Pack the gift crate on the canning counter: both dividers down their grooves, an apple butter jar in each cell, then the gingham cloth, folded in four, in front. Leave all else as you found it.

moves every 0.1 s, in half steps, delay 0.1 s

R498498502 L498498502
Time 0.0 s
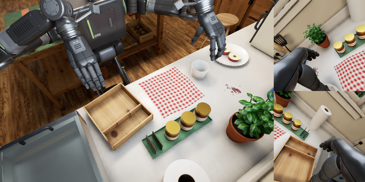C553 R453598344500600500551500414096t515488623i521606624m504606625r487607622l472604602e368578350 L558603375500600499449500586096t515512623i521394624m504394625r487393622l472396602e561604456

B505503500
B516509500
B530516500
B540521499
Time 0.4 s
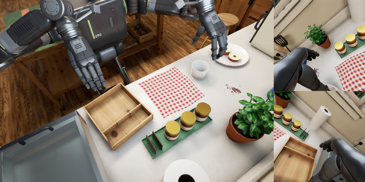C553 R455597342501600499551499414096t515488623i521606624m504606625r487607622l472604602e370578349 L560602374500600499449501586096t515512623i521394624m504394625r487393622l472396602e564604454

B540521499
B532517500
B517509500
hold
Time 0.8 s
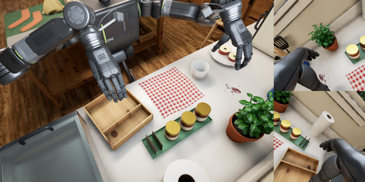C553 R474599331499600501551501414096t515488623i521606624m504606625r487607622l472604602e385578340 L578605363498600500449499586096t515512623i521394624m504394625r487393622l472396602e578604445

hold
hold
hold
hold
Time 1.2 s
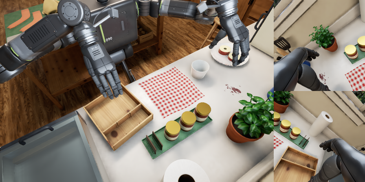C553 R469597334500600499551499414096t515488623i521606624m504606625r487607622l472604602e385578340 L574602365500600499449501586096t515512623i521394624m504394625r487393622l472396602e580604444

hold
hold
hold
hold
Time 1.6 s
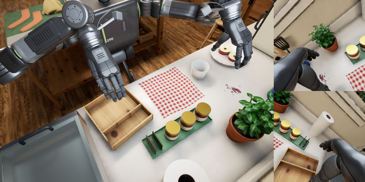C553 R472598332500600500551500414096t515488623i521606624m504606625r487607622l472604602e386578339 L576603364499600500449500586096t515512623i521394624m504394625r487393622l472396602e580604444

hold
hold
hold
Ri501500500m501500500r500484501l500495502
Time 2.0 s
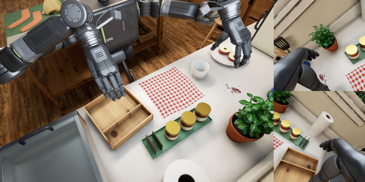C553 R471598332500600500551500414096t515488623i521606624m504606625r487607622l472604602e386578339 L576603364499600500449500586096t515512623i521394624m504394625r487393622l472396602e579604444

Ri502500500r500456492l502471507
Rm502500500r502437465l506442492
Ri502500500r503451448l507441464
Rr502477456l505465455
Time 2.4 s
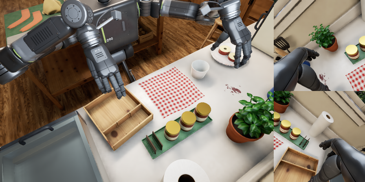C553 R471598333500600500551500414096t515488623i523606624m505606625r488550602l475559604e386578339 L576603364499600500449500586096t515512623i521394624m504394625r487393622l472396602e580604444

Rr501496479l501492465
Rl500500488
Rt500501500i500496501m500498500r500501496l501501494
R502502498500506498500t500507501i500490501m500493500
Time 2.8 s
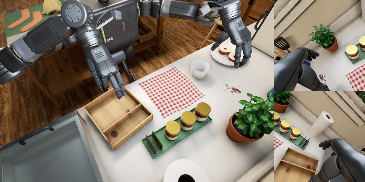C553 R471598332500600500551500414096t515488623i524605624m506606625r490539570l479539562e386578339 L576603364499600500449500586096t515512623i521394624m504394625r487393622l472396602e580604444

R507506492498514498500t500511501i500486501m500488500
R513514483498524496500t500515501i500488500m500488500
R520518477498532494500t500513500i500489500m500488500
R522522473498538494500t500512500i500489500m500488500
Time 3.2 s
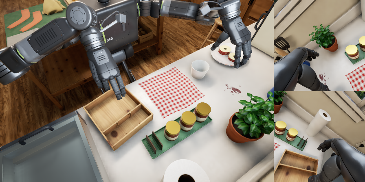C553 R473600330502600499541499409076t515501624i524590626m506594625r490540566l479540559e388578339 L576603364500600500449500586096t515512623i521394624m504394625r487393622l472396602e580604444

R524522474498540494500t500513500i500489500m500488500
R524522472497540492500t500514500i500489500m500488500
R524522474497538492500t500511500i500488500m500488500e534482500
R524524474496540494500t500510500i500488500m500488500e536476502
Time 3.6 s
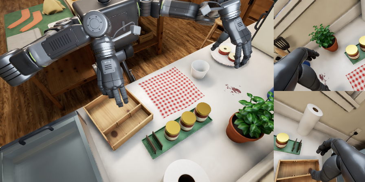C553 R478604324506600497515496401046t515517624i524576626m506579625r490540566l479540559e395578337 L576603364499600500449500586096t515512623i521394624m504394625r487393622l472396602e579604444

R524522472498540494500t500509500i500487500m500488500e540466507
R524524472499540492500t500509500i500494500m500488500e544482503
R524520472497540492500t500509500i500494500m500495500e544484503
R524524474497540492500t500503500m500495500e548484505
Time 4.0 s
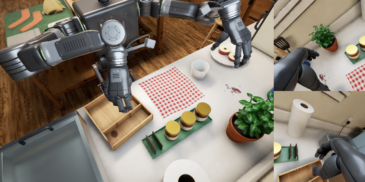C553 R484609318510599494487495401022t515527624i524564626m506564626r490540566l479540559e403573338 L576603364499600500449500586096t515512623i521394624m504394625r487393622l472396602e580604444

R524522472496540494500t500504500e552482508
R522522471498540494500t500503499i499497499m500496499r500500499e553482510
R522522473499540492500t500501500i500500499m500499500e556492508
R524524474497540492500t500501500i500501500e555488512
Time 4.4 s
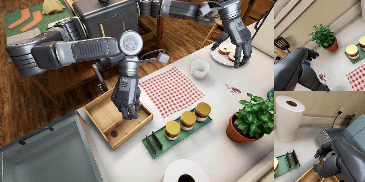C553 R489614312512599489461495408013t515532624i523560625m506560625r490540566l479540559e413570339 L576603364499600500449500586096t515512623i521394624m504394625r487393622l472396602e580604444

R524524474497540492500e559494512
R524524472496540494500
R524528472499540492500
R524534472499540492500
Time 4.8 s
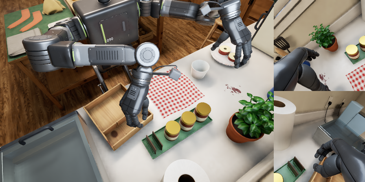C553 R494620306513598484437496423014t515532624i524562626m506561626r490540566l479540559e424569342 L576603364499600500449500586096t515512623i521394624m504394625r487393622l472396602e580604444

R522540471499540492500
R522552473498538494500
R520562475496534494500
R513562483496526496500
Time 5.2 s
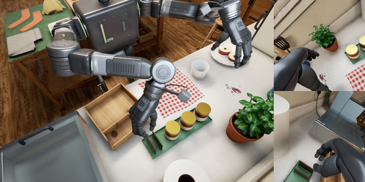C553 R499629300513597480418499443014t515532624i524562626m506561626r490540566l479540559e436576343 L576603364499600500449500586096t515512623i521394624m504394625r487393622l472396602e580604444

R507550490498514496500
R500528498
R496510500
hold
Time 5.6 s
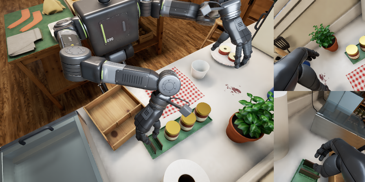C553 R501638298513597478413500450014t515532624i524562626m506561626r490540566l479540559e442583344 L576603364499600500449500586096t515512623i521394624m504394625r487393622l472396602e580604444

hold
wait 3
R496496502
hold
hold
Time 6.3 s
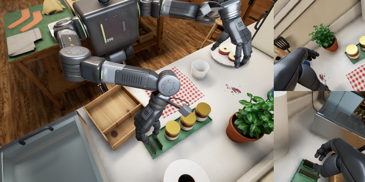C553 R501638298513597478413500450014t515532624i524562626m506561626r490540566l479540559e442583343 L576603364499600500449500586096t515512623i521394624m504394625r487393622l472396602e580604444

hold
R494510500
R490524499
R490540497
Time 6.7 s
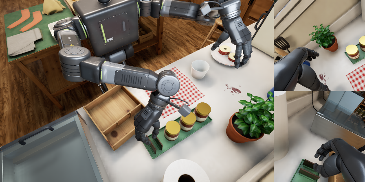C553 R501639298513597478413500450014t515532624i524562626m506561626r490540566l479540559e441583343 L576603364499600499449500586096t515512623i521394624m504394625r487393622l472396602e580604444

R492546499500500502500
R496542500
R498530502
R498514502
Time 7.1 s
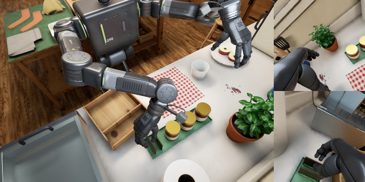C553 R500648298512597478413499450014t515532624i524562626m506561626r490540566l479540559e441588342 L576603364499600500449500586096t515512623i521394624m504394625r487393622l472396602e580604444

hold
hold
hold
Rt500505500i500494500m500495500
hold
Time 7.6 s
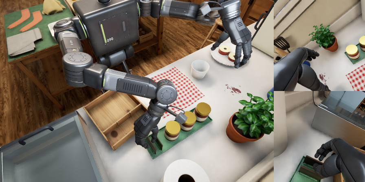C553 R500649298512597478413500450014t515533624i524562626m506561626r490540566l479540559e441589342 L576603364499600499449500586096t515512623i521394624m504394625r487393622l472396602e580604444

Rt500505500i500494500m500494500
Rt500505500i500494500m500494500
Rt500504500i500494500m500494500
Rt500501499i500498499m500499499
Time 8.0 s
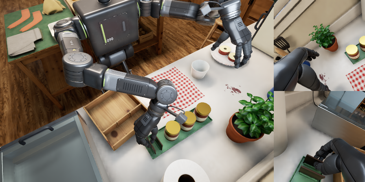C553 R500649298512597478413500450002t515538625i524555626m506554626r490540566l479540559e441589342 L576603364499600500449500586096t515512623i521394624m504394625r487393622l472396602e580604444

Rt501509496i499496497m500497497r500500499l500500499
Rt502517493i498493496m500494495r500500497l500500497
Rt502521491i498492495m499492495
Rt502519492m499492496r500500497
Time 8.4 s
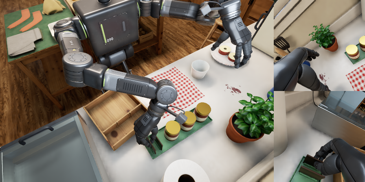C553 R500649298512597478413500450000t515539624i524553625m507553625r490540564l479540557e441589342 L576603364499600500449500586096t515512623i521394624m504394625r487393622l472396602e580604444

Rt502518493i497491496r500500497l501501498
Rl501501498
R496486500r500500497l500501498
R496464500
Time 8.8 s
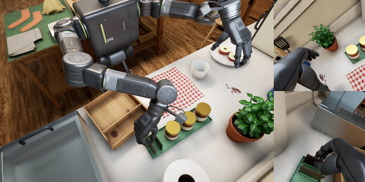C553 R500649298512597478413499450000t515540623i523554625m506553625r490540561l479541555e441589342 L576603364499600500449500586096t515512623i521394624m504394625r487393622l472396602e580604444

R485440507i498490496r500501497l500500498
R467422520502496500500
R440432532506490502500e435434490
R413460544508486505500r500501498l500501498e410424492
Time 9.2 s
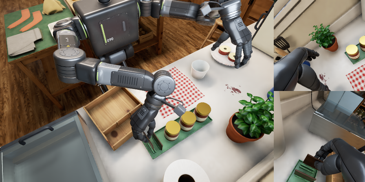C553 R496637300513597479414500448000t515540623i524554625m506553625r490541558l479541553e438583342 L576603364499600500449500586096t515512623i521394624m504394625r487393622l472396602e580604444

R398486553510484507500e402436493
R396498555510484507500e400460493
R411500546510486507500r499502499
R433500536508490505500
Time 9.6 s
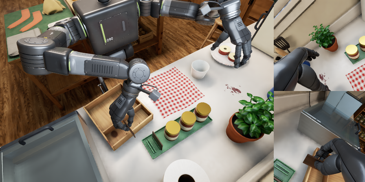C553 R477634310511598485420500439000t515540623i524554625m506553625r490541556l478542551e419570340 L576603364499600499449500586096t515512623i521394624m504394625r487393622l472396602e580604444

R460500523506494504500
R481500511
hold
R498498500500500500500
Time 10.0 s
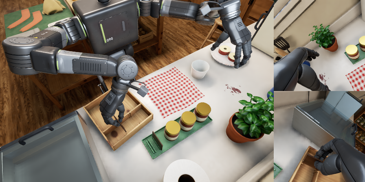C553 R470634314509599488423500436000t515540623i524554625m506553625r490543556l478542551e410569340 L576603364499600500449500586096t515512623i521394624m504394625r487393622l472396602e580604444

R498498502
hold
hold
R498502502498500504500
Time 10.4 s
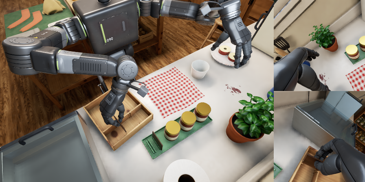C553 R470634314509599488423500436000t515540623i524554625m506553625r490543556l478542551e409569340 L576603364499600500449500586096t515512623i521394624m504394625r487393622l472396602e580604444

R496506504495498508500
R496510506495498512500
R496510506495498510500
R498510504
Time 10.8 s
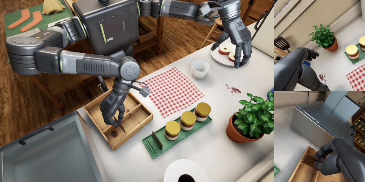C553 R469636315504599486424494436000t515540623i524554625m506553625r490543556l478542551e411569340 L576603364499600500449500586096t515512623i521394624m504394625r487393622l472396602e580604444

R498510502498500502500
R500510500
R500510498
R498510500498500498500
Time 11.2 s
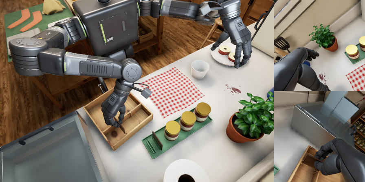C553 R470638314502599485424492436000t515540623i524554625m506553625r490543556l478542551e413570339 L576603364499600500449500586096t515512623i521394624m504394625r487393622l472396602e580604444

R496512504496500496500
R498498502500500500500
hold
hold
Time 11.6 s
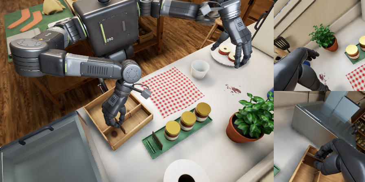C553 R470639314503599484424492436000t516540623i524554625m506553625r490543556l478542551e413571339 L576603364499600500449500586096t515512623i521394624m504394625r487393622l472396602e580604444

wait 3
Rt500517493
R498494502498500498500
R496488502496500496500
R496484504496498494500
R496486504494498494500
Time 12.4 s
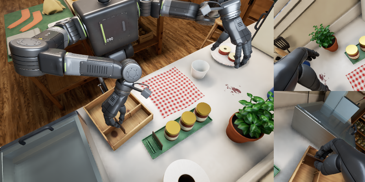C553 R470638314504598483424492436000t516540623i524554625m506554625r490543556l478542551e413570339 L576603364499600500449500586096t515512623i521394624m504394625r487393622l472396602e580604444

R498492502494500496500
R500498502494500496500
R500504500
R500510500498500498500
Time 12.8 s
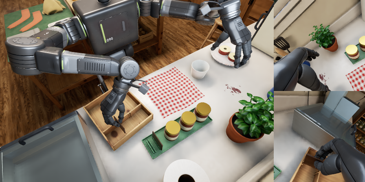C553 R470637314507598480424492435000t516540623i524554625m506554625r490543556l478542551e411569340 L576603364499600500449500586096t515512623i521394624m504394625r487393622l472396602e580604444

R498510498
R498510500498500498500
R498510502496500498500
R496512506494500496500
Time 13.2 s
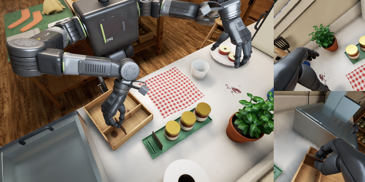C553 R470639314508597479424493436000t516540623i524554625m506554625r490543556l478542551e411571339 L576603364499600500449500586096t515512623i521394624m504394625r487393622l472396602e580604444

R496510506494500494500
R494510506494500494500t499517494
R494510506494500496500
R496510506494500496500
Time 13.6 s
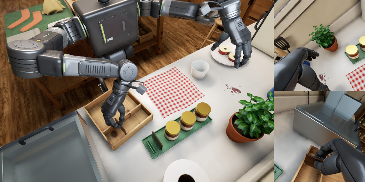C553 R470641315512596475424493436000t516540624i524554625m506554625r490543556l478542551e410572339 L576603364499600500449500586096t515512623i521394624m504394625r487393622l472396602e580604444

R496510504
R496512504496500498500
R496512502496500498500
R498510502
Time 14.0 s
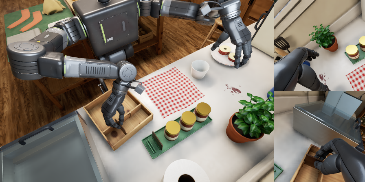C553 R469644315514595472423492436000t516540624i524554625m506554625r490543556l478542551e410573338 L576603364499600500449500586096t515512623i521394624m504394625r487393622l472396602e580604444

R498510502
R498510502
R498510502
R498510502
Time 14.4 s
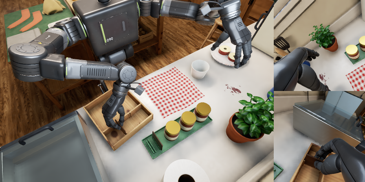C553 R469646315514595471423492436000t516540624i524554625m506554625r490543556l478542551e410574338 L576603364499600500449500586096t515512623i521394624m504394625r487393622l472396602e580604444

R498512502
R498512500
R498510500
R498508502
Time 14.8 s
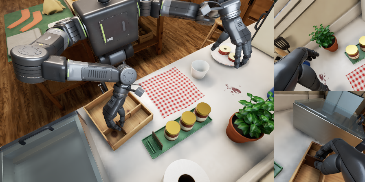C553 R469649315514595471423492436000t516540624i524554625m506554625r490543556l478542551e411576337 L576603364499600500449500586096t515512623i521394624m504394625r487393622l472396602e580604444

hold
R498498500
hold
hold
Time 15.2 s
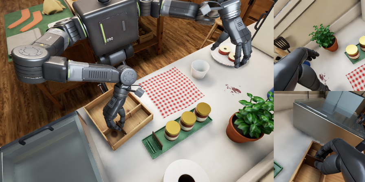C553 R469649315515595471423492436000t516540624i524554625m506554625r490543556l478542551e411576337 L576603364499600499449500586096t515512623i521394624m504394625r487393622l472396602e580604444

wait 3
Rt499511496i498493498m500494498
R496498502t500503499i500498499m500499499
Rt500499500i500501500m500501500
Rt500499500i500502500m500502500
Rt500498500i500502500m500502500
Rt500498500i500502500m500503500
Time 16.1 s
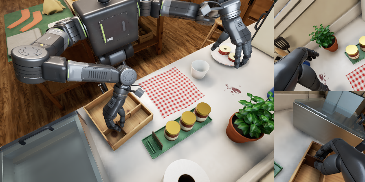C553 R469649315514595471423492436003t516538624i524556626m506555625r490543556l478542551e411576337 L576603364499600500449500586096t515512623i521394624m504394625r487393622l472396602e580604444

Rt500495500i500505500m500505500r500499502l500499501
Rr501497503l500499503
Rm500503500r500498506l500499503
Rr500499504l501498506
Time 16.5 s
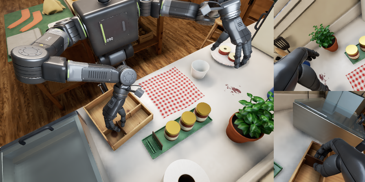C553 R469649315514595471423492436012t516533624i524560626m506560625r490541558l478541553e411576337 L576603364499600500449500586096t515512623i521394624m504394625r487393622l472396602e580604444

R500492502i500501500r500500503l500500503
R500476502r500500502l500500503
R500454500t499500500r500500502l500500502
R500428500r500500502
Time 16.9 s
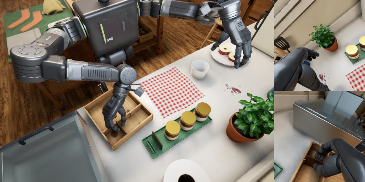C553 R469647315514595471423492436013t516533624i524561626m506561625r490540562l478540557e411575337 L576603364499600500449500586096t515512623i521394624m504394625r487393622l472396602e580604444

R510418497500502498500r500500502
R541432487502506498500r500500502l501500501
R574458475506510498500r500500502
R594482468506512498500
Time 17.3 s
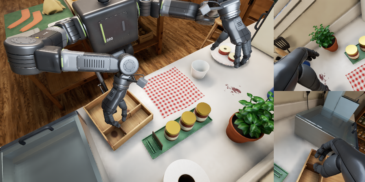C553 R474633313515595472422494438013t515533624i524561626m506561625r490540565l478540559e411569340 L575603364500600499449500586096t515512623i521394624m504394625r487393622l472396602e580604444

R601494465506514498500
R601498465506514498500
R596500466506512496500
R586508470504510496500
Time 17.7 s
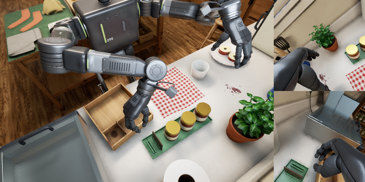C553 R494632306512596476416497446014t515533624i524561626m506561625r490540566l479540559e431572342 L576603364499600500449500586096t515512623i521394624m504394625r487393622l472396602e579604444

R570518475504508496500
R541528485502506498500
R517528493
R502518498
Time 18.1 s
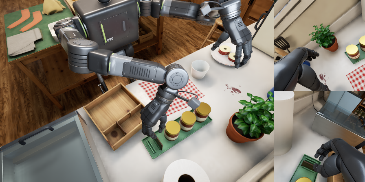C553 R507636302512597478413500450014t515533624i524561626m506561625r490540566l479540559e448579348 L576603364499600500449500586096t515512623i521394624m504394625r487393622l472396602e580604444

hold
hold
hold
R496522500
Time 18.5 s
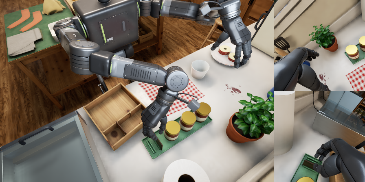C553 R507638302513597478413500450014t515533624i524561626m506561625r490540566l479540559e449581348 L576603364499600499449500586096t515512623i521394624m504394625r487393622l472396602e579604444

R496544500
R494554500
R494544502
R494526502
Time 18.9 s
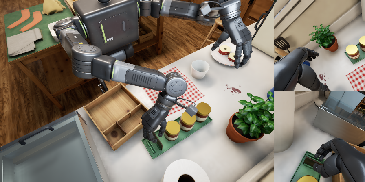C553 R507646302513597478413500450014t515533624i524561626m506561625r490540566l479540559e449584347 L576603364499600500449500586096t515512623i521394624m504394625r487393622l472396602e580604444

R496510502
hold
hold
hold
Rt500505500i500494500m500495500
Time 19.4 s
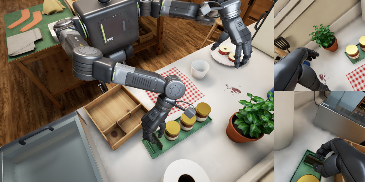C553 R507648302513597478413500450014t515533624i524561626m506561625r490540566l479540559e449586347 L576603364499600499449500586096t515512623i521394624m504394625r487393622l472396602e580604444

hold
Rt500505500i500494500m500495500
Rt500505500i500493500m500495500
Rt500504500m500495500
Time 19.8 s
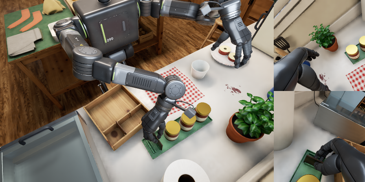C553 R507648302513597478413500450003t515537624i524555626m506556625r490540566l479540559e449586347 L576603364499600500449500586096t515512623i521394624m504394625r487393622l472396602e580604444

Rt500501500i499497499m500499500
Rt501508497i498495498m500497498r500500499
Rt502517493i498493496m500495496r500500497l500500497
Rt503523490i498492496m500492495
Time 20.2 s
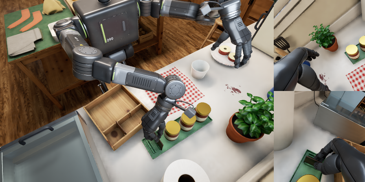C553 R507648302513597478413500450000t515537625i523551626m506553625r490540565l479540559e449586347 L576603364499600500449500586096t515512623i521394624m504394625r487393622l472396602e580604444

Rt503521491r500500497
Rt502520492i497489495m499491496r500500497l501501498
Rl501501498
R498486502r500500497l501501498
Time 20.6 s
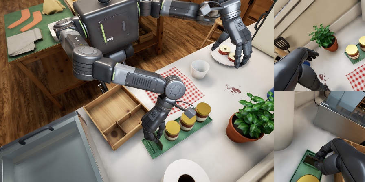C553 R507648302513597478413500450000t515540624i524553626m507554625r490540561l479540556e449586347 L576603364499600500449500586096t515512623i521394624m504394625r487393622l472396602e580604444

R498464502r500500497l500500498
R487440509
R472426524502496500500t503520492r500501497l500500498
R451436547506490502500
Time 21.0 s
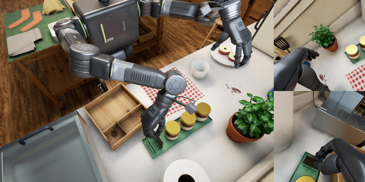C553 R506641303513597478413500450000t515539624i524553626m506553625r490540559l479540553e448583347 L576603364499600500449500586096t515512623i521394624m504394625r487393622l472396602e580604444

R431462568508486505500e425446481
R421486577510484507500i498489496r499501499l500501499e423442489
R418496579510484507500e430450493
R429500569510486507500e440468494
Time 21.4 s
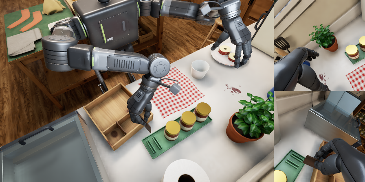C553 R493634316512598483419500442000t515539624i524553626m507553625r490542557l478541552e434572344 L576603364499600499449500586096t515512623i521394624m504394625r487393622l472396602e580604444

R448500553508490505500m499490495r500502499e456482495
R468500532506494502500e476494496
hold
R494498504
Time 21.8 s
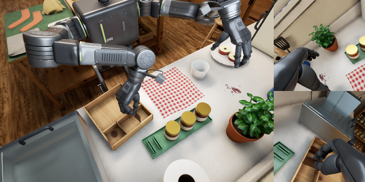C553 R484634325510599488423500437000t515539624i525552626m507553625r490543556l478542551e424567343 L576603364499600499449500586096t515512623i521394624m504394625r487393622l472396602e580604444

hold
hold
R498498502500500502500
R498500502500504504500
R500500502499508508500e523492510
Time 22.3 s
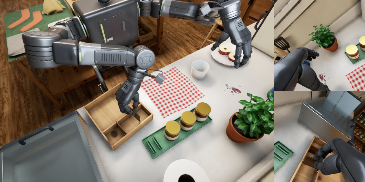C553 R484634325510599488423500437000t515539624i525552626m507553625r490543556l478542551e424567343 L576603364499600500449500586096t515512623i521394624m504394625r487393622l472396602e580604444

R502502500499510508500e529486514
R502500500499508508500
R500504500500506504500
R498508500
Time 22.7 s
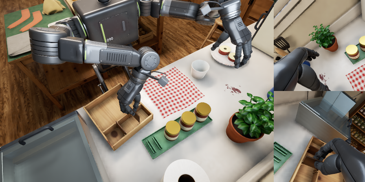C553 R484635325504599488419496441000t515539624i525552626m507553625r490543556l478542551e429565345 L576603364499600500449500586096t515512623i521394624m504394625r487393622l472396602e579604444

R498510498500502500500e508502503
R498510498
R498510502498500498500
R496510504496500496500
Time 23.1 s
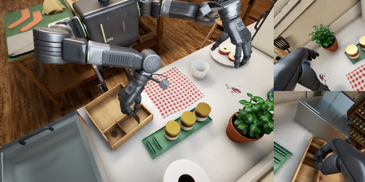C553 R484637325503599488418495442000t515539624i525552626m507553625r490543556l478542551e430566345 L576603364499600500449500586096t515512623i521394624m504394625r487393622l472396602e580604444

R494510506494500496500t504520492
R494510504494500496500
R494510506494500496500
R494510504494500496500
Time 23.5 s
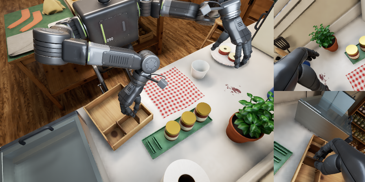C553 R484639326505599484418495442000t515539624i525552626m507553625r490543556l478542551e430566345 L576603364499600499449500586096t515512623i521394624m504394625r487393622l472396602e580604444

R494510504496500496500
R496510504496500496500
R496510504496500496500
R496510504
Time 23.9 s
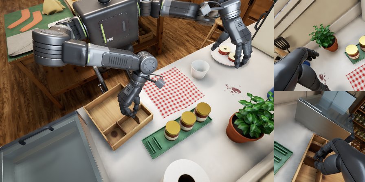C553 R484642326508598481418496443000t515539624i525552626m507553625r490543556l478542551e429567344 L576603364499600500449500586096t515512623i521394624m504394625r487393622l472396602e580604444

R496510502
R496512502
R498512502
R498512502
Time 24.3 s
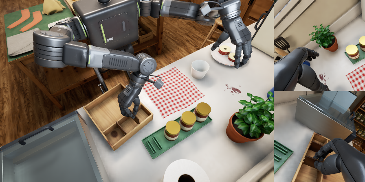C553 R483644326509598480418496443000t515539624i525552626m507553625r490543556l478542551e429568344 L576603364499600500449500586096t515512623i521394624m504394625r487393622l472396602e580604444

R498510500
R496510500
R498510502
R498510502
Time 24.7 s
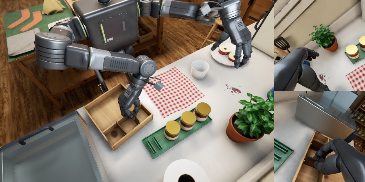C553 R483647326509598480418496443000t515539624i525552626m507553625r490543556l478542551e430569343 L576603364499600500449500586096t515512623i521394624m504394625r487393622l472396602e580604444

R498506502
hold
hold
Rt504518493m499491496
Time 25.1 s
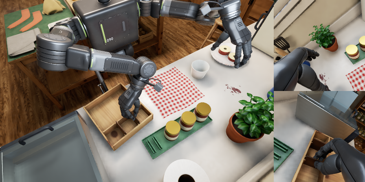C553 R483648326509598480418496443000t516539624i525552626m507554625r490543556l478542551e430570343 L576603364499600500449500586096t515512623i521394624m504394625r487393622l472396602e580604444

Rt502508497i498495498m499496498
Rt500499500i500501500m500501500
hold
Rt500499500i500502500m500502500
R498500500t500498500i500502500m500502500
R498500500498500500500t500496500i500504500m500504500
Rt500490500i500513500m500509500r500498504l500499501
Rt500486500i499515500m500513500r500499503l501498505
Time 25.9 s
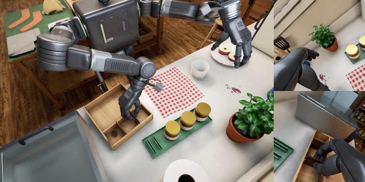C553 R483648326509598480418496443007t515535624i525556626m507558625r490543556l478542551e430570343 L576603364499600500449500586096t515512623i521394624m504394625r487393622l472396602e580604444

Rt500483500i499516499m500517500r500498507l500499504
Rt500482500i499517499m500518500r500500504l500499503
Rt500481500i499518500m500518500r500499503l500500502
Rt500485500i499515500m500514500r500500502
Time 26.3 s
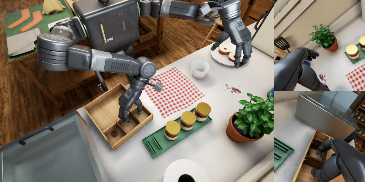C553 R483648326509597480418496443047t515515624i524577625m507578625r490541562l478540556e430570343 L576603364499600500449500586096t515512623i521394624m504394625r487393622l472396602e580604444

Rt500492500r500500502l500500502
Rr500500502
Rr500500502l500500502
hold
R496482502r500499501l501500501
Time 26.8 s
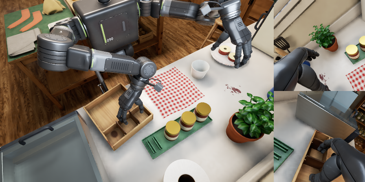C553 R483648326509597480418496443070t515504624i523589625m507589625r490541565l478540558e430570343 L576603364499600500449500586096t515512623i521394624m504394625r487393622l472396602e580604444

R496460502r500499501
R502430498500494500500l501499501
R506412496502488502500
R517418493502478502500
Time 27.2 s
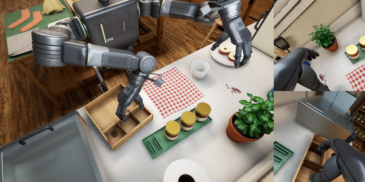C553 R484639326509598480420495441070t515504624i523589625m507589625r490540566l479539559e429567344 L576603364499600500449500586096t515512623i521394624m504394625r487393622l472396602e580604444

R525442490502468504500
R531466486502460506500
R531480484502460506500
R531490486502460506500
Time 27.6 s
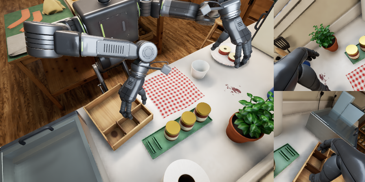C553 R489629324510598484435494424070t515504624i523589625m507589625r490540566l479539560e426561346 L576603364499600499449500586096t515512623i521394624m504394625r487393622l472396602e580604444

R531494486502460504500e498498500
R531498486502458504500e498498500
R531498486502458504500
R531498486502458504500
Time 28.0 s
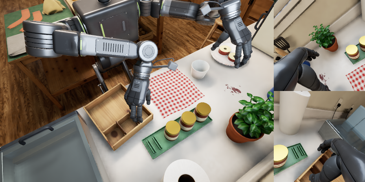C553 R496628321510599488459493409070t515504624i523589625m507589625r490540566l479539560e426561346 L576603364499600499449500586096t515512623i521394624m504394625r487393622l472396602e580604444

R531498486502460504500
R531498486502460504500
R531498486500460504500
R531496486500460504500
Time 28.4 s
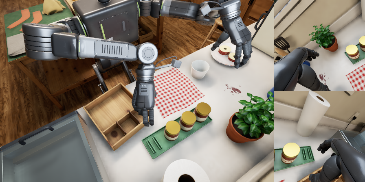C553 R503628318509599492486494401070t515504624i523589625m507589625r490540566l479539560e425562345 L576603364499600500449500586096t515512623i521394624m504394625r487393622l472396602e580604444

R531498486502460506500
R531498486502460506500
R533498486502458504500
R531498486502460504500
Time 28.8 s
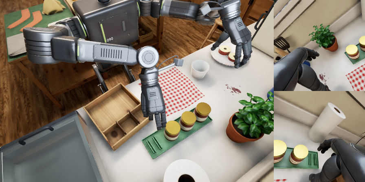C553 R510628315506600495514494401070t515504624i523589625m507589625r490540566l479539560e425564344 L576603364499600499449500586096t515512623i521394624m504394625r487393622l472396602e580604444

R531498486502460504500
R533500486502460504500
R533502486502460504500
R531508488502460504500
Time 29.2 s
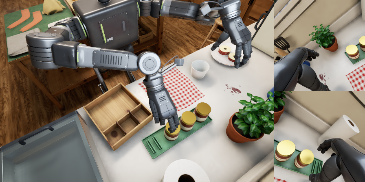C553 R517628312503600498541497409070t515504624i523589625m507589625r490540566l479539560e426568343 L576603364499600499449500586096t515512623i521394624m504394625r487393622l472396602e580604444

R529514488502462504500
R523522490502470504500
R515526493500478502500
R506520498
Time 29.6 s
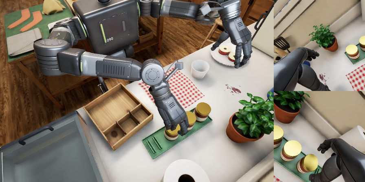C553 R522632310500600500561500421070t515504624i523589625m507589625r490540566l479539560e429573341 L576603364499600500449500586096t515512623i521394624m504394625r487393622l472396602e580604444

R500508500500496500500
hold
hold
hold
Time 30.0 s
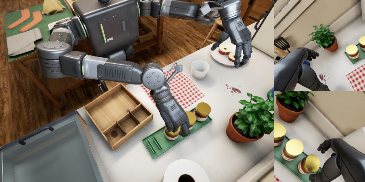C553 R523634310500600500564500423070t515504624i523589625m507589625r490540566l479539560e429575341 L576603364499600499449500586096t515512623i521394624m504394625r487393622l472396602e580604444

R496516502
R496534502
R496544502
R498536500
R498522502
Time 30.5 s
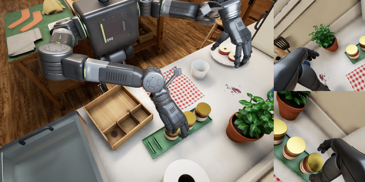C553 R523640310500600500564500423070t515504624i523589625m507589625r490540566l479539560e429578340 L576603364499600500449500586096t515512623i521394624m504394625r487393622l472396602e580604444

R498508502
hold
hold
hold
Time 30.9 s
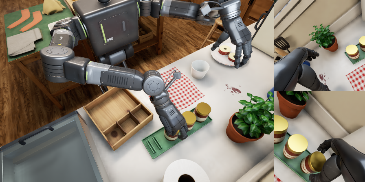C553 R523643310500600500564500423070t515504624i523589625m507589625r490540566l479539560e430579340 L576603364499600500449500586096t515512623i521394624m504394625r487393622l472396602e580604444

Rt500506500i500494500m499494500
Rt500511500i500489500m499489500
Rt500512500i500488500m500488500
Rt500511500i500490500m500489500
Rt500506500i500498500m500498499r500500499l500500499
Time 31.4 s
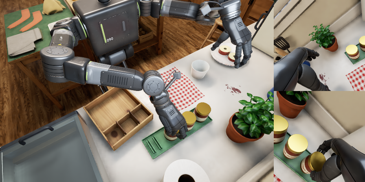C553 R523643310500600500564500423053t515512624i523581625m506581626r490540566l479539560e430579340 L576603364499600500449500586096t515512623i521394624m504394625r487393622l472396602e580604444

Rt501518497i499494499m500494497r500500497l500500498
Rt502531494i499488498m500489496l501500497
Rt503530493i499486498m500487496r500500497
R498486500t503532492i499482497m500483496r500500497l501501497
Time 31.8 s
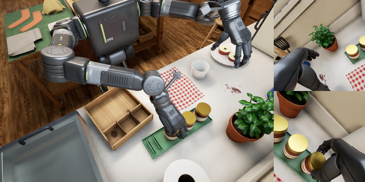C553 R523643310499600500564500423050t515515624i524580625m506580625r490540564l479539557e430579340 L576603364499600500449500586096t515512623i521394624m504394625r487393622l472396602e580604444

R498468500i498482497m500482496r500500497
R490440499r500500497l500500498e491466507
R476418500r500500497l500500498e476458506
R452412501e452456503
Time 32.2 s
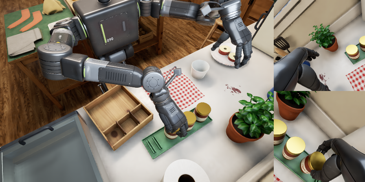C553 R522636310500600500564500423050t516515624i524580625m506580625r490540560l479539555e429576340 L576603364499600500449500586096t515512623i521394624m504394625r487393622l472396602e580604444

R424428499r500501497l500501498
R402454497
R388478496
R386490496r499501499l500501499
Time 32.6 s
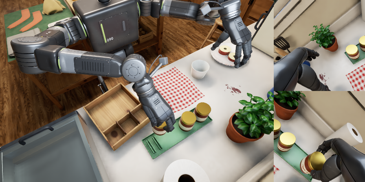C553 R507624310500600500564500423050t516515624i524579625m506579625r490541557l479540552e415569340 L576603364499600499449500586096t515512623i521394624m504394625r487393622l472396602e580604444

R386496498
R390496499
R388498498r500501499l500501499e397508517
R392496499
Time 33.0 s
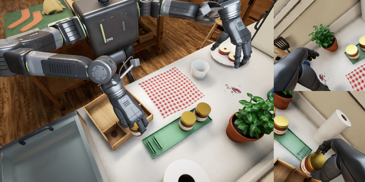C553 R485624309500600500564500423050t516515624i524579625m506579625r490541557l478541552e393570340 L576603364499600500449500586096t515512623i521394624m504394625r487393622l472396602e580604444

R398496499
R414496498
R436496500
R462496501
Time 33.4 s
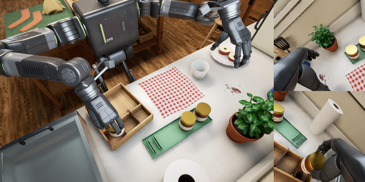C553 R466624308500600500564500423050t516514624i524579625m506579625r490542556l478542551e375574345 L575603364499600500449500586096t515512623i521394624m504394625r487393622l472396602e580604444

R486496503
R498496502
hold
R500496502
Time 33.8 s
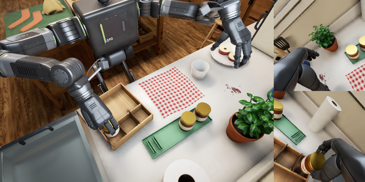C553 R463624308500600500564500423050t516514624i524579625m506579625r490542556l478542551e370575346 L576603364499600500449500586096t515512623i521394624m504394625r487393622l472396602e579604444

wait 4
R500494504
hold
hold
R500496502
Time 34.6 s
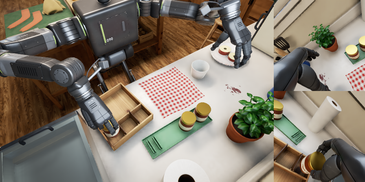C553 R463624308500600500564500423050t516514624i524579625m506579625r490542556l478542551e370575346 L576603364499600500449500586096t515512623i521394624m504394625r487393622l472396602e580604444

R500500502
R500514502
R500534502
R500552502
R500562502
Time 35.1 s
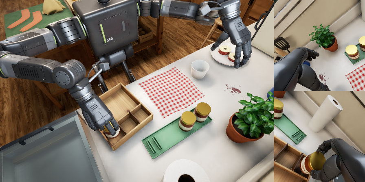C553 R463627308500600500564500423050t516514624i524579625m506579625r490542556l478542551e370576346 L576603364500600500449500586096t515512623i521394624m504394625r487393622l472396602e580604444

R498560504e502516494
R498550502
R500534502
R500522502
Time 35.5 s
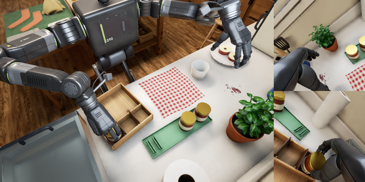C553 R463639308500600500564500423050t516514625i524579625m506579625r490542556l478542551e371580345 L576603364500600500449500586096t515512623i521394624m504394625r487393622l472396602e580604444

hold
hold
hold
hold
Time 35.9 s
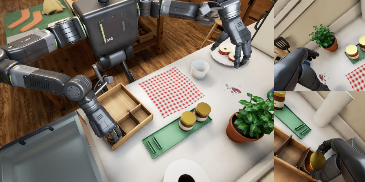C553 R463643308500600500564500423050t516514624i524579625m506579625r490542556l478542551e371581344 L576603364499600500449500586096t515512623i521394624m504394625r487393622l472396602e579604444

R498500502t501517497i499491499m500492498
Rt499500500i500499500m500499500
Rt500499500i500501500m500501500
Rt500499500i500502500m500502500
Rt500499500i500502500m500502500
Rt500498500i500503500m500503500
R500498502t500491500i499509500m500508500r500500503l501498502
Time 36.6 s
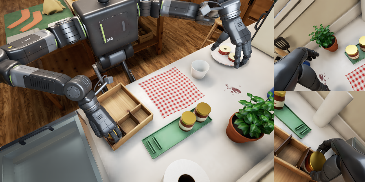C553 R463643308500600500564500423056t516512624i525582625m506582625r490542556l478542551e371581344 L576603364499600500449500586096t515512623i521394624m504394625r487393622l472396602e579604444

Ri499509500m500508500r500499503l500499503
Rt500494500i499505500m500505500r500498507l501498506
Rl500499504
R500486502i500499500r500500504
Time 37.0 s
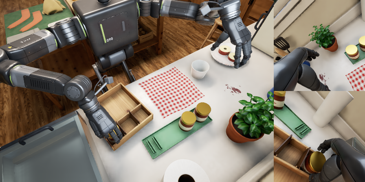C553 R463643308500600500564500423071t515504625i524590626m506590625r490540561l478540555e371581344 L576603364499600500449500586096t515512623i521394624m504394625r487393622l472396602e579604444

R500466502t500501500r500501503l500500502
R506440502r500500502
R514416505r500500502
R538414509l500500501
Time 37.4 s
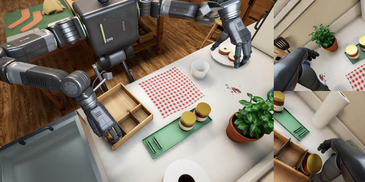C553 R463635308500600500564500423071t515504624i524590626m506590625r490540565l478540558e371580345 L575603364500600500449500586096t515512623i521394624m504394625r487393622l472396602e579604444

R571436515r500500501e567454487
R599466517e592456480
R613486520l501500501e606466479
R615494520e607476483
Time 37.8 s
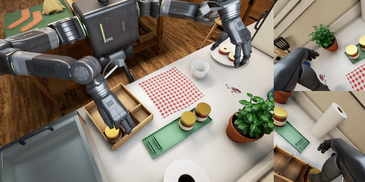C553 R478624311500600500564501423070t515504624i524590626m506590625r490540566l478540559e382571343 L576603364500600500449500586096t515512623i521394624m504394625r487393622l472396602e579604444

R613498520l501499501
R611496520
R611498520
R611498520
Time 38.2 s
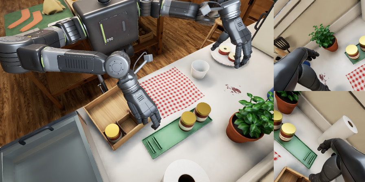C553 R501624314499600500564501423070t515504624i524590626m506590625r490540566l479539560e404568340 L576603364500600500449500586096t515512623i521394624m504394625r487393622l472396602e580604444

R611498520
R611498520
R609500519
R603512517
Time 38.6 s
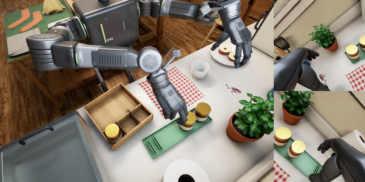C553 R524624318499600501564501423070t515504624i524590626m506590625r490540566l479539560e426569342 L576603364499600500449500586096t515512623i521394624m504394625r487393622l472396602e580604444

R587532514
R561544510
R532546506
R508532501
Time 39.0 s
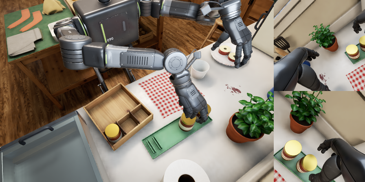C553 R540631320499600501564501423070t515504624i524590626m506590625r490540566l479539560e444575347 L576603364499600500449500586096t515512623i521394624m504394625r487393622l472396602e580604444

R496516498
hold
hold
hold
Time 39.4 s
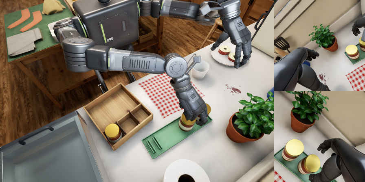C553 R540634320500600500564500423070t515504624i524590626m506590625r490540566l479539560e446577347 L576603364499600500449500586096t515512623i521394624m504394625r487393622l472396602e579604444

hold
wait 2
R494496500
hold
hold
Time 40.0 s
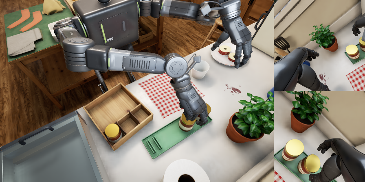C553 R540634320500600500564500423070t515504624i524590626m506590625r490540566l479539560e446577347 L576603364499600500449500586096t515512623i521394624m504394625r487393622l472396602e580604444

hold
R498516502
R498536502e506512500
R498546502
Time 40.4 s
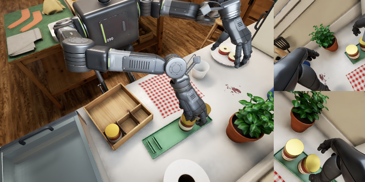C553 R540636320500600500564500423070t515504624i524590626m506590625r490540566l479539560e446577347 L576603364499600499449500586096t515512623i521394624m504394625r487393622l472396602e580604444

R498536500
R498520502
R496508502
hold
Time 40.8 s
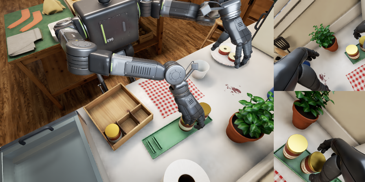C553 R540643320500600500564500423070t515504624i524590626m506590625r490540566l479539560e447580347 L576603364499600500449500586096t515512623i521394624m504394625r487393622l472396602e580604444

hold
hold
Rt500505500i500495500m500494500
Rt500511500i500489500m500489500
Rt499511500i500489500m500488500
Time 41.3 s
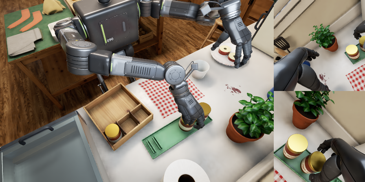C553 R540643320500600500564500423065t516506625i524587626m506587625r490540566l479539560e446580347 L576603364499600500449500586096t515512623i521394624m504394625r487393622l472396602e580604444

Rt499511500i500488500m500489500
Rt500503500i500499500m500498500
Rt501516498i499495499m500494498r500500497l500500498
Rt503529494i499490498m499489496l500500497
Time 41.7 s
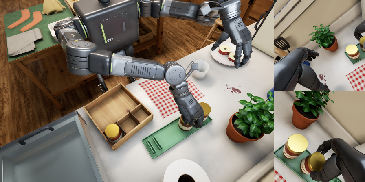C553 R540643320500600500564500423053t515512625i524580626m506580626r490540566l479539560e446580347 L576603364499600500449500586096t515512623i521394624m504394625r487393622l472396602e580604444

Rt503531493i499486498m499486496r500500497l501500497
R498486500t503532492i499482497m500482495r500500497l501501497
R498464500t502532492i498482497r500500497
R492434501r500500497l500500498
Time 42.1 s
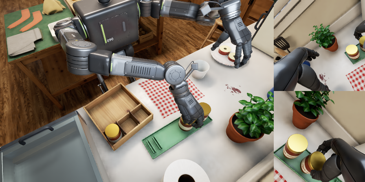C553 R540642320499600500564500423050t516515624i524580625m506580625r490540562l479539556e446580347 L576603364499600500449500586096t515512623i521394624m504394625r487393622l472396602e580604444

R478406503r500500497l500500498
R454400501
R424416501r500501497l500501498
R400446501
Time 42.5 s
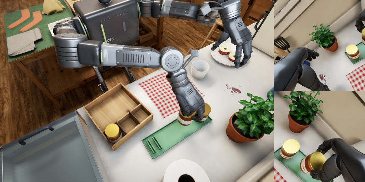C553 R535626320500600500564500423050t516514625i524579625m506579625r490540559l479540554e441572347 L576603364499600499449500586096t515512623i521394624m504394625r487393622l472396602e580604444

R386472498
R382488498r499501499l500501499
R378496500e385486486
R378496502
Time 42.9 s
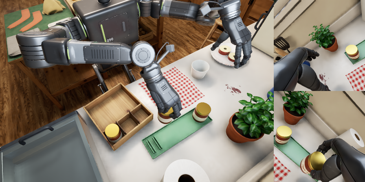C553 R513621320500600500564500423050t516514625i524579625m506579625r490541557l479541552e421566342 L576603364499600500449500586096t515512623i521394624m504394625r487393622l472396602e580604444

R380496502r500501499l500501499
R382500500
R384498500
R402498501
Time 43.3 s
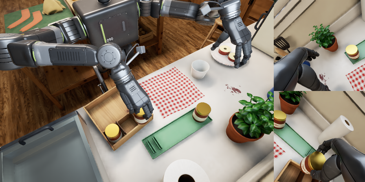C553 R490621320500600500564500423050t516514625i524579625m506579625r490542556l478542551e397566342 L576603364499600499449500586096t515512623i521394624m504394625r487393622l472396602e580604444

R426496501
R456498501e461504509
hold
hold
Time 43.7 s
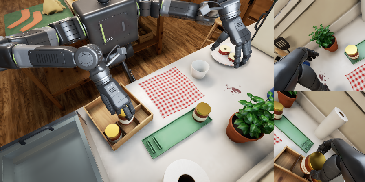C553 R477621320500600500564500423050t516514625i524579625m506579625r490542556l478542551e382569344 L575603364500600500449500586096t515512623i521394624m504394625r487393622l472396602e580604444

hold
hold
hold
hold
hold
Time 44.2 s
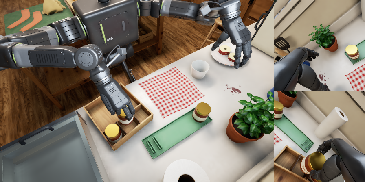C553 R477621320500600500564500423050t516514625i524579625m506579625r490542556l478542551e382568344 L576603364499600500449500586096t515512623i521394624m504394625r487393622l472396602e580604444

R500496504
hold
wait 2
R498516502
R498540502
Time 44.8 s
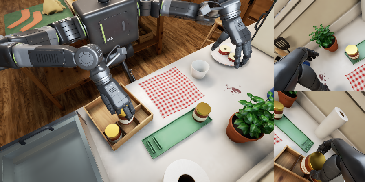C553 R477621320500600500564500423050t516514625i524579625m506579625r490542556l478542551e382568344 L576603364499600500449500586096t515512623i521394624m504394625r487393622l472396602e580604444

R496564502
R498570500
R498568502
R498560502e507524490
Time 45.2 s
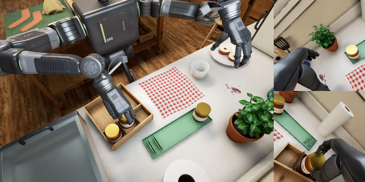C553 R477632320500600500564500423050t516514625i524579625m506579625r490542556l478542551e382573342 L576603364499600500449500586096t515512623i521394624m504394625r487393622l472396602e579604444

R498542502e504514494
R498526502e504508496
R500510502
hold
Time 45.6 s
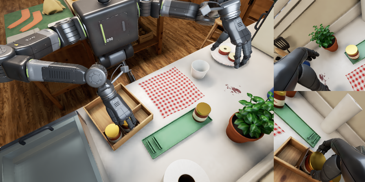C553 R477642320500600500564500423050t516514625i524579625m506579625r490542556l478542551e383576341 L576603364499600500449500586096t515512623i521394624m504394625r487393622l472396602e580604444

hold
Rt501525495i498487498m500487497r500501500
Rt500508499i499496499m500495499
Rt500499500i500501500m500501500r500499500
Rt500499500i500501500r500499500
Rt500499500i500502500m500502500
Rt500498500i500502500m500502500
Rt500494500i500506500m500506500r500500501l500499501
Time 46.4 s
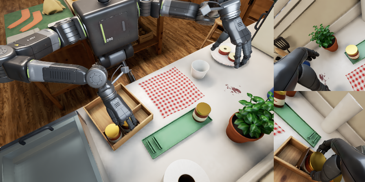C553 R477643320500600500564500423055t515512625i524582625m506582625r490542556l478542551e383577341 L576603364499600500449500586096t515512623i521394624m504394625r487393622l472396602e580604444

Rt500490500i500510500m500510500r500498503
Rt500493500i500507500m500507500r500499506l501498505
Rt500497500i500502500m500503500l501499503
R498496502r500500503l501499506
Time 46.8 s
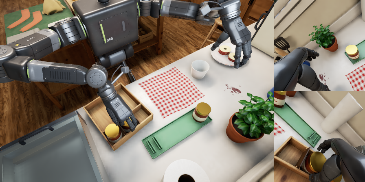C553 R477643320500600500564500423072t515503625i524590625m506590625r490540560l478540554e383577341 L576603364499600500449500586096t515512623i521394624m504394625r487393622l472396602e580604444

R498478502r500500502l500499504
R500456502r500500502l500499504
R508428503r500500502
R522414505r500500502
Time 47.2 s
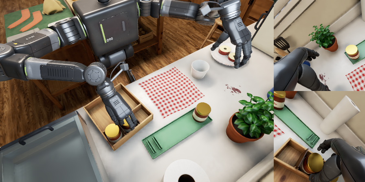C553 R477638320500600500564500423071t515504625i524589625m506590625r490540564l478539559e383575341 L576603364499600500449500586096t515512623i521394624m504394625r487393622l472396602e579604444

R555426510r500500502e552458502
R585456514e586460496
R605486515
R611500516
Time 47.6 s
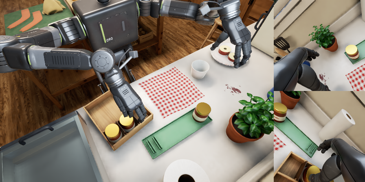C553 R489626321500600500564500423071t515504625i524589625m506590625r490540566l478539559e392568342 L576603364500600500449500586096t515512623i521394624m504394625r487393622l472396602e579604444

R611508518
R609508517498500498500
R607508517
R609508515
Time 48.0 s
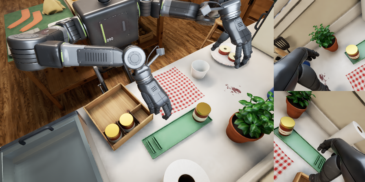C553 R511627324499600500564501423071t515504625i524589625m506590625r490540566l478539559e414567341 L576603364499600500449500586096t515512623i521394624m504394625r487393622l472396602e580604444

R609508515
R609508515
R609506515
R607508515
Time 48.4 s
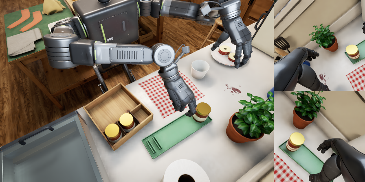C553 R534629327499600500564501423071t515504625i524589625m506590625r490540566l478539559e436570345 L576603364499600500449500586096t515512623i521394624m504394625r487393622l472396602e580604444

R601510513
R591512512e595562547
R566516508e570562535
R538522505e543554523
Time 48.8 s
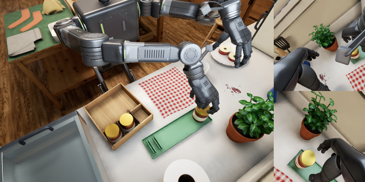C553 R554632330499600500564501423071t515504625i524589625m506590625r490540566l478539559e457579354 L576603364499600499449500586096t515512623i521394624m504394625r487393622l472396602e579604444

R514514499
R502504500
hold
hold
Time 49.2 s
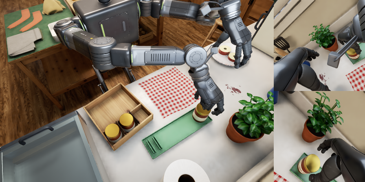C553 R558634330500600500564500423071t515504625i524589625m506590625r490540566l478539559e462585357 L576603364499600500449500586096t515512623i521394624m504394625r487393622l472396602e579604444

hold
R498518500e502522498
R496536500e502536494
R496544500e502546494
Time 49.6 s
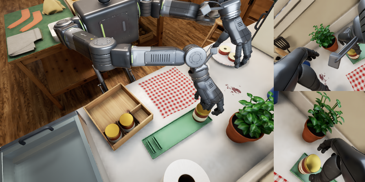C553 R558637330500600499564500423071t515504625i524589625m506590625r490540566l478539559e462586357 L576603364499600499449500586096t515512623i521394624m504394625r487393622l472396602e579604444

R496534500e504540496
R496522502
R496508502
hold
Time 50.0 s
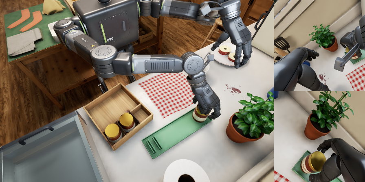C553 R558643330500600500564500423071t515504625i524589625m506590625r490540566l478539559e462594356 L576603364499600500449500586096t515512623i521394624m504394625r487393622l472396602e579604444

hold
hold
hold
R496498498
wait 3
Rt500505500i500494500m500494500
Rt500510500i500489500m500489500
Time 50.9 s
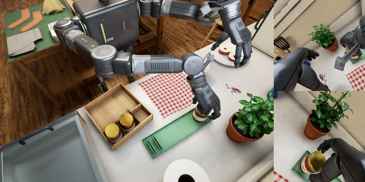C553 R558643330500600500564500423071t515504625i524589625m506590625r490540566l478539559e462594356 L576603364499600500449500586096t515512623i521394624m504394625r487393622l472396602e579604444

Rt500511500i500488500m500488500
Rt500510500i500489500m500489500
R496496502t500499500i499501500m500498500
Rt500510499i499496500m500496499r500500499l500500499
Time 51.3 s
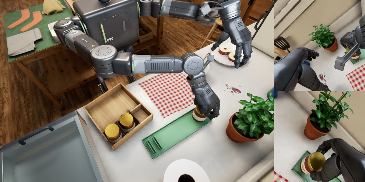C553 R558643330500600500564500423053t515511625i524579626m506579626r490540566l478539559e462594356 L576603364499600500449500586096t515512623i521394624m504394625r487393622l472396602e579604444

Rt501523496i498490498m500491497r500500497l501500497
Rt502533493i499484497m500485495
R496484500t502531493r500500497
R496462500t503533492i498482497m499483495r500500497l501501497
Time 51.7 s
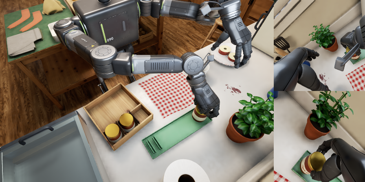C553 R558643330500600500564500423050t515513624i524579625m506578625r490540563l479539557e462594355 L576603364499600500449500586096t515512623i521394624m504394625r487393622l472396602e579604444

R490430501
R476404502r500500497
R450400503r500500497l500500498
R418418504
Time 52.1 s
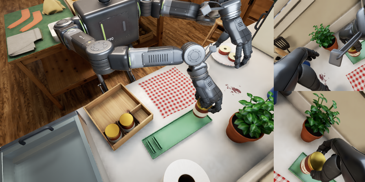C553 R555630330500600499564499423050t516514624i524579625m505578625r490540560l479540554e460588355 L576603364499600500449500586096t515512623i521394624m504394625r487393622l472396602e579604444

R392448503
R378474502r499501498l500501498
R376490502
R375496504t501532493
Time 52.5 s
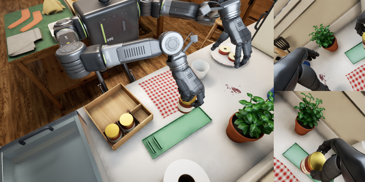C553 R534621330501600499564499423050t516514625i524579625m505578625r490541557l479540552e442580344 L576603364499600500449500586096t515512623i521394624m504394625r487393622l472396602e579604444

R375498506
R373498505m501484496r500502499l500501499
R373498503
R379496504t501531493i499483497
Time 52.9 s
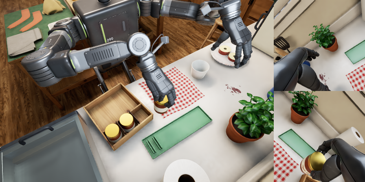C553 R510621331501600499564499423050t515513625i524578625m506578625r490542556l478541551e419580337 L576603364499600499449500586096t515512623i521394624m504394625r487393622l472396602e580604444

R398498503
R424498503t502530493i498484497m500485496
R452498503t503529493i498485497
Rt503529494
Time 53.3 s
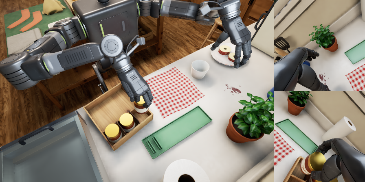C553 R492621331501600499564499423050t514513625i524578625m506578625r490543556l478542550e399581336 L576603364499600500449500586096t515512623i521394624m504394625r487393622l472396602e580604444

hold
Rt503530493
hold
hold
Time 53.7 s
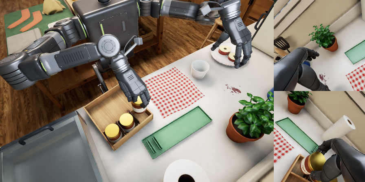C553 R491621331500600500564500423050t515513624i525578625m506578625r490543556l478542550e397581336 L576603364499600500449500586096t515512623i521394624m504394625r487393622l472396602e579604444

Rt503531493i498484497
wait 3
R498518502
R498542502
R498564500
R498570500
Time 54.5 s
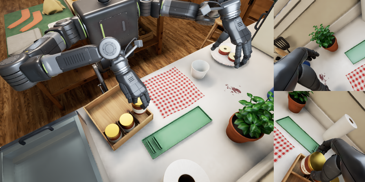C553 R491625331500600500564500423050t515513624i525578625m506578625r490543556l478542550e397583336 L576603364499600500449500586096t515512623i521394624m504394625r487393622l472396602e580604444

R498568500
R498560502
R498544502
R498528502
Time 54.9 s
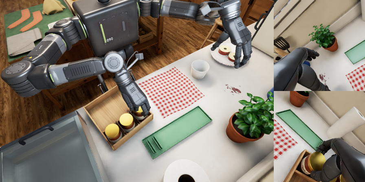C553 R491639331500600500564500423050t515513624i525578625m506578625r490543556l478542550e397590335 L576603364499600500449500586096t515512623i521394624m504394625r487393622l472396602e580604444

R498510502
hold
Rt504531493
hold
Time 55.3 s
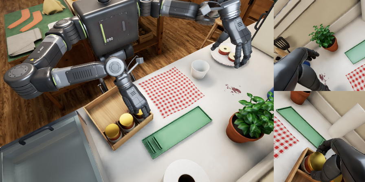C553 R491643331500600500564500423050t515513624i525578625m506578625r490543556l478542550e397592335 L576603364499600500449500586096t515512623i521394624m504394625r487393622l472396602e580604444

hold
hold
Li501500500r500508501l500501501
Li502500500m501500500r500538496l502520507
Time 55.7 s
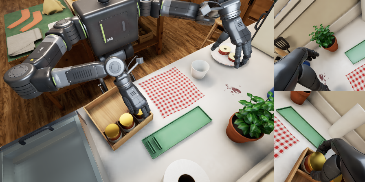C553 R491643331500600500564500423050t516513624i525578625m506578625r490543556l478542550e397592335 L576603364499600500449500586096t515512623i521394624m504394625r487393622l472396602e580604444

Lm502500500r502563471l505552499
Li502500500r502555450l507563472
Lr502528451l505543452
Lr501506472
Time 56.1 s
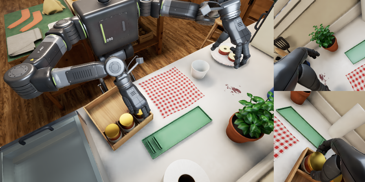C553 R491643331500600500564500423050t516513624i525578625m506578625r490543556l478542550e397592335 L576603364499600500449500586096t515512623i523395624m506394625r489459585l478457591e580604444

Ll500500481
Lr501499497
R500500502t501516498i499492499m500492498 Lt500495501i500509501m500506500r500499498l501500498
Rt500501500i500499500m500499500 Lt500489501i500514501m500511500
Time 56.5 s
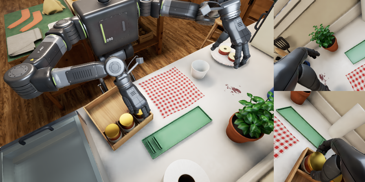C553 R491643331500600500564500423050t516513624i525578625m506578625r490543556l478542550e397592335 L576603364499600500449500586096t515512623i524395624m506394625r490460567l478461561e580604444

Rt500499500i500501500m500501500 Lt500489501i500514500m500512500
R498498502t500499500i500502500m500502500 Lt500487500i500511500m500512500
Rt500499500i500502500m500502500 Lt500488500i500512500m500512500
Rt501498500i500503500m500503500 Lt500487500i500513500m500512500
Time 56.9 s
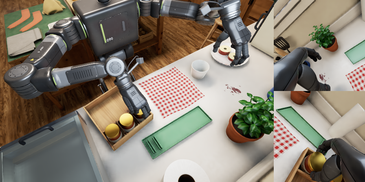C553 R491643331500600500564500423055t515511624i525580625m506580626r490543556l478542550e397592335 L576603364499600500449500586073t515498624i524412625m506409625r490460566l479461560e579604444

Rt500493500i500507500m500507500r500500503l500499503 Lt500487500i500506500m500512500
Rt500496500i499506500m500506500r500499504 Lt500495500i500505500m500505500
Ri499503500m500504500r500498507l501498506 Lt500497500m500505500
Rt500501500l500499503 Lt500502500i500501500m501500500
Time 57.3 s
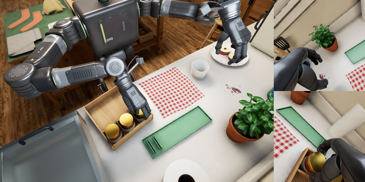C553 R491643331500600500564500423066t515506625i524587625m506586626r490542559l478541553e397592335 L576603364499600500449500586049t515486624i524422625m506420625r490460566l479461560e579604444

Rr500501504 Lt500494499i500503499m500504499r500500499l500500499
Rr500500502l500500502 Lt500499500i500501500m500502500r500501500
Rr500500502 Lt500496500i500502500m500503500
Lt500490499i499505500m500506499r500500498l500499498
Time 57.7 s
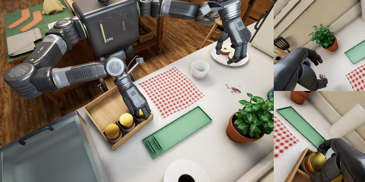C553 R491643331500600500564500423065t515507624i524586625m506587625r490541564l478540557e397592335 L576603364499600500449500586044t515483624i524425625m506424625r490460566l479461559e579604444

R498486502l500500502 L492504505500502500500t500499500i500499500m501500500r500499500l500499500
R498464502r500499501 L483514513500506500500m500498500l500500501
R503434508l501500501 L470530522500510500500r500500501
R511408519 L458544533500514500500
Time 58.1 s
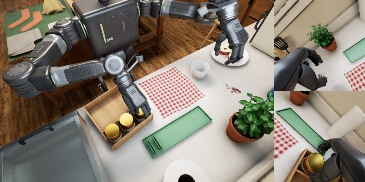C553 R491639331500600500564500423065t515507625i524586625m506587625r490541565l478540559e397591335 L574605365499600500451500587042t515481624i524424625m507424625r490459566l478461559e580605445

R527404542l501499501 L447558541500516500500
R544422567 L441564544500518500500
R558454590 L439566544500520500500
R563484599500498502500 L441566542500520500500
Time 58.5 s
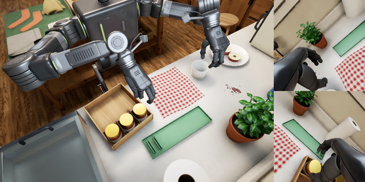C553 R497622341500600500564499423065t515507625i524586625m506587625r490540566l479539560e403582336 L563617373500600499462500592044t515482624i524424625m506423625r490460566l478461560e581612453

R562518596 L445572540502520500500
R554550584 L452580535502516500500
R538580563e568524507 L462582526500512500500
R520596535 L475580516500508500500
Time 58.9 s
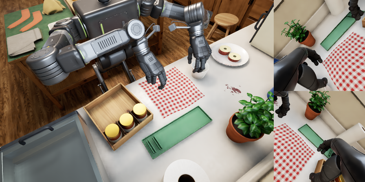C553 R509628358499600499564500423065t515507625i524586625m506587625r490540566l479539560e422580338 L554632380500600500473500596044t515482624i524424625m506423625r490460566l478461560e581620462

R505592514 L483568509
R498572504 L492550503
R496544502 L496530500
R498518502
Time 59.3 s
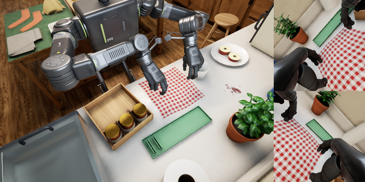C553 R511645361499600500564500423065t515507625i524586625m506587625r490540566l479539560e428587338 L551645382500600500476500597044t515482624i524424625m506423625r490460566l478461560e580626469

R498504502
hold
hold
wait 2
L496496502
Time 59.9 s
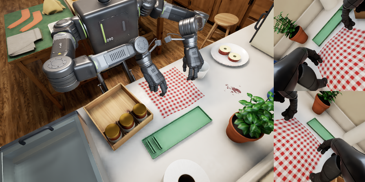C553 R511646361499600500564500423065t515507625i524586625m506587625r490540566l479539560e429589337 L551646382500600500476500597044t515482624i524424625m506423625r490460566l478461560e580627470

L494496502
hold
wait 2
R498516500500498498500t500505500i500495500m500495500 L498516502
R500536498t500510500i500490500m500490500 L498536502500498500500
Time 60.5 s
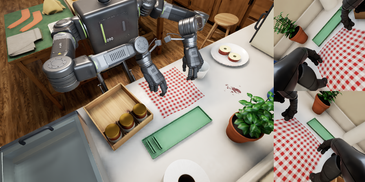C553 R511646361499600500564500423065t515507625i524586625m506587625r490540566l479539560e429589338 L551646382500600500476500597044t515482624i524424625m506423625r490460566l478461560e580627470

R500556498t500507500i500497500m500496499l500500499 L498558504
R500562498500498500500t499500500i500499500m500499500 L500564502500498500500
R498554500t500502500i500497500m500497500 L498556502e495512522
R496538500t500508499i499494499m500494499r500500499 L498538502
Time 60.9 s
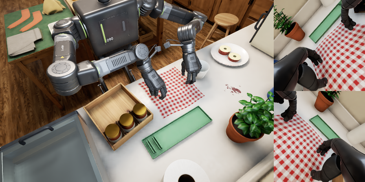C553 R512656361500600500565500424052t515514625i524581625m506581625r490540566l479539559e429595337 L551656382500600500475500597044t515482624i524424625m506423625r490460566l478461560e579630473

R496518502t501521497i499489499m500489498r500500497l500501498 L496516502
Rt500502500i500499500m500499500r500500501l500500501
Rt500496501r500500501l500500501
Ri501504500 L498500500
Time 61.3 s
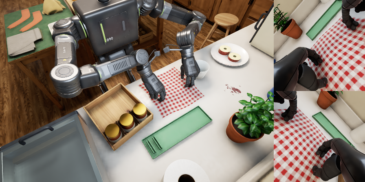C553 R511661361500600500566500425031t515526623i523573625m506572624r490540564l479539558e429597337 L551661382500600500474500597044t515482624i524424625m506423625r490460566l478461560e578631475

R498502500t500493501i501503501
Rt500501500i500498500m500498500 Lt500497500i500502500m500502500
Rt500505500i500496500m500496500 Lt500495500i500504500m500504500
Ri500494500m500496500 Lt500495500m500504500
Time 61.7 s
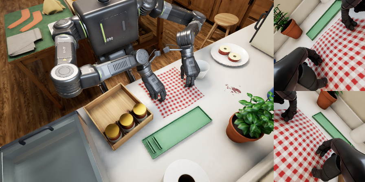C553 R512661361500600500566500425041t515520624i524576626m506576625r490540566l478539560e430597337 L551661382500600500474500597043t515482624i524424625m506424625r490460566l478461560e578631475

Ri500495500m500496500 Lt500496500i500504500m500504500
Rt500504500i500495500m500496500 Lt500496500i500504500m500504500
Rt500504500i500495500m500496500 Li500504500m500504500
Rt500504500i500495500m500496500 Lt500497500i500504500m500504500
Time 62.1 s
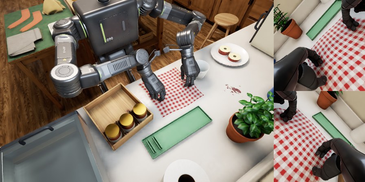C553 R512661361500600500566500425032t515524624i524570625m506570625r490540566l478539560e430597337 L551661382500600500474500597034t515477624i524428625m506429625r490460566l478461560e578631475

Rt500505500i500495500m500496500 Lt500496500i500504500m500504500
Rt500505500i499494500m500496500 Li500504500m500504500
Rt500505500i499494500m500495500 Lt500496500i500504500m500504500
Rt500505500i499493500m500495501 Lt500496500i500505500m500504500
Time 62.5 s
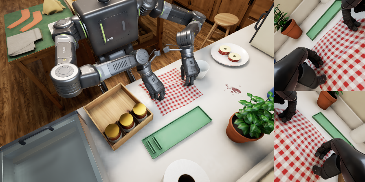C553 R512661361500600500566500425023t515527625i524566626m506566625r490540566l478539560e430597337 L551661382500600500474500597026t515474624i524432625m506433625r490460566l478461560e578631475

Rt500506499i500493499m500495500 Lt500496500m500505500
Rt500506500i500493499m500495500 Lt500496500i499505500m500505500
Rt500505500i500493500m500494500 Lt500496500i499505500m500505500
Rt500505500i499494500m500495500 Lt500495500i499505500m500505500
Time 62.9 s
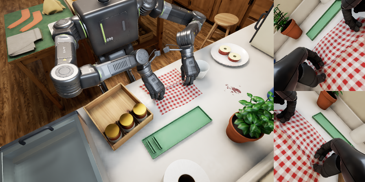C553 R512661361500600500566499425012t515533624i524559626m506560625r490540566l478539560e430597337 L551661382500600500475500597017t515470624i524436625m506439625r490460566l478461560e578631475

Rt500506500i499493500m500494500 Lt500495500i500506500m500505500
Rt500506500i499491499m500494500 Lt500495500i500506500m500505500
Rt500506500i500491498m500494500 Lt500495500i500507500m500505500
Rt500507499m500494499 Lt500494500i500507500m500506500
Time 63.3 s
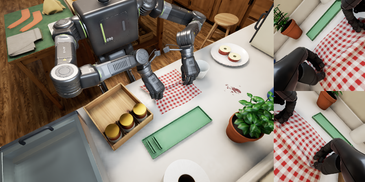C553 R512660361501600500566499425001t515538625i524555627m506553626r490540566l478539560e430597337 L551660382500600500475500597008t515465625i524442626m506444626r490460566l478461560e578631475

Rt500507499i500497499m500495499 Lt500494499i500507499m500506499
Rt500507499 Lt500494499i500507498m500506499
Rt500507497i498495498m499497498 Lt500492499i499506498m500505499
Rt502518492i496491496m498492495r500501498l501501498 Lt500494500i499504499m500503500
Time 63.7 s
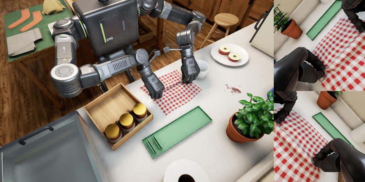C553 R512660361500600500566500425000t515541625i525549625m507548626r490540566l478539560e430597337 L551660382500600500474500597000t515462625i525448626m507449626r490460566l478461560e578631475

Rt503528487i494486494m498487493r500500497 Lt501487495i497506498m499506497r500500499l501500499
Rt503529485i494486493m499487492l501500497 Lt502475489i496512495m498512493r500500497l501500497
Rt504527487r500500497l500500498 Lt503467484i495516493m498516491
Ri493488494r500500497l500500498 Lt503473487r500500497l501500497
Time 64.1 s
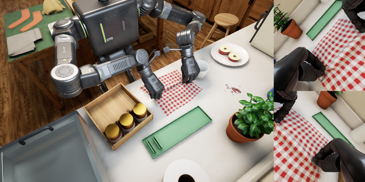C553 R512661361500600500566500425000t516547623i526546624m505545624r490540563l479540557e430598337 L551661382500600500474500597000t515456624i524452625m506452625r490460565l479461559e578631475

Rr500500497l500500498 Lr500500497l501499497
R496496502t503523488r500500497l501501498 L498498502
R494478506l501501498 L495480508r500500497l500500498
R489454513r500501497l500501498 L493454514i499518492r500499497l500500498
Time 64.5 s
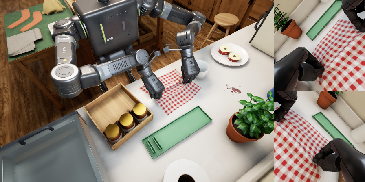C553 R511661361500600500566500425000t516549623i525546624m505545624r490540560l479540555e430598337 L551661382500600500475500597000t514454623i520448626m505454624r490460561l479460555e578631475

R486424523l500500498 L487422521l500500498
R482410529l500500498 L482408529r500499498l500499498
R484418525r499501498l500501498 L484418527i495514494r500499498
R487442519 L489442519t500504501i499499500m501496500l500499499
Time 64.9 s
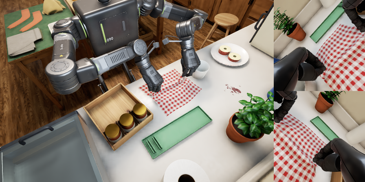C553 R510649365500600500566500425000t516549623i525546624m505545623r490541557l479541552e429590337 L549648386500600500474500597000t515453623i525452625m505454625r490459558l479460553e580626474

R493468510t499494502i499504501m501505502r500501502l500500502 L493468508i498497501m501496501r500500502l500500502
Rr500500505l501498505 L496486502m501496501r500501505l500501504
Rt500503499i498499499m501501500r500499506l501498505 Lt500495499i498502499m500501499
Rt499505497m500499499r500501499l500501499 Lt501493497i499505498r499499498l500499498
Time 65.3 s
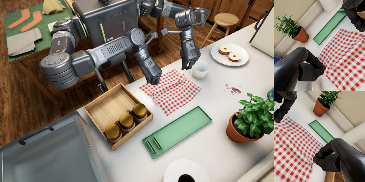C553 R508641367500600500566500425000t516548623i525551626m506547624r490541559l479541553e429586338 L548641389500600500474500597000t516455623i524449626m506451625r490459559l478460554e581623473

Rt499500499i500498499m499501500r500501497l500501498 Lt500499499i499503499m500499500r500500497l501499498
Rt498497500i500499500m499502501r500501497 Lt500502500i500501500m500498501r500499498
Rt498498500r500500501l500499501 Lt501502500m499499501r500500502l501501502
Rt499498500
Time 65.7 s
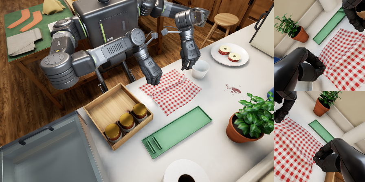C553 R508641367500600500566500425000t515548622i525551625m505548624r490542558l478541553e429586338 L548641388500600500474500597000t516454623i525448626m506451625r490459559l479459553e581623473

Rt499498500 Lm499499500r500500502
Rm499503502 Lt501501499l500500501
Rt499498500i501500500 Lt501500499
Rt499497500m499503502r500499501 Li500501500
R498504498t500491501i502506502m499508503l501500501 L498504498t500507501i501495501m500493502r500500501l500500501
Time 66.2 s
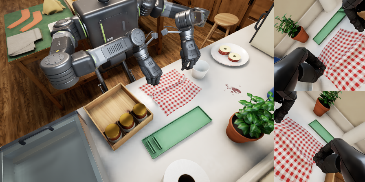C553 R508641367500600500566500425000t515547622i525551626m504548624r490542560l478540554e429586338 L548641388500600500474500597000t516454622i525449626m504451624r490459561l479460555e581623473

R500512494t499478502i503518503m500520503r500500502l501499502 L498512496500498500500t500520502i501483502m500481503r500500502l500500502
R503518490500498500500t499469502i501524502m500529502r500500504l501498503 L500518494t500529501i501475501m500476502r499500503l500500503
R505518490t500475500i499522499m500519499 L501518492500498500500t500525501i501475500m501478500l500500502
R505518492500498498500t500485500i497512498m501513499l500500502 L501516492500498500500t500514500i499485498m501486499r500500502l500500502
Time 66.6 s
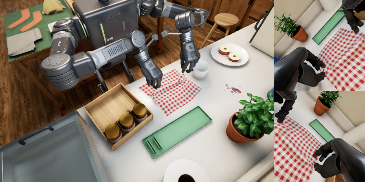C553 R509643366500600500566500425022t514529624i528565628m504566627r490541562l479539556e429587338 L548643388500600500474500596020t516471624i526437629m504435627r490459563l479460557e581624473

R505518492500498498500t500495500i498506498r500500502 L499516492i499493498
R503518490i498502499m502503500l500500501 L500516494498498498500t500501500m501498499r500501501
R503516490500498500500l500500501 L500518494500498498500i499500499r500501501l501501501
R503516492500496500500r500499501l500500501 L500518494500496500500
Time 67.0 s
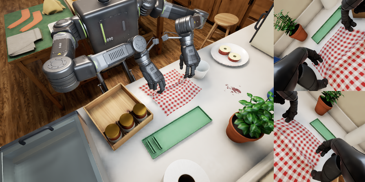C553 R510647364500600500567500426049t514515623i525578626m505578626r490541565l479539558e428590337 L549647386500600500473500596048t516485624i525422626m505422626r490459565l478460559e580626473

R505518492t500501501 L501518492t499499501m500501500
R503520492i499499499m501499499 L501518492
R503520492500498500500 L498518494500498498500
R503524492 L498522496
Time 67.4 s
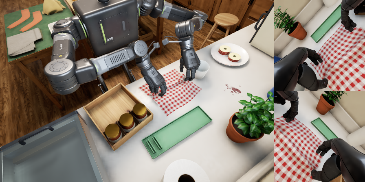C553 R511651363500600500568500427048t514515624i524578626m506578626r490540566l479539559e428592337 L549651384499600500471500596047t515484624i524422626m506422625r490460566l479461560e580628473

R502528494 L498528496498498500500
R500532498 L498534498
R498534500 L498534500
R498530502 L498530500
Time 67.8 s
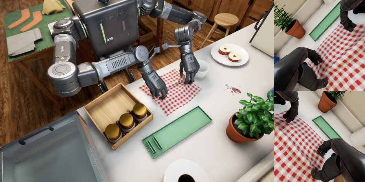C553 R512657361500600500569500428047t514516624i523577625m507577625r490540566l479539559e429595337 L550657383500600500470500595046t515484625i524422626m506423625r490460566l479461560e579630474

R498520500500500498500 L498522500
R498510500 L496512500
Rt501501500 L496508502
R496506500
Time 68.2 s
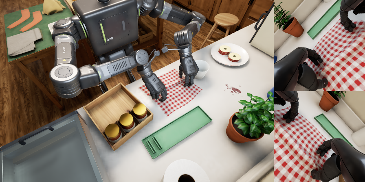C553 R512661361501600500569500428046t514516624i523577625m507577625r490540566l479539559e429598337 L550661383500600499470501595046t514484625i524422626m506423625r490460566l479461560e578632475

Lt502500500
hold
Rt500505500i500496500m500496500 Lt501495500i500506500m500505500
hold
Rm500495500 Lm500505500
Rt501505500i500496500m500496500 Lt501495500i500506500m500505500
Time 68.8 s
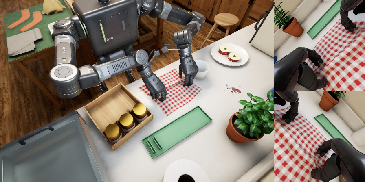C553 R512661362500600500569500428042t514517624i523574625m507575625r490540566l479539559e429598337 L549661384500600499470501595042t514483624i524426626m506426625r490460566l479461560e578632475

Rm500496500 Lt501495500i500506500m500505500
Rt501505500i500496500m500496500 Li500506500m500505500
Ri500496500m500496500 Lt501495500i499506500m500505500
Rt500505500m500496501 Lt501494500i499506500m500505500
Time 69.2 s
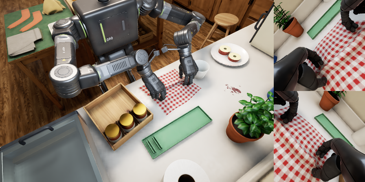C553 R512661362500600500569500428036t515519624i523570625m507570625r490540566l479539559e429598337 L549661384500600499470501595033t514480625i524432626m506432625r490460566l479461560e578632475

Rt500505500i500496501m500496501 Li500506500m500505500
Rt500506500m500495500 Lt501494500i500506500m500505500
Rt500506500i500496500m500495500 Lt501494500i500506500m500505500
Rt500506500i500494500m500495500 Lt501493500i500506500m500505500
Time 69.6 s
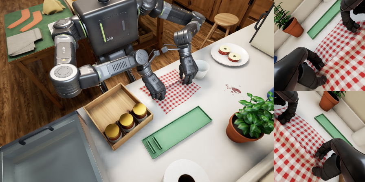C553 R512661361501600500569500428027t515523625i523566626m507565625r490540566l479539559e429598337 L549661384500600499470501595023t514477625i524439626m506438625r490460566l479461560e578632475

Rt500506500i500494500m500495500 Lt501493500i500507500m500505500
Rt501506500i500494500m500495500 Lt501493500i500507500m500505500
Rt501506500i500493500m500495500 Lt501493499i500507499m500505499
Rt500506500i500494500m500495500 Lt501493499i500507498m500505499
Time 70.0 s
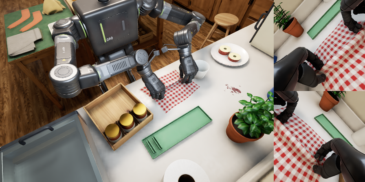C553 R512661362501600500569499428015t515529625i524560626m507559625r490540566l479539559e429598337 L549660384500600499470501595011t514471625i524446626m506444626r490460566l479461560e578632475

Rt500506500i500493500m500494500 Lt500493499m500505500
Rt500506499i500493499m500494499
Rt500507500i500493499m500494500 Lt500497500m500504500
Ri500494499m500494500 Lt501494499i499501500m500502499
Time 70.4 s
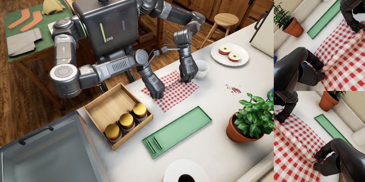C553 R512661362501600500569499428003t515535625i524553626m507553626r490540566l479539559e429598337 L549661384500600499470501595001t515467625i524452625m506449626r490460566l479461560e578632475

Rt500506498m499498499 Lt502483495i497506498m500507496r500500498l500500498
Rt502519493i496488495m498491495r500500498l500501498 Lt503473489i495511495m499512493r500500497
Rt503530487i494484493m498487492r500500497l501500497 Lt504469487i495514494m498514492l501500497
Rt504533486i494484493m499485492l501501497 Lr500500497l501499497
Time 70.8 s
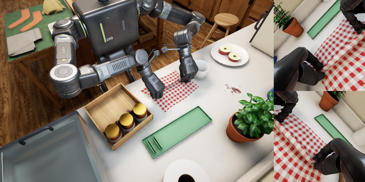C553 R512660362501600500569500428000t515536625i525549625m506549625r490540566l478539559e429598337 L549661384500600499470501595000t515466625i523452625m507450625r490460564l479461558e578632475

Rr500500497l501501497 Lr500500497
Rr500500497 Lt504469487l500500497
Rm499487492l500500498 Lm497514492r500500497l500500498
Rr500500497l500500498 Ll500500498
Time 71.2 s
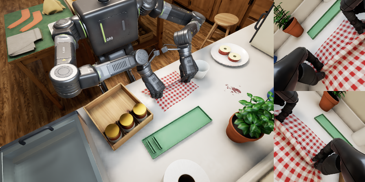C553 R512660362501600500569499428000t514536625i525548625m505547625r490540562l479540555e429598337 L549661384500600499470501595000t515466625i524452625m508450625r490460561l479460555e578632475

Rl500500498 Li494514493m497515492r500499497l500499498
Rr500500497l500501498 Ll500499498
Rr500501498l500501498 Ll500499498
L498508500502500500500i494513494r500499499
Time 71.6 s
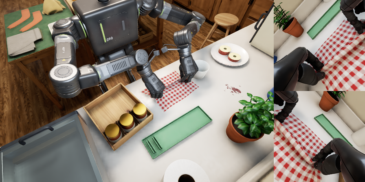C553 R512660362501600500569499428000t515536625i525548625m506548625r491540558l479540552e429598337 L549661384500600499470501595000t515466625i525453625m506450626r490459558l479460552e578632475

Rr499501499l500501499 Ll500499499
R496502498r499501499 L498502500r499499499
R496492500 L500490502i496515493r499499499
R496476502r500501499 L498472504
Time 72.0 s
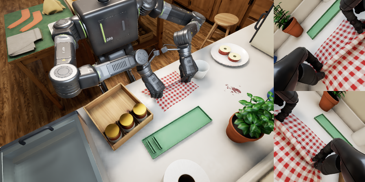C553 R512660362501600500569500428000t515536625i525548625m506548625r490541557l478542551e429598337 L549661384500600500470500595000t514465625i522452625m506451626r490458557l478459551e578632474

R493456508r500501499 L495452508r500499499
R489436513 L489436513
R483422521r500501499 L487422521
R483426521 L485426521r500499500
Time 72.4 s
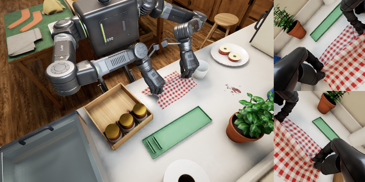C553 R511651363501600500569500428000t515536625i525548625m506548625r490542556l478542551e428593337 L548651385500600500470500595000t515466625i524452625m506451626r490457556l478458551e579629473

R487442517 L489440517e511470491
R491464509 L491464509
L496482506
L498494502
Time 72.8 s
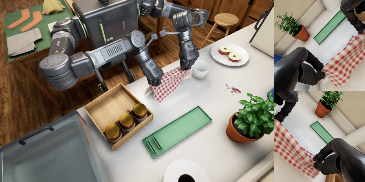C553 R509641366501600500569500428000t515536625i525548625m506548625r490543556l478542551e428587338 L547641388500600500470500595000t515466625i524452625m506451626r490457556l478458551e581624471

hold
hold
hold
R489484513 L489484513
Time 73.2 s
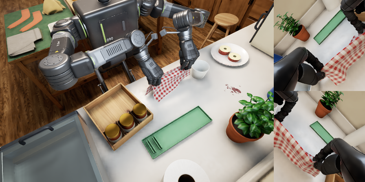C553 R509641366500600500569500428000t515536625i525548625m506548625r490543556l478542551e428586338 L547641388500600500470500595000t515466625i524452625m506451626r490457556l478458551e581624471

R480468527 L482468527
R476452534 L478452535
R480454529 L480454529
R503486492 L503486492
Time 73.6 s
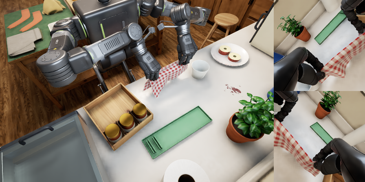C553 R506635371501600500569500427000t515536625i525548625m506548625r490543556l478542551e427583338 L544635393500600500470500595000t515466625i524452625m506451626r490457556l478458551e582621471

R525530452 L525528452
R539558428 L539558428
R539564426 L539562428
R537562432 L537564434
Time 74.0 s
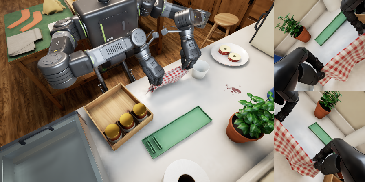C553 R512640363500600500569500428000t515536625i525548625m506548625r490543556l478542551e427585338 L549640385500600500470499595000t515466625i524452625m506451626r490457556l478458551e581623468

R534562436 L534560440
R534560440 L534560440
R532558442 L532556442
R525546452 L527546452
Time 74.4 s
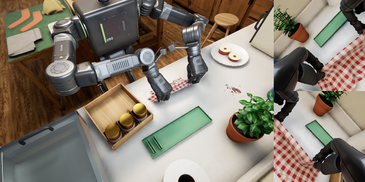C553 R519652350500600500569500428000t515536625i525548625m506548625r490543556l478542551e429593337 L556652372499600501470499595000t515466625i524452625m506451626r490457556l478458551e579629464

R516534465 L518534467
R507518480 L507518482
hold
hold
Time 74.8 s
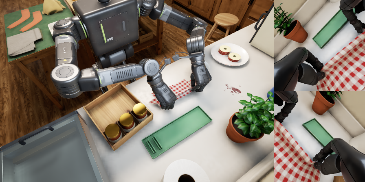C553 R523658344500600500569500428000t515536625i525548625m506548625r490543556l478542551e430598337 L560658366500600500470500595000t515466625i524452625m506451626r490457556l478458551e577632461

hold
L500498500
Rt503528488i495489495m498490494r500500501 Lt503472489i496511495m499511493
Rt501510495i499505500m500506498r500499504l501498502 Lt502490496i500495500m500495498r500500503l501502502
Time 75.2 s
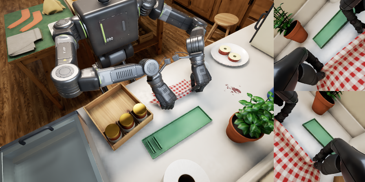C553 R523658344500600500569500428000t515536625i525548625m507548625r490543556l478542551e430598337 L560658366500600500470500595000t515466625i524452625m506451626r490457556l478458551e577632461

Rt500488499i501523502m501523501r500498508l500499504 Lt501511500i502477502m501481500r500504506l500501504
Rt499479499i501524500m498527500r500499506l500498505 Lt501519500i502474501m502473501r500503509l500502505
Rt499475501i500520500m499524501l500499504 Lt500523500i500476499m502476500l500501504
R498498502t500486500i499512498m498511499r500500502l500500502 Lt500513500m501487500l500500502
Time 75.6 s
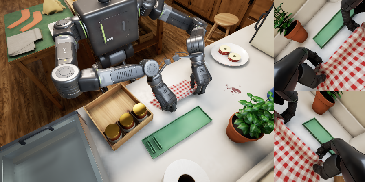C553 R522659344500600500569500428031t515525624i525570626m507571626r490541563l478540555e430598337 L560658366500600500470500595031t515476625i524430627m506430626r490460563l478460555e577632461

Ri499505499m499503500r500500502l500500502 Lt500504500i500495499m501496499r500500502l501500502
Li500499500r500500501
Rr500500502l500500502 Ll501501502
Rr500499501 Ll500500502
R498486500r500499501l501500501 L496486502
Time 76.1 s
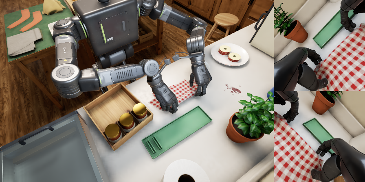C553 R522659344500600500569500428046t515516624i523577625m506577625r490541565l478540558e430598337 L560658366500600500470500595047t515484624i524422625m507422625r490460566l479461558e577632461

R498464500 L496464502
R496432500 L492446499500508500500
R494404500 L482440499500522500500
R482388495 L474450500500534500500
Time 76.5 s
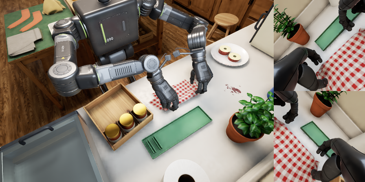C553 R522650344500600500569500428046t515516624i523577625m506577625r490540566l479540559e430595337 L559652366500600500473500596046t515484624i524423625m507422625r490460566l479461560e577630460

R467386488 L470468500500540500500
R445396478 L470484500500542500500
R424412469500502500500 L470492498500544500500
R406432462 L470494498500544500500
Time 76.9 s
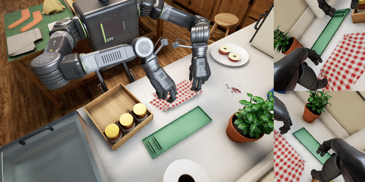C553 R515629341501600500569500427046t515516624i523577625m506577625r490540566l479540559e423584337 L554646366500600500500500600046t515484624i524423625m507422625r490460566l479461560e578628458

R395452457 L470496498500544500500
R389466454502502500500 L468498500500542500500
R387474452 L470498500500542500500
R387474452500504502500 L470498500500542500500
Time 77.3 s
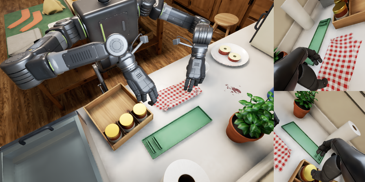C553 R495620332501600500568500426046t515516624i523577625m506577625r490540566l479540559e403581336 L548646366500600500529500596046t515484624i524423625m507422625r490460566l479461560e578628457

R389476454 L470498500500542500500
R389474456500502502500 L470498500500542500500
R389476454502502500500 L472498500500542502500
R389476454500504500500e405514538 L472498500500542502500
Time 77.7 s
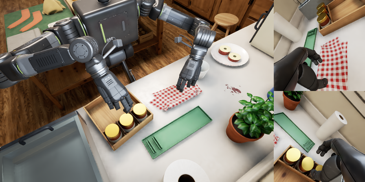C553 R473616323500600500566500425046t515516624i523577625m506577625r490540566l479540559e381583340 L543646365500600499555500583046t515484624i524423625m507422625r490460566l479461560e577628453

R389474454e413510542 L472500502502542500500
R389474456 L472498502500542500500
R391474455500502500500 L474496500500540500500
R393476455 L478498501500534500500
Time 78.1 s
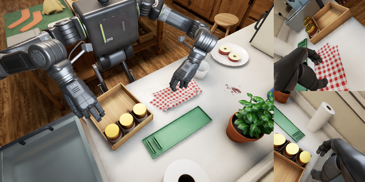C553 R451611313501600500565500424046t515516624i523577625m506577625r490540566l479540559e363586348 L537646365500600499577500564046t515484624i524423625m507422625r490460566l479461560e575628447

R399476457500504502500 L484498501500524500500
R412478466 L490500503500516500500e499492490
R434484475 Le500492496
R461490487500500500500
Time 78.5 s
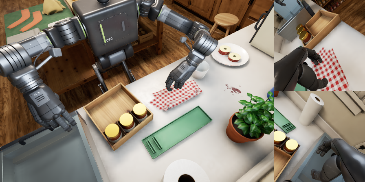C553 R431607305500600500564500423046t515516624i523577625m506577625r490540566l479540559e352590355 L534646365500600500586500551046t515484624i524423625m507422625r490460566l479461560e574628443

R484494495
hold
R502496502
hold
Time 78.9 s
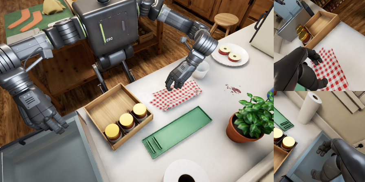C553 R428607303501600500564500423046t515516624i523577625m506577625r490540566l479540559e350590357 L534646365500600500586500551046t515484624i524423625m507422625r490460566l479461560e574628443

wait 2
L502498502
R504496504 L504498504
hold
L504498504
hold
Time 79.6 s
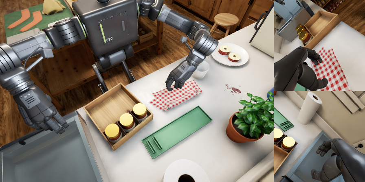C553 R428606304500600500564500423046t515516624i523577625m506577625r490540566l479540559e350590357 L534646365500600500586500551046t515484624i524423625m507422625r490460566l479461560e574627443

hold
R517500515 L504498506500494500500
R536504531 L505498512502486500500
R561508550 L509498519502476500500
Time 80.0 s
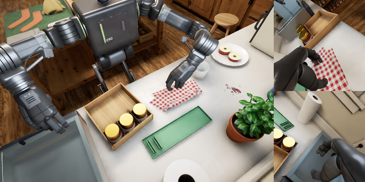C553 R429606304501600500564500423046t515516624i523577625m506577625r490540566l479540559e351590357 L534646365500600500585500552046t515484624i524423625m507422625r490460566l479461560e574628444

R576510561 L510498523502470498500
R585514570e540478473 L512496527502464498500
R589514572 L510496527502462498500
R589514572 L510496527504462498500
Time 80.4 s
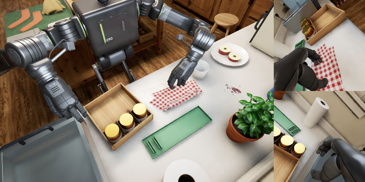C553 R443609315500600500564500423046t515516624i523577625m506577625r490540566l479540559e356588352 L536646369501600502574498567046t515484624i524423625m507422625r490460566l479461560e576627450

R589516572 L510496525504464498500
R587518572502500500500 L512498525502464500500
R585520572 L512498527502464500500
R585522574502498502500e586470468 L512498527504462498500
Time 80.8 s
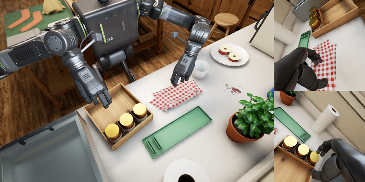C553 R460612329500600500564500423046t515516624i523577625m506577625r490540566l479540559e368584345 L538645374501600504554496584046t515484624i524423625m507422625r490460566l479461560e578627457

R585528574504496504500 L512496527504462498500
R583530574504496504500 L510496527502462498500
R581534574506496502500 L512496527502462498500
R579534576506496502500 L510496525504462498500
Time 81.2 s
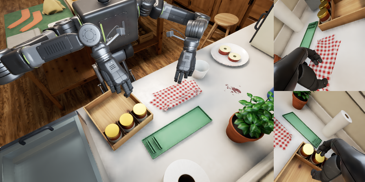C553 R477618343498600502565503424046t515516624i523577625m506577625r490540566l479540559e386579339 L541645379500600507531494595046t515484624i524423625m507422625r490460566l479461560e580625463

R577536573506496504500 L510496525504464498500
R577538575506496504500 L510496525504464498500
R575540573506496504500 L510496527502462498500
R568552567504496502500 L508496525502462498500
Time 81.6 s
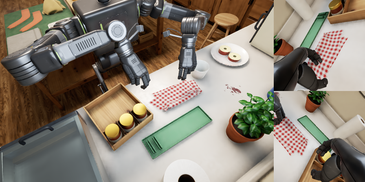C553 R493625358494600506567508426046t515516624i523577625m506577625r490540566l479540559e409578337 L543645384499600509506491599046t515484624i524423625m507422625r490460566l479461560e581624467

R560566558504496502500 L508498525504464498500
R539580541e566532506 L508504523504466498500
R522586526502498500500 L506512522504468498500
R505572508 L503522516502478498500
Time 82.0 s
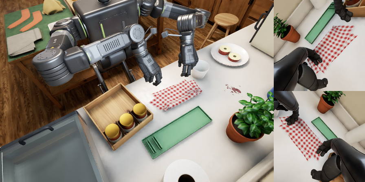C553 R506638370492599509568512428046t515516624i523577625m506577625r490540566l479540559e427582338 L546645389497599511481489597046t515484624i524423625m507422625r490460566l479461560e581623470

R498552502 L499526508502488498500
R496526500 L500518504
R498508502 L498506502
L498500502500500500500
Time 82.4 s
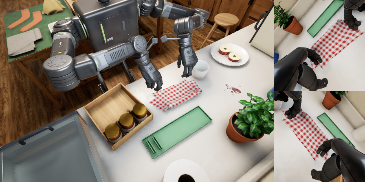C553 R507650371492599509569512428046t515516624i523577625m506577625r490540566l479540559e429588338 L547650391496599512470488595046t515484624i524423625m507422625r490460566l479461560e581624472

hold
hold
hold
R496498500
R494498498 L494496498
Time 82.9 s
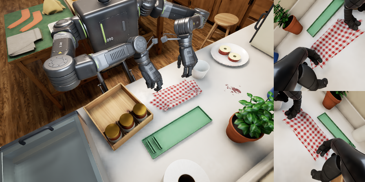C553 R507650371492599509569512428046t515516624i523577625m506577625r490540566l479540559e429588338 L547650391496599512470488595046t515484624i524423625m507422625r490460566l479461560e581624472

R494498498
hold
R496498500
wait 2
R496516502 L498514502
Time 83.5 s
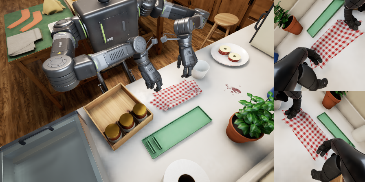C553 R506650370492599509569512428046t515516624i523577625m506577625r490540566l479540559e429588338 L546650391496599512470488595046t515484624i524423625m507422625r490460566l479461560e581625471

R496532502 L498530502
R498544504 L498542502
R498540502 L500540502
R498534502 L500534502
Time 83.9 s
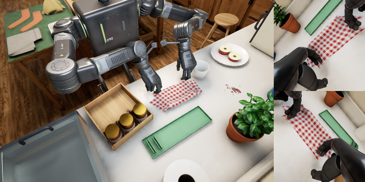C553 R506656371492599509569512428046t515516624i523577625m506577625r490540566l479540559e429591337 L546656391496599512470488595046t515484624i524423625m507422625r490460566l479461560e580626473

R498522500500500500500 L498522500
R496510502 L496510500
hold
hold
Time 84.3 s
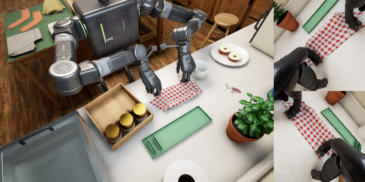C553 R506660371492599509569512428046t515516624i523577625m506577625r490540566l479540559e430594337 L547660391497599511470488595046t515484624i523423625m507422625r490460566l479461560e580628475

Ri500501501 Li501499501
R496504500m501501501
R494504498i501501501
R489504491m501502500
R483504487i501502500m500502500 L498504500
R479504485i500502500
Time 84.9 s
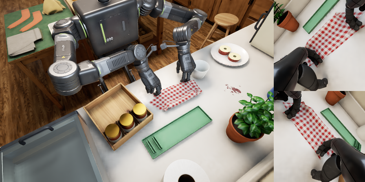C553 R506660370493599508569511428046t515516624i524576626m507577625r490540566l479540559e429594337 L547660391497599511470489595046t515484624i524423625m507422625r490460566l479461560e580628475

R479504485 Li500498500
R479504485 L498504500
R481504485i499501500
R479504485 L500502498
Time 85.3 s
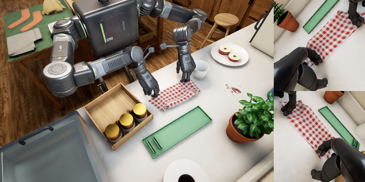C553 R503660368493599509569511428047t515516624i525578625m507578625r490540566l479540559e425594336 L547660391496599511470489595046t515484624i524424625m507422625r490460566l479461560e580628475

R479504487m499500500
R479504487 Li500497501
R485504489
hold
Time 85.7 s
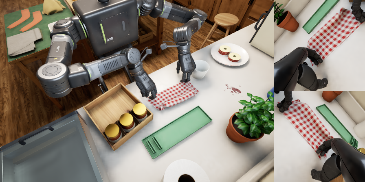C553 R500660365493599508569511428047t515516624i524578625m506578625r490540566l479540559e421594335 L547660391496599511470489595046t515484624i524424625m507422625r490460566l479461560e580628475

R494504496 Li500496500
hold
Rm500500501 Li500496500
hold
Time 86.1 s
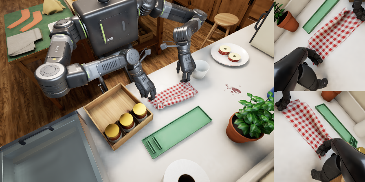C553 R499660364493599509569511428047t515516624i524577625m506578625r490540566l479540559e420594335 L547660391496599511470489595046t515484624i524423625m507422625r490460566l479461560e580628475

hold
R496488498 L498484500
R496464500 L498462500
R496430498 L495434492500508500500i500499500e510472477
R496402500i500499500m500500499 L491420487498516500500i500502500
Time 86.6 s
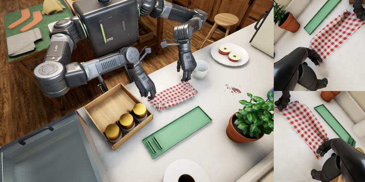C553 R499656364492599509569512428047t515516624i524578625m506578626r490540566l479540559e419592335 L547656391496599511470488595048t515484624i524420626m507422625r490460566l479461560e580627474

R490386495 L487432479498528500500
R483384489 L484460475498536502500i500502500
R466392474 L482484469498542502500
R451404461498502498500 L482494469496542502500
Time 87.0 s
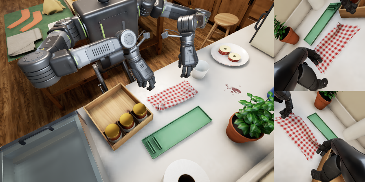C553 R497634363492599509569512428047t515516624i524577625m506578625r490540566l479540559e415581336 L545645386498599510490489599047t515484624i524422626m507422625r490460566l479461560e581623468

R434422445 L482498467496542502500
R422442437498502498500 L480498469496540502500
R413460430496502498500e389506513 L482500469496540502500
R411472428496502498500e386512518 L482500469496542502500
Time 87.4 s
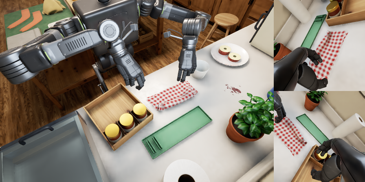C553 R484620351494600508568510427047t515516624i524577625m506578625r490540566l479540559e399576337 L542644380500600508518492598047t515484624i524422626m507422625r490460566l479461560e580624464

R411476426496502498500 L484500469496542502500
R411476426496504498500 L482500471496542502500
R411476428496504498500 L484502471496540502500
R411476428496504498500 L484500471496542502500
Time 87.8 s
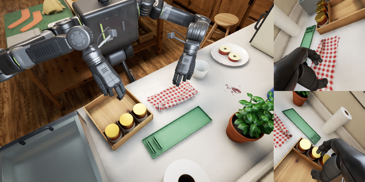C553 R466616336496600505566506425047t515516624i524577625m506578625r490540566l479540559e377580342 L539645373500600506546495589047t515484624i524422626m507422625r490460566l479461560e579626457

R413478428496502498500 L484500471496542502500
R411478426496502498500 L484500471496542502500
R413478428496502498500 L486502471498540502500
R413476426496504498500e447516537 L486500469496540502500
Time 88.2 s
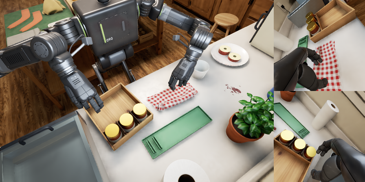C553 R449612321498600503565504424047t515516624i524577625m506578625r490540566l479540559e361586349 L536645367500600503569498572047t515484624i524422626m507422625r490460566l479461560e576627449

R417476430e456512533 L486500471496540502500
R420478434496502498500 L486500473496538500500
R435484450498502498500 L489500479498532500500
R454486465498502498500 L493498485498522500500
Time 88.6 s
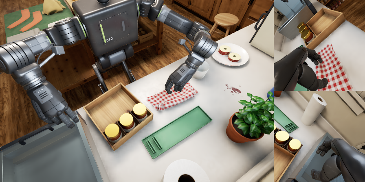C553 R432608307500600501564501423047t515516624i524577625m506578625r490540566l479540559e352589355 L533646360500600501586499552047t515484624i524422626m507422625r490460566l479461560e573627440

R477490482 L498498494498512502500
R492494495 L500498500
hold
hold
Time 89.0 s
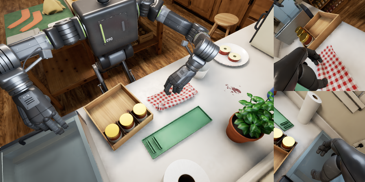C553 R428606303500600501564500423047t515516624i524577625m506578625r490540566l479540559e350590357 L532646359500600500589500545047t515484624i524422626m507422625r490460566l479461560e571627436

hold
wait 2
R504496504 L504500504
R506496506 L506500506
hold
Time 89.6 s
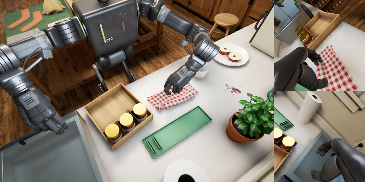C553 R428607303500600501563500423047t515516624i524577625m506578625r490540566l479540559e350590357 L532646359500600500589500545047t515484624i524422626m507422625r490460566l479461560e571627436

hold
hold
L498518502
L498542502
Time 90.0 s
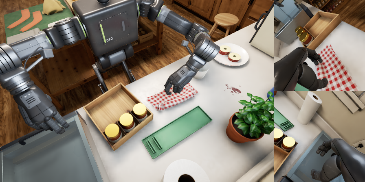C553 R428606304500600501563500423047t515516624i524577625m506578625r490540566l479540559e350590357 L532646359500600500589500545047t515484624i524422626m507422625r490460566l479461560e571627436

L498564504
L500566504500500498500
L500554504
L500536504
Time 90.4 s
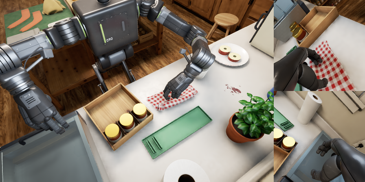C553 R428606304500600501563500423047t515516624i524577625m506578625r490540566l479540559e350590357 L532658359500600500589500545047t515484624i524422626m507422625r490460566l479461560e570632438

L500516502
hold
L502508504502500500500
hold
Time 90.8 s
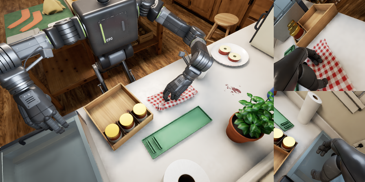C553 R428606304500600501563500423047t515516624i524577625m506578625r490540566l479540559e350590357 L532661359500600499589500545046t515484624i524423625m507422625r490460566l479461560e569634439

hold
Lt500495500i500504500m500504500
hold
Li500505500m500504501
Lt500495500m500504501
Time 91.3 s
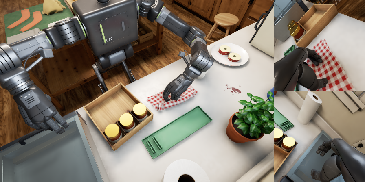C553 R428606304500600501563500423047t515516624i524577625m506578625r490540566l479540559e350590357 L532661359499600500589501545042t515482624i523425625m507425625r490460566l479461560e569634439

Li500504500m500504500
Lt500495500i500504500m500505500
Lt501495500i500504500m500505500
Lt501495500i500504500m500505500
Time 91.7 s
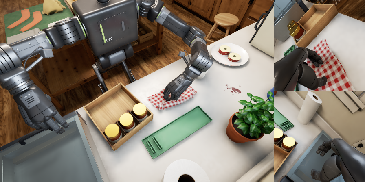C553 R428606304500600501563500423047t515516624i524577625m506578625r490540566l479540559e350590357 L531660359500600500589501545034t514478625i524429625m507430625r490460566l479461560e569634439

Lt501495500i500504500m500505500
Lt500495500i500504500m500505500
Lt500494500i500504500m500505500
Lt500494499i500504500m500505500
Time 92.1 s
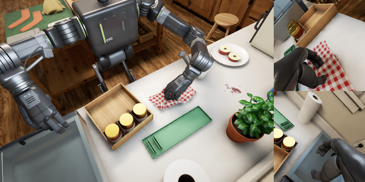C553 R428606304500600501564500423047t515516624i524577625m506578625r490540566l479540559e350590357 L532660359500600500589500545025t515474625i524433625m507436625r490460566l479461560e569634439

Lt501494499i500504500m500505500
Lt501495500i500504500m500505500
Li500503500m500505500
Lt500497500i500503500m500504500
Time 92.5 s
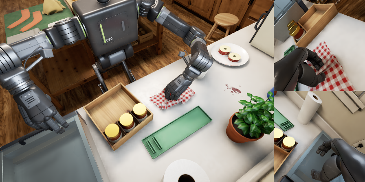C553 R428606304500600501563500423047t515516624i524577625m506578625r490540566l479540559e350590357 L531661359500600500589500545013t515468624i523438625m507442625r490460566l479461560e569634439

Lt500495500i500503500m500505500
Lt500495500i500503500m500505500
Lt500495500i500503501m500505500
L502508502t500499500i500504501m500505500
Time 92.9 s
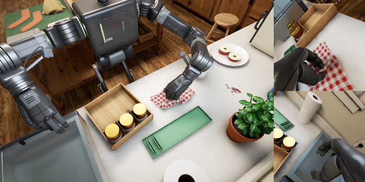C553 R428606304500600501563500423047t515516624i524577625m506578625r490540566l479540559e350590357 L532660359500600500589500545007t515466625i523442625m507446625r490460566l479461560e569633439

Li500505500m499506499
Lt500499499i500506499m499501499
Li500506499
Li500506499
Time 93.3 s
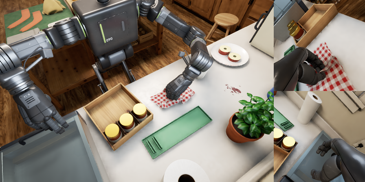C553 R428606304501600501563500423047t515516624i524577625m506578625r490540566l479540559e350590357 L531660359500600500589500545005t515467625i524446626m506450626r490460566l479461560e569633439

Lt500492498i499502499m500503499
Lt502481494i498506497m500508496r500499498l500500498
Lt503471489i497510495m499512494r500500497l501500497
Lt503471487i497511494m499512493
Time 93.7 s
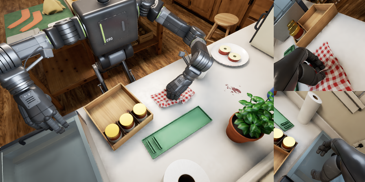C553 R428606304500600501563500423047t515516624i524577625m506578625r490540566l479540559e350590357 L532661359500600500589500545000t515465624i523450625m506450625r490460566l478461559e569633439

Li497511495m498512493r500500497l501499497
Lr500500497
Lt503474488l500500498
Lm499512493r500500497l500500498
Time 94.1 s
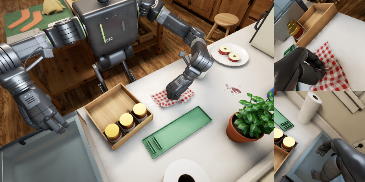C553 R428606304500600501564500423047t515516624i524577625m506578625r490540566l479540559e350590357 L532661359500600500589500545000t516462624i524450625m506451624r490460562l479460555e569633439

Lt502473488l500500498
Li496512495r500499497l500499498
Ll500499498
L502504504r500499498
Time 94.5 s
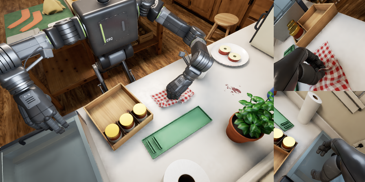C553 R428606304500600501563500423047t515516624i524577625m506578625r490540566l479540559e350590357 L532661359500600500589500545000t516462624i524450625m505451624r490460559l479460553e569633439

L502494502l500499498
L502480502r500499499
L498458502
L492440501r499499499
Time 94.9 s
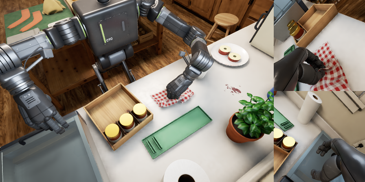C553 R428606304500600501563500423047t515516624i524577625m506578625r490540566l479540559e350590357 L532659359500600500589500545000t516461624i524449625m505451624r490459557l478458551e569633439

L484422499r499499499
L478414499
L480422499e502458474
L484444499
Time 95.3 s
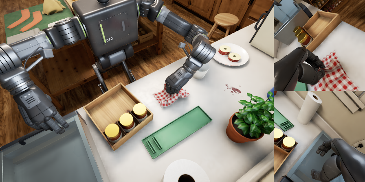C553 R428606304500600501563500423047t515516624i524577625m506578625r490540566l479540559e350590357 L529646359500600500589500545000t516461624i524449625m505451624r490458556l478458551e570627435

L494470502
L498488502
hold
hold
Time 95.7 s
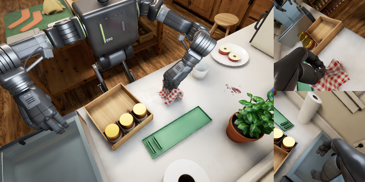C553 R428606304500600501563500423047t515516624i524577625m506578625r490540566l479540559e350590357 L527638358500600500589500545000t516461624i524449625m505451624r490457556l478458551e570623432

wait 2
L481492511500496500500
L458484521500492500500
L430476531498486500500
L409472538498482500500
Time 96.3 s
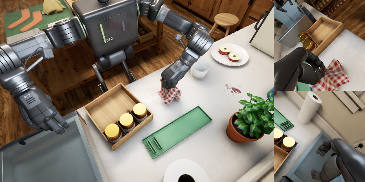C553 R428606304500600501563500423047t515516624i524577625m506578625r490540566l479540559e350590357 L523637360500600501588500547000t516461624i524449625m505451624r490457556l478458551e570623432

L397468541500480500500
L393468539500482500500
L392472525500484500500
L393480507500486502500
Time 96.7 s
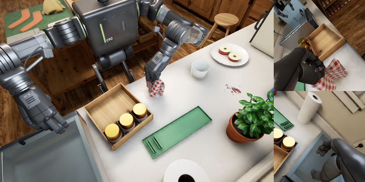C553 R428606304500600501563500423047t515516624i524577625m506578625r490540566l479540559e350590357 L504632367501600500582499558000t516461624i524449625m505451624r490457556l478458551e568622429

L401490481500490502500
L411498460
L419504446498498500500
L424510443
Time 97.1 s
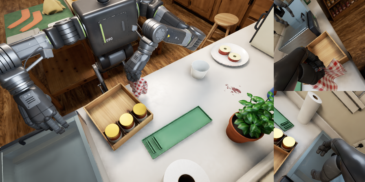C553 R428606304500600501563500423047t515516624i524577625m506578625r490540566l479540559e350590357 L484629364500600501578500563000t516461624i524449625m505451624r490458556l478458551e559619416

L430518445
L435524448
L441532452
L445540458
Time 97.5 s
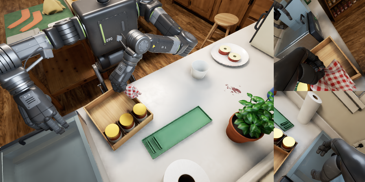C553 R428606304500600501563500423047t515516624i524577625m506578625r490540566l479540559e350590357 L469633352500600501577499563000t516461624i524449625m505451624r490457556l478458551e546619406

L451544461e455504477
L452546463e465486478
L452546463e469470478
L454546465e469466478
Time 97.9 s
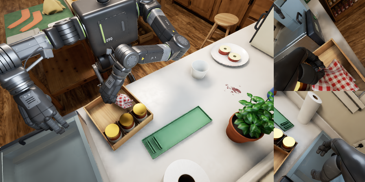C553 R428606304500600501563500423047t515516624i524577625m506578625r490540566l479540559e351590357 L459642344500600501577499563000t516461624i524449625m505451624r490457556l478458551e537619401

L460546469e471466480
L470550476e475472484
L481544485e483478489
L491538491e488484493
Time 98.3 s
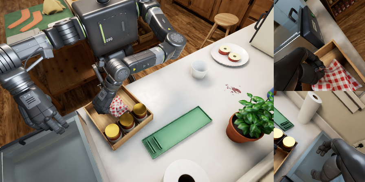C553 R428607304500600501563500423047t515516624i524577625m506578625r490540566l479540559e351590357 L450652337500600501577499563000t516461624i524449625m505451624r490457556l478458551e532613397

L498524500e494492496
hold
hold
L500498502
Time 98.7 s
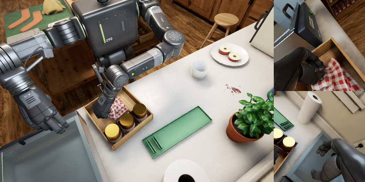C553 R428606304500600501563500423047t515516624i524577625m506578625r490540566l479540559e351590357 L449657336500600500577500563000t516461624i524449625m505451624r490457556l478458551e531610396

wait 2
Lt502477490i497510495m500509494l500500501
Lt500492496i499498498m501497498r500501502
Lt499509500i500486500m502483500r500502505l501502505
Lt499516501i500484501m502479501r500502509l501503508
L502498502t499520502i499482501m501480502
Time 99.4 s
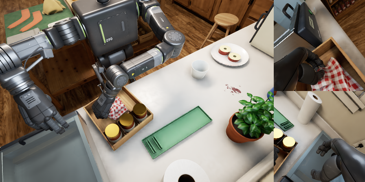C553 R428606304500600501563500423047t515516624i524577625m506578625r490540566l479540559e351590357 L449657335500600500577500564000t516460622i524445624m505446623r490459558l478459552e531610396

Lt500511501i499490500m500491501
Li499496500r500500502
Lm500501500
L500488502
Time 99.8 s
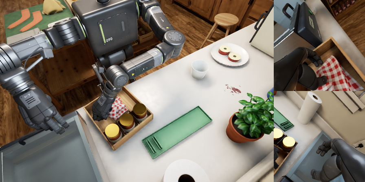C553 R428606304500600501563500423047t515516624i524577625m506578625r490540566l479540559e351590357 L449657335500600500577500564034t515477624i523429625m506428625r490460565l479461559e531611397

L500470502
L500446504e496460494
L502424504e498434494
L508408507e504414498
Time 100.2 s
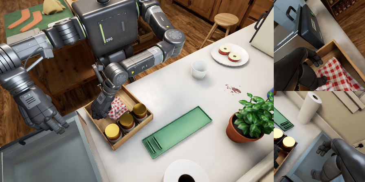C553 R428606304500600501563500423047t515516624i524577625m506578625r490540566l479540559e351590357 L449652335500600500577500563033t515477624i523429625m506429625r490460566l479461559e531607396

L513398509e508410505
L521402513e509418509
L527408518e515424515
L527426520e517442515
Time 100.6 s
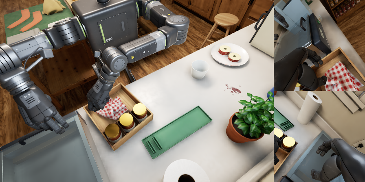C553 R428606304500600501563500423047t515516624i524577625m506578625r490540566l479540559e351590357 L451634336500600500577500564033t515477624i523429625m506429625r490460566l479461559e534591397

L523446516
L513468511
hold
hold
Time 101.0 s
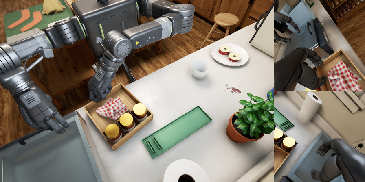C553 R428606304500600501564500423047t515516624i524577625m506578625r490540566l479540559e350590357 L455622339500600500577500564033t515477624i523429625m506429625r490460566l479461559e537582400

hold
L499518514
L496542524
L493574538
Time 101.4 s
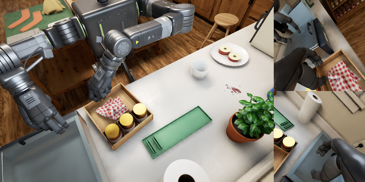C553 R428606304500600501563500423047t515516624i524577625m506578625r490540566l479540559e350590357 L455623340500600500577500563033t515477624i523429625m506429625r490460566l479461559e537583400

L493590544e518532503
L493600544e512532501
L496596536e506536498
L499586522
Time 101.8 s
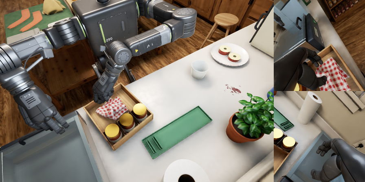C553 R428606304500600501563500423047t515516624i524577625m506578625r490540566l479540559e350590357 L453640347500600500577500563033t515477624i523429625m506429625r490460566l479461559e541589401

L504570506
L513544491
L519518479
L524502476
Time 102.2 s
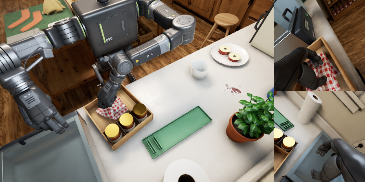C553 R428606304500600501563500423047t515516624i524577625m506578625r490540566l479540559e350590357 L454654349500600500577500563033t515477624i523429625m506429625r490460566l479461559e542596401

L522498475
L522500477
L522502477
L519504481
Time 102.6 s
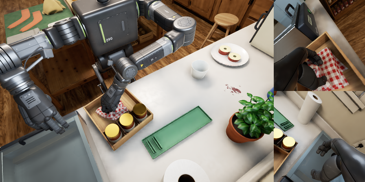C553 R428606304500600501563500423047t515516624i524577625m506578625r490540566l479540559e350590357 L458655343500600500577500563033t515477624i523429625m506429625r490460566l479461559e542598401

L515508487
L509506493
hold
hold
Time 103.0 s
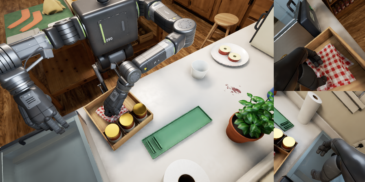C553 R428606304500600501563500423047t515516624i524577625m506578625r490540566l479540559e350590357 L461657340500600500577500564033t515477624i523429625m506429625r490460566l479461559e543600401

hold
L500480504
L500460504
L502434504e496460498
L500420504e496452500
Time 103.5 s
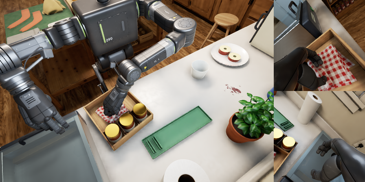C553 R428606304500600501563500423047t515516624i524577625m506578625r490540566l479540559e350590357 L461654340500600500577500564033t515477624i523429625m506429625r490460566l479461559e543598401

L499404508e496446502
L499400514
L499404518
L499416518
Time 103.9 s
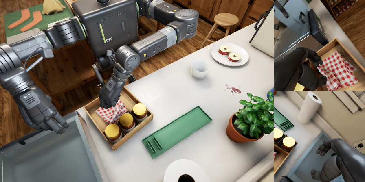C553 R428606304500600501563500423047t515516624i524577625m506578625r490540566l479540559e350590357 L461636341500600500577500564033t515477624i523429625m506429625r490460566l479461559e543589402

L499434516
L499456512
L499478508
hold
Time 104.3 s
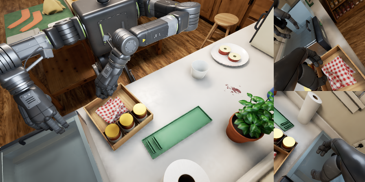C553 R428606304500600501563500423047t515516624i524577625m506578625r490540566l479540559e351590357 L460623343500600500577500563033t515477624i523429625m506429625r490460566l479461559e543582403

hold
hold
hold
hold
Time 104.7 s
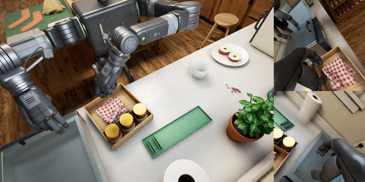C553 R428606304500600501563500423047t515516624i524577625m506578625r490540566l479540559e351590357 L460622344500600500577500563033t515477624i523429625m506429625r490460566l479461559e543582404

hold
hold
hold
hold
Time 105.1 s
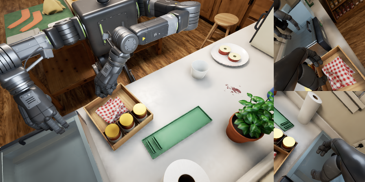C553 R428606304500600501563500423047t515516624i524577625m506578625r490540566l479540559e351590357 L460622344500600500577500563033t515477624i523429625m506429625r490460566l479461559e543582403

hold
hold
hold
hold
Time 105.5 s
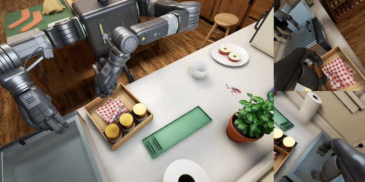C553 R428606304500600501563500423047t515516624i524577625m506578625r490540566l479540559e351590357 L460622344500600500577500563033t515477624i523429625m506429625r490460566l479461559e543582403

done
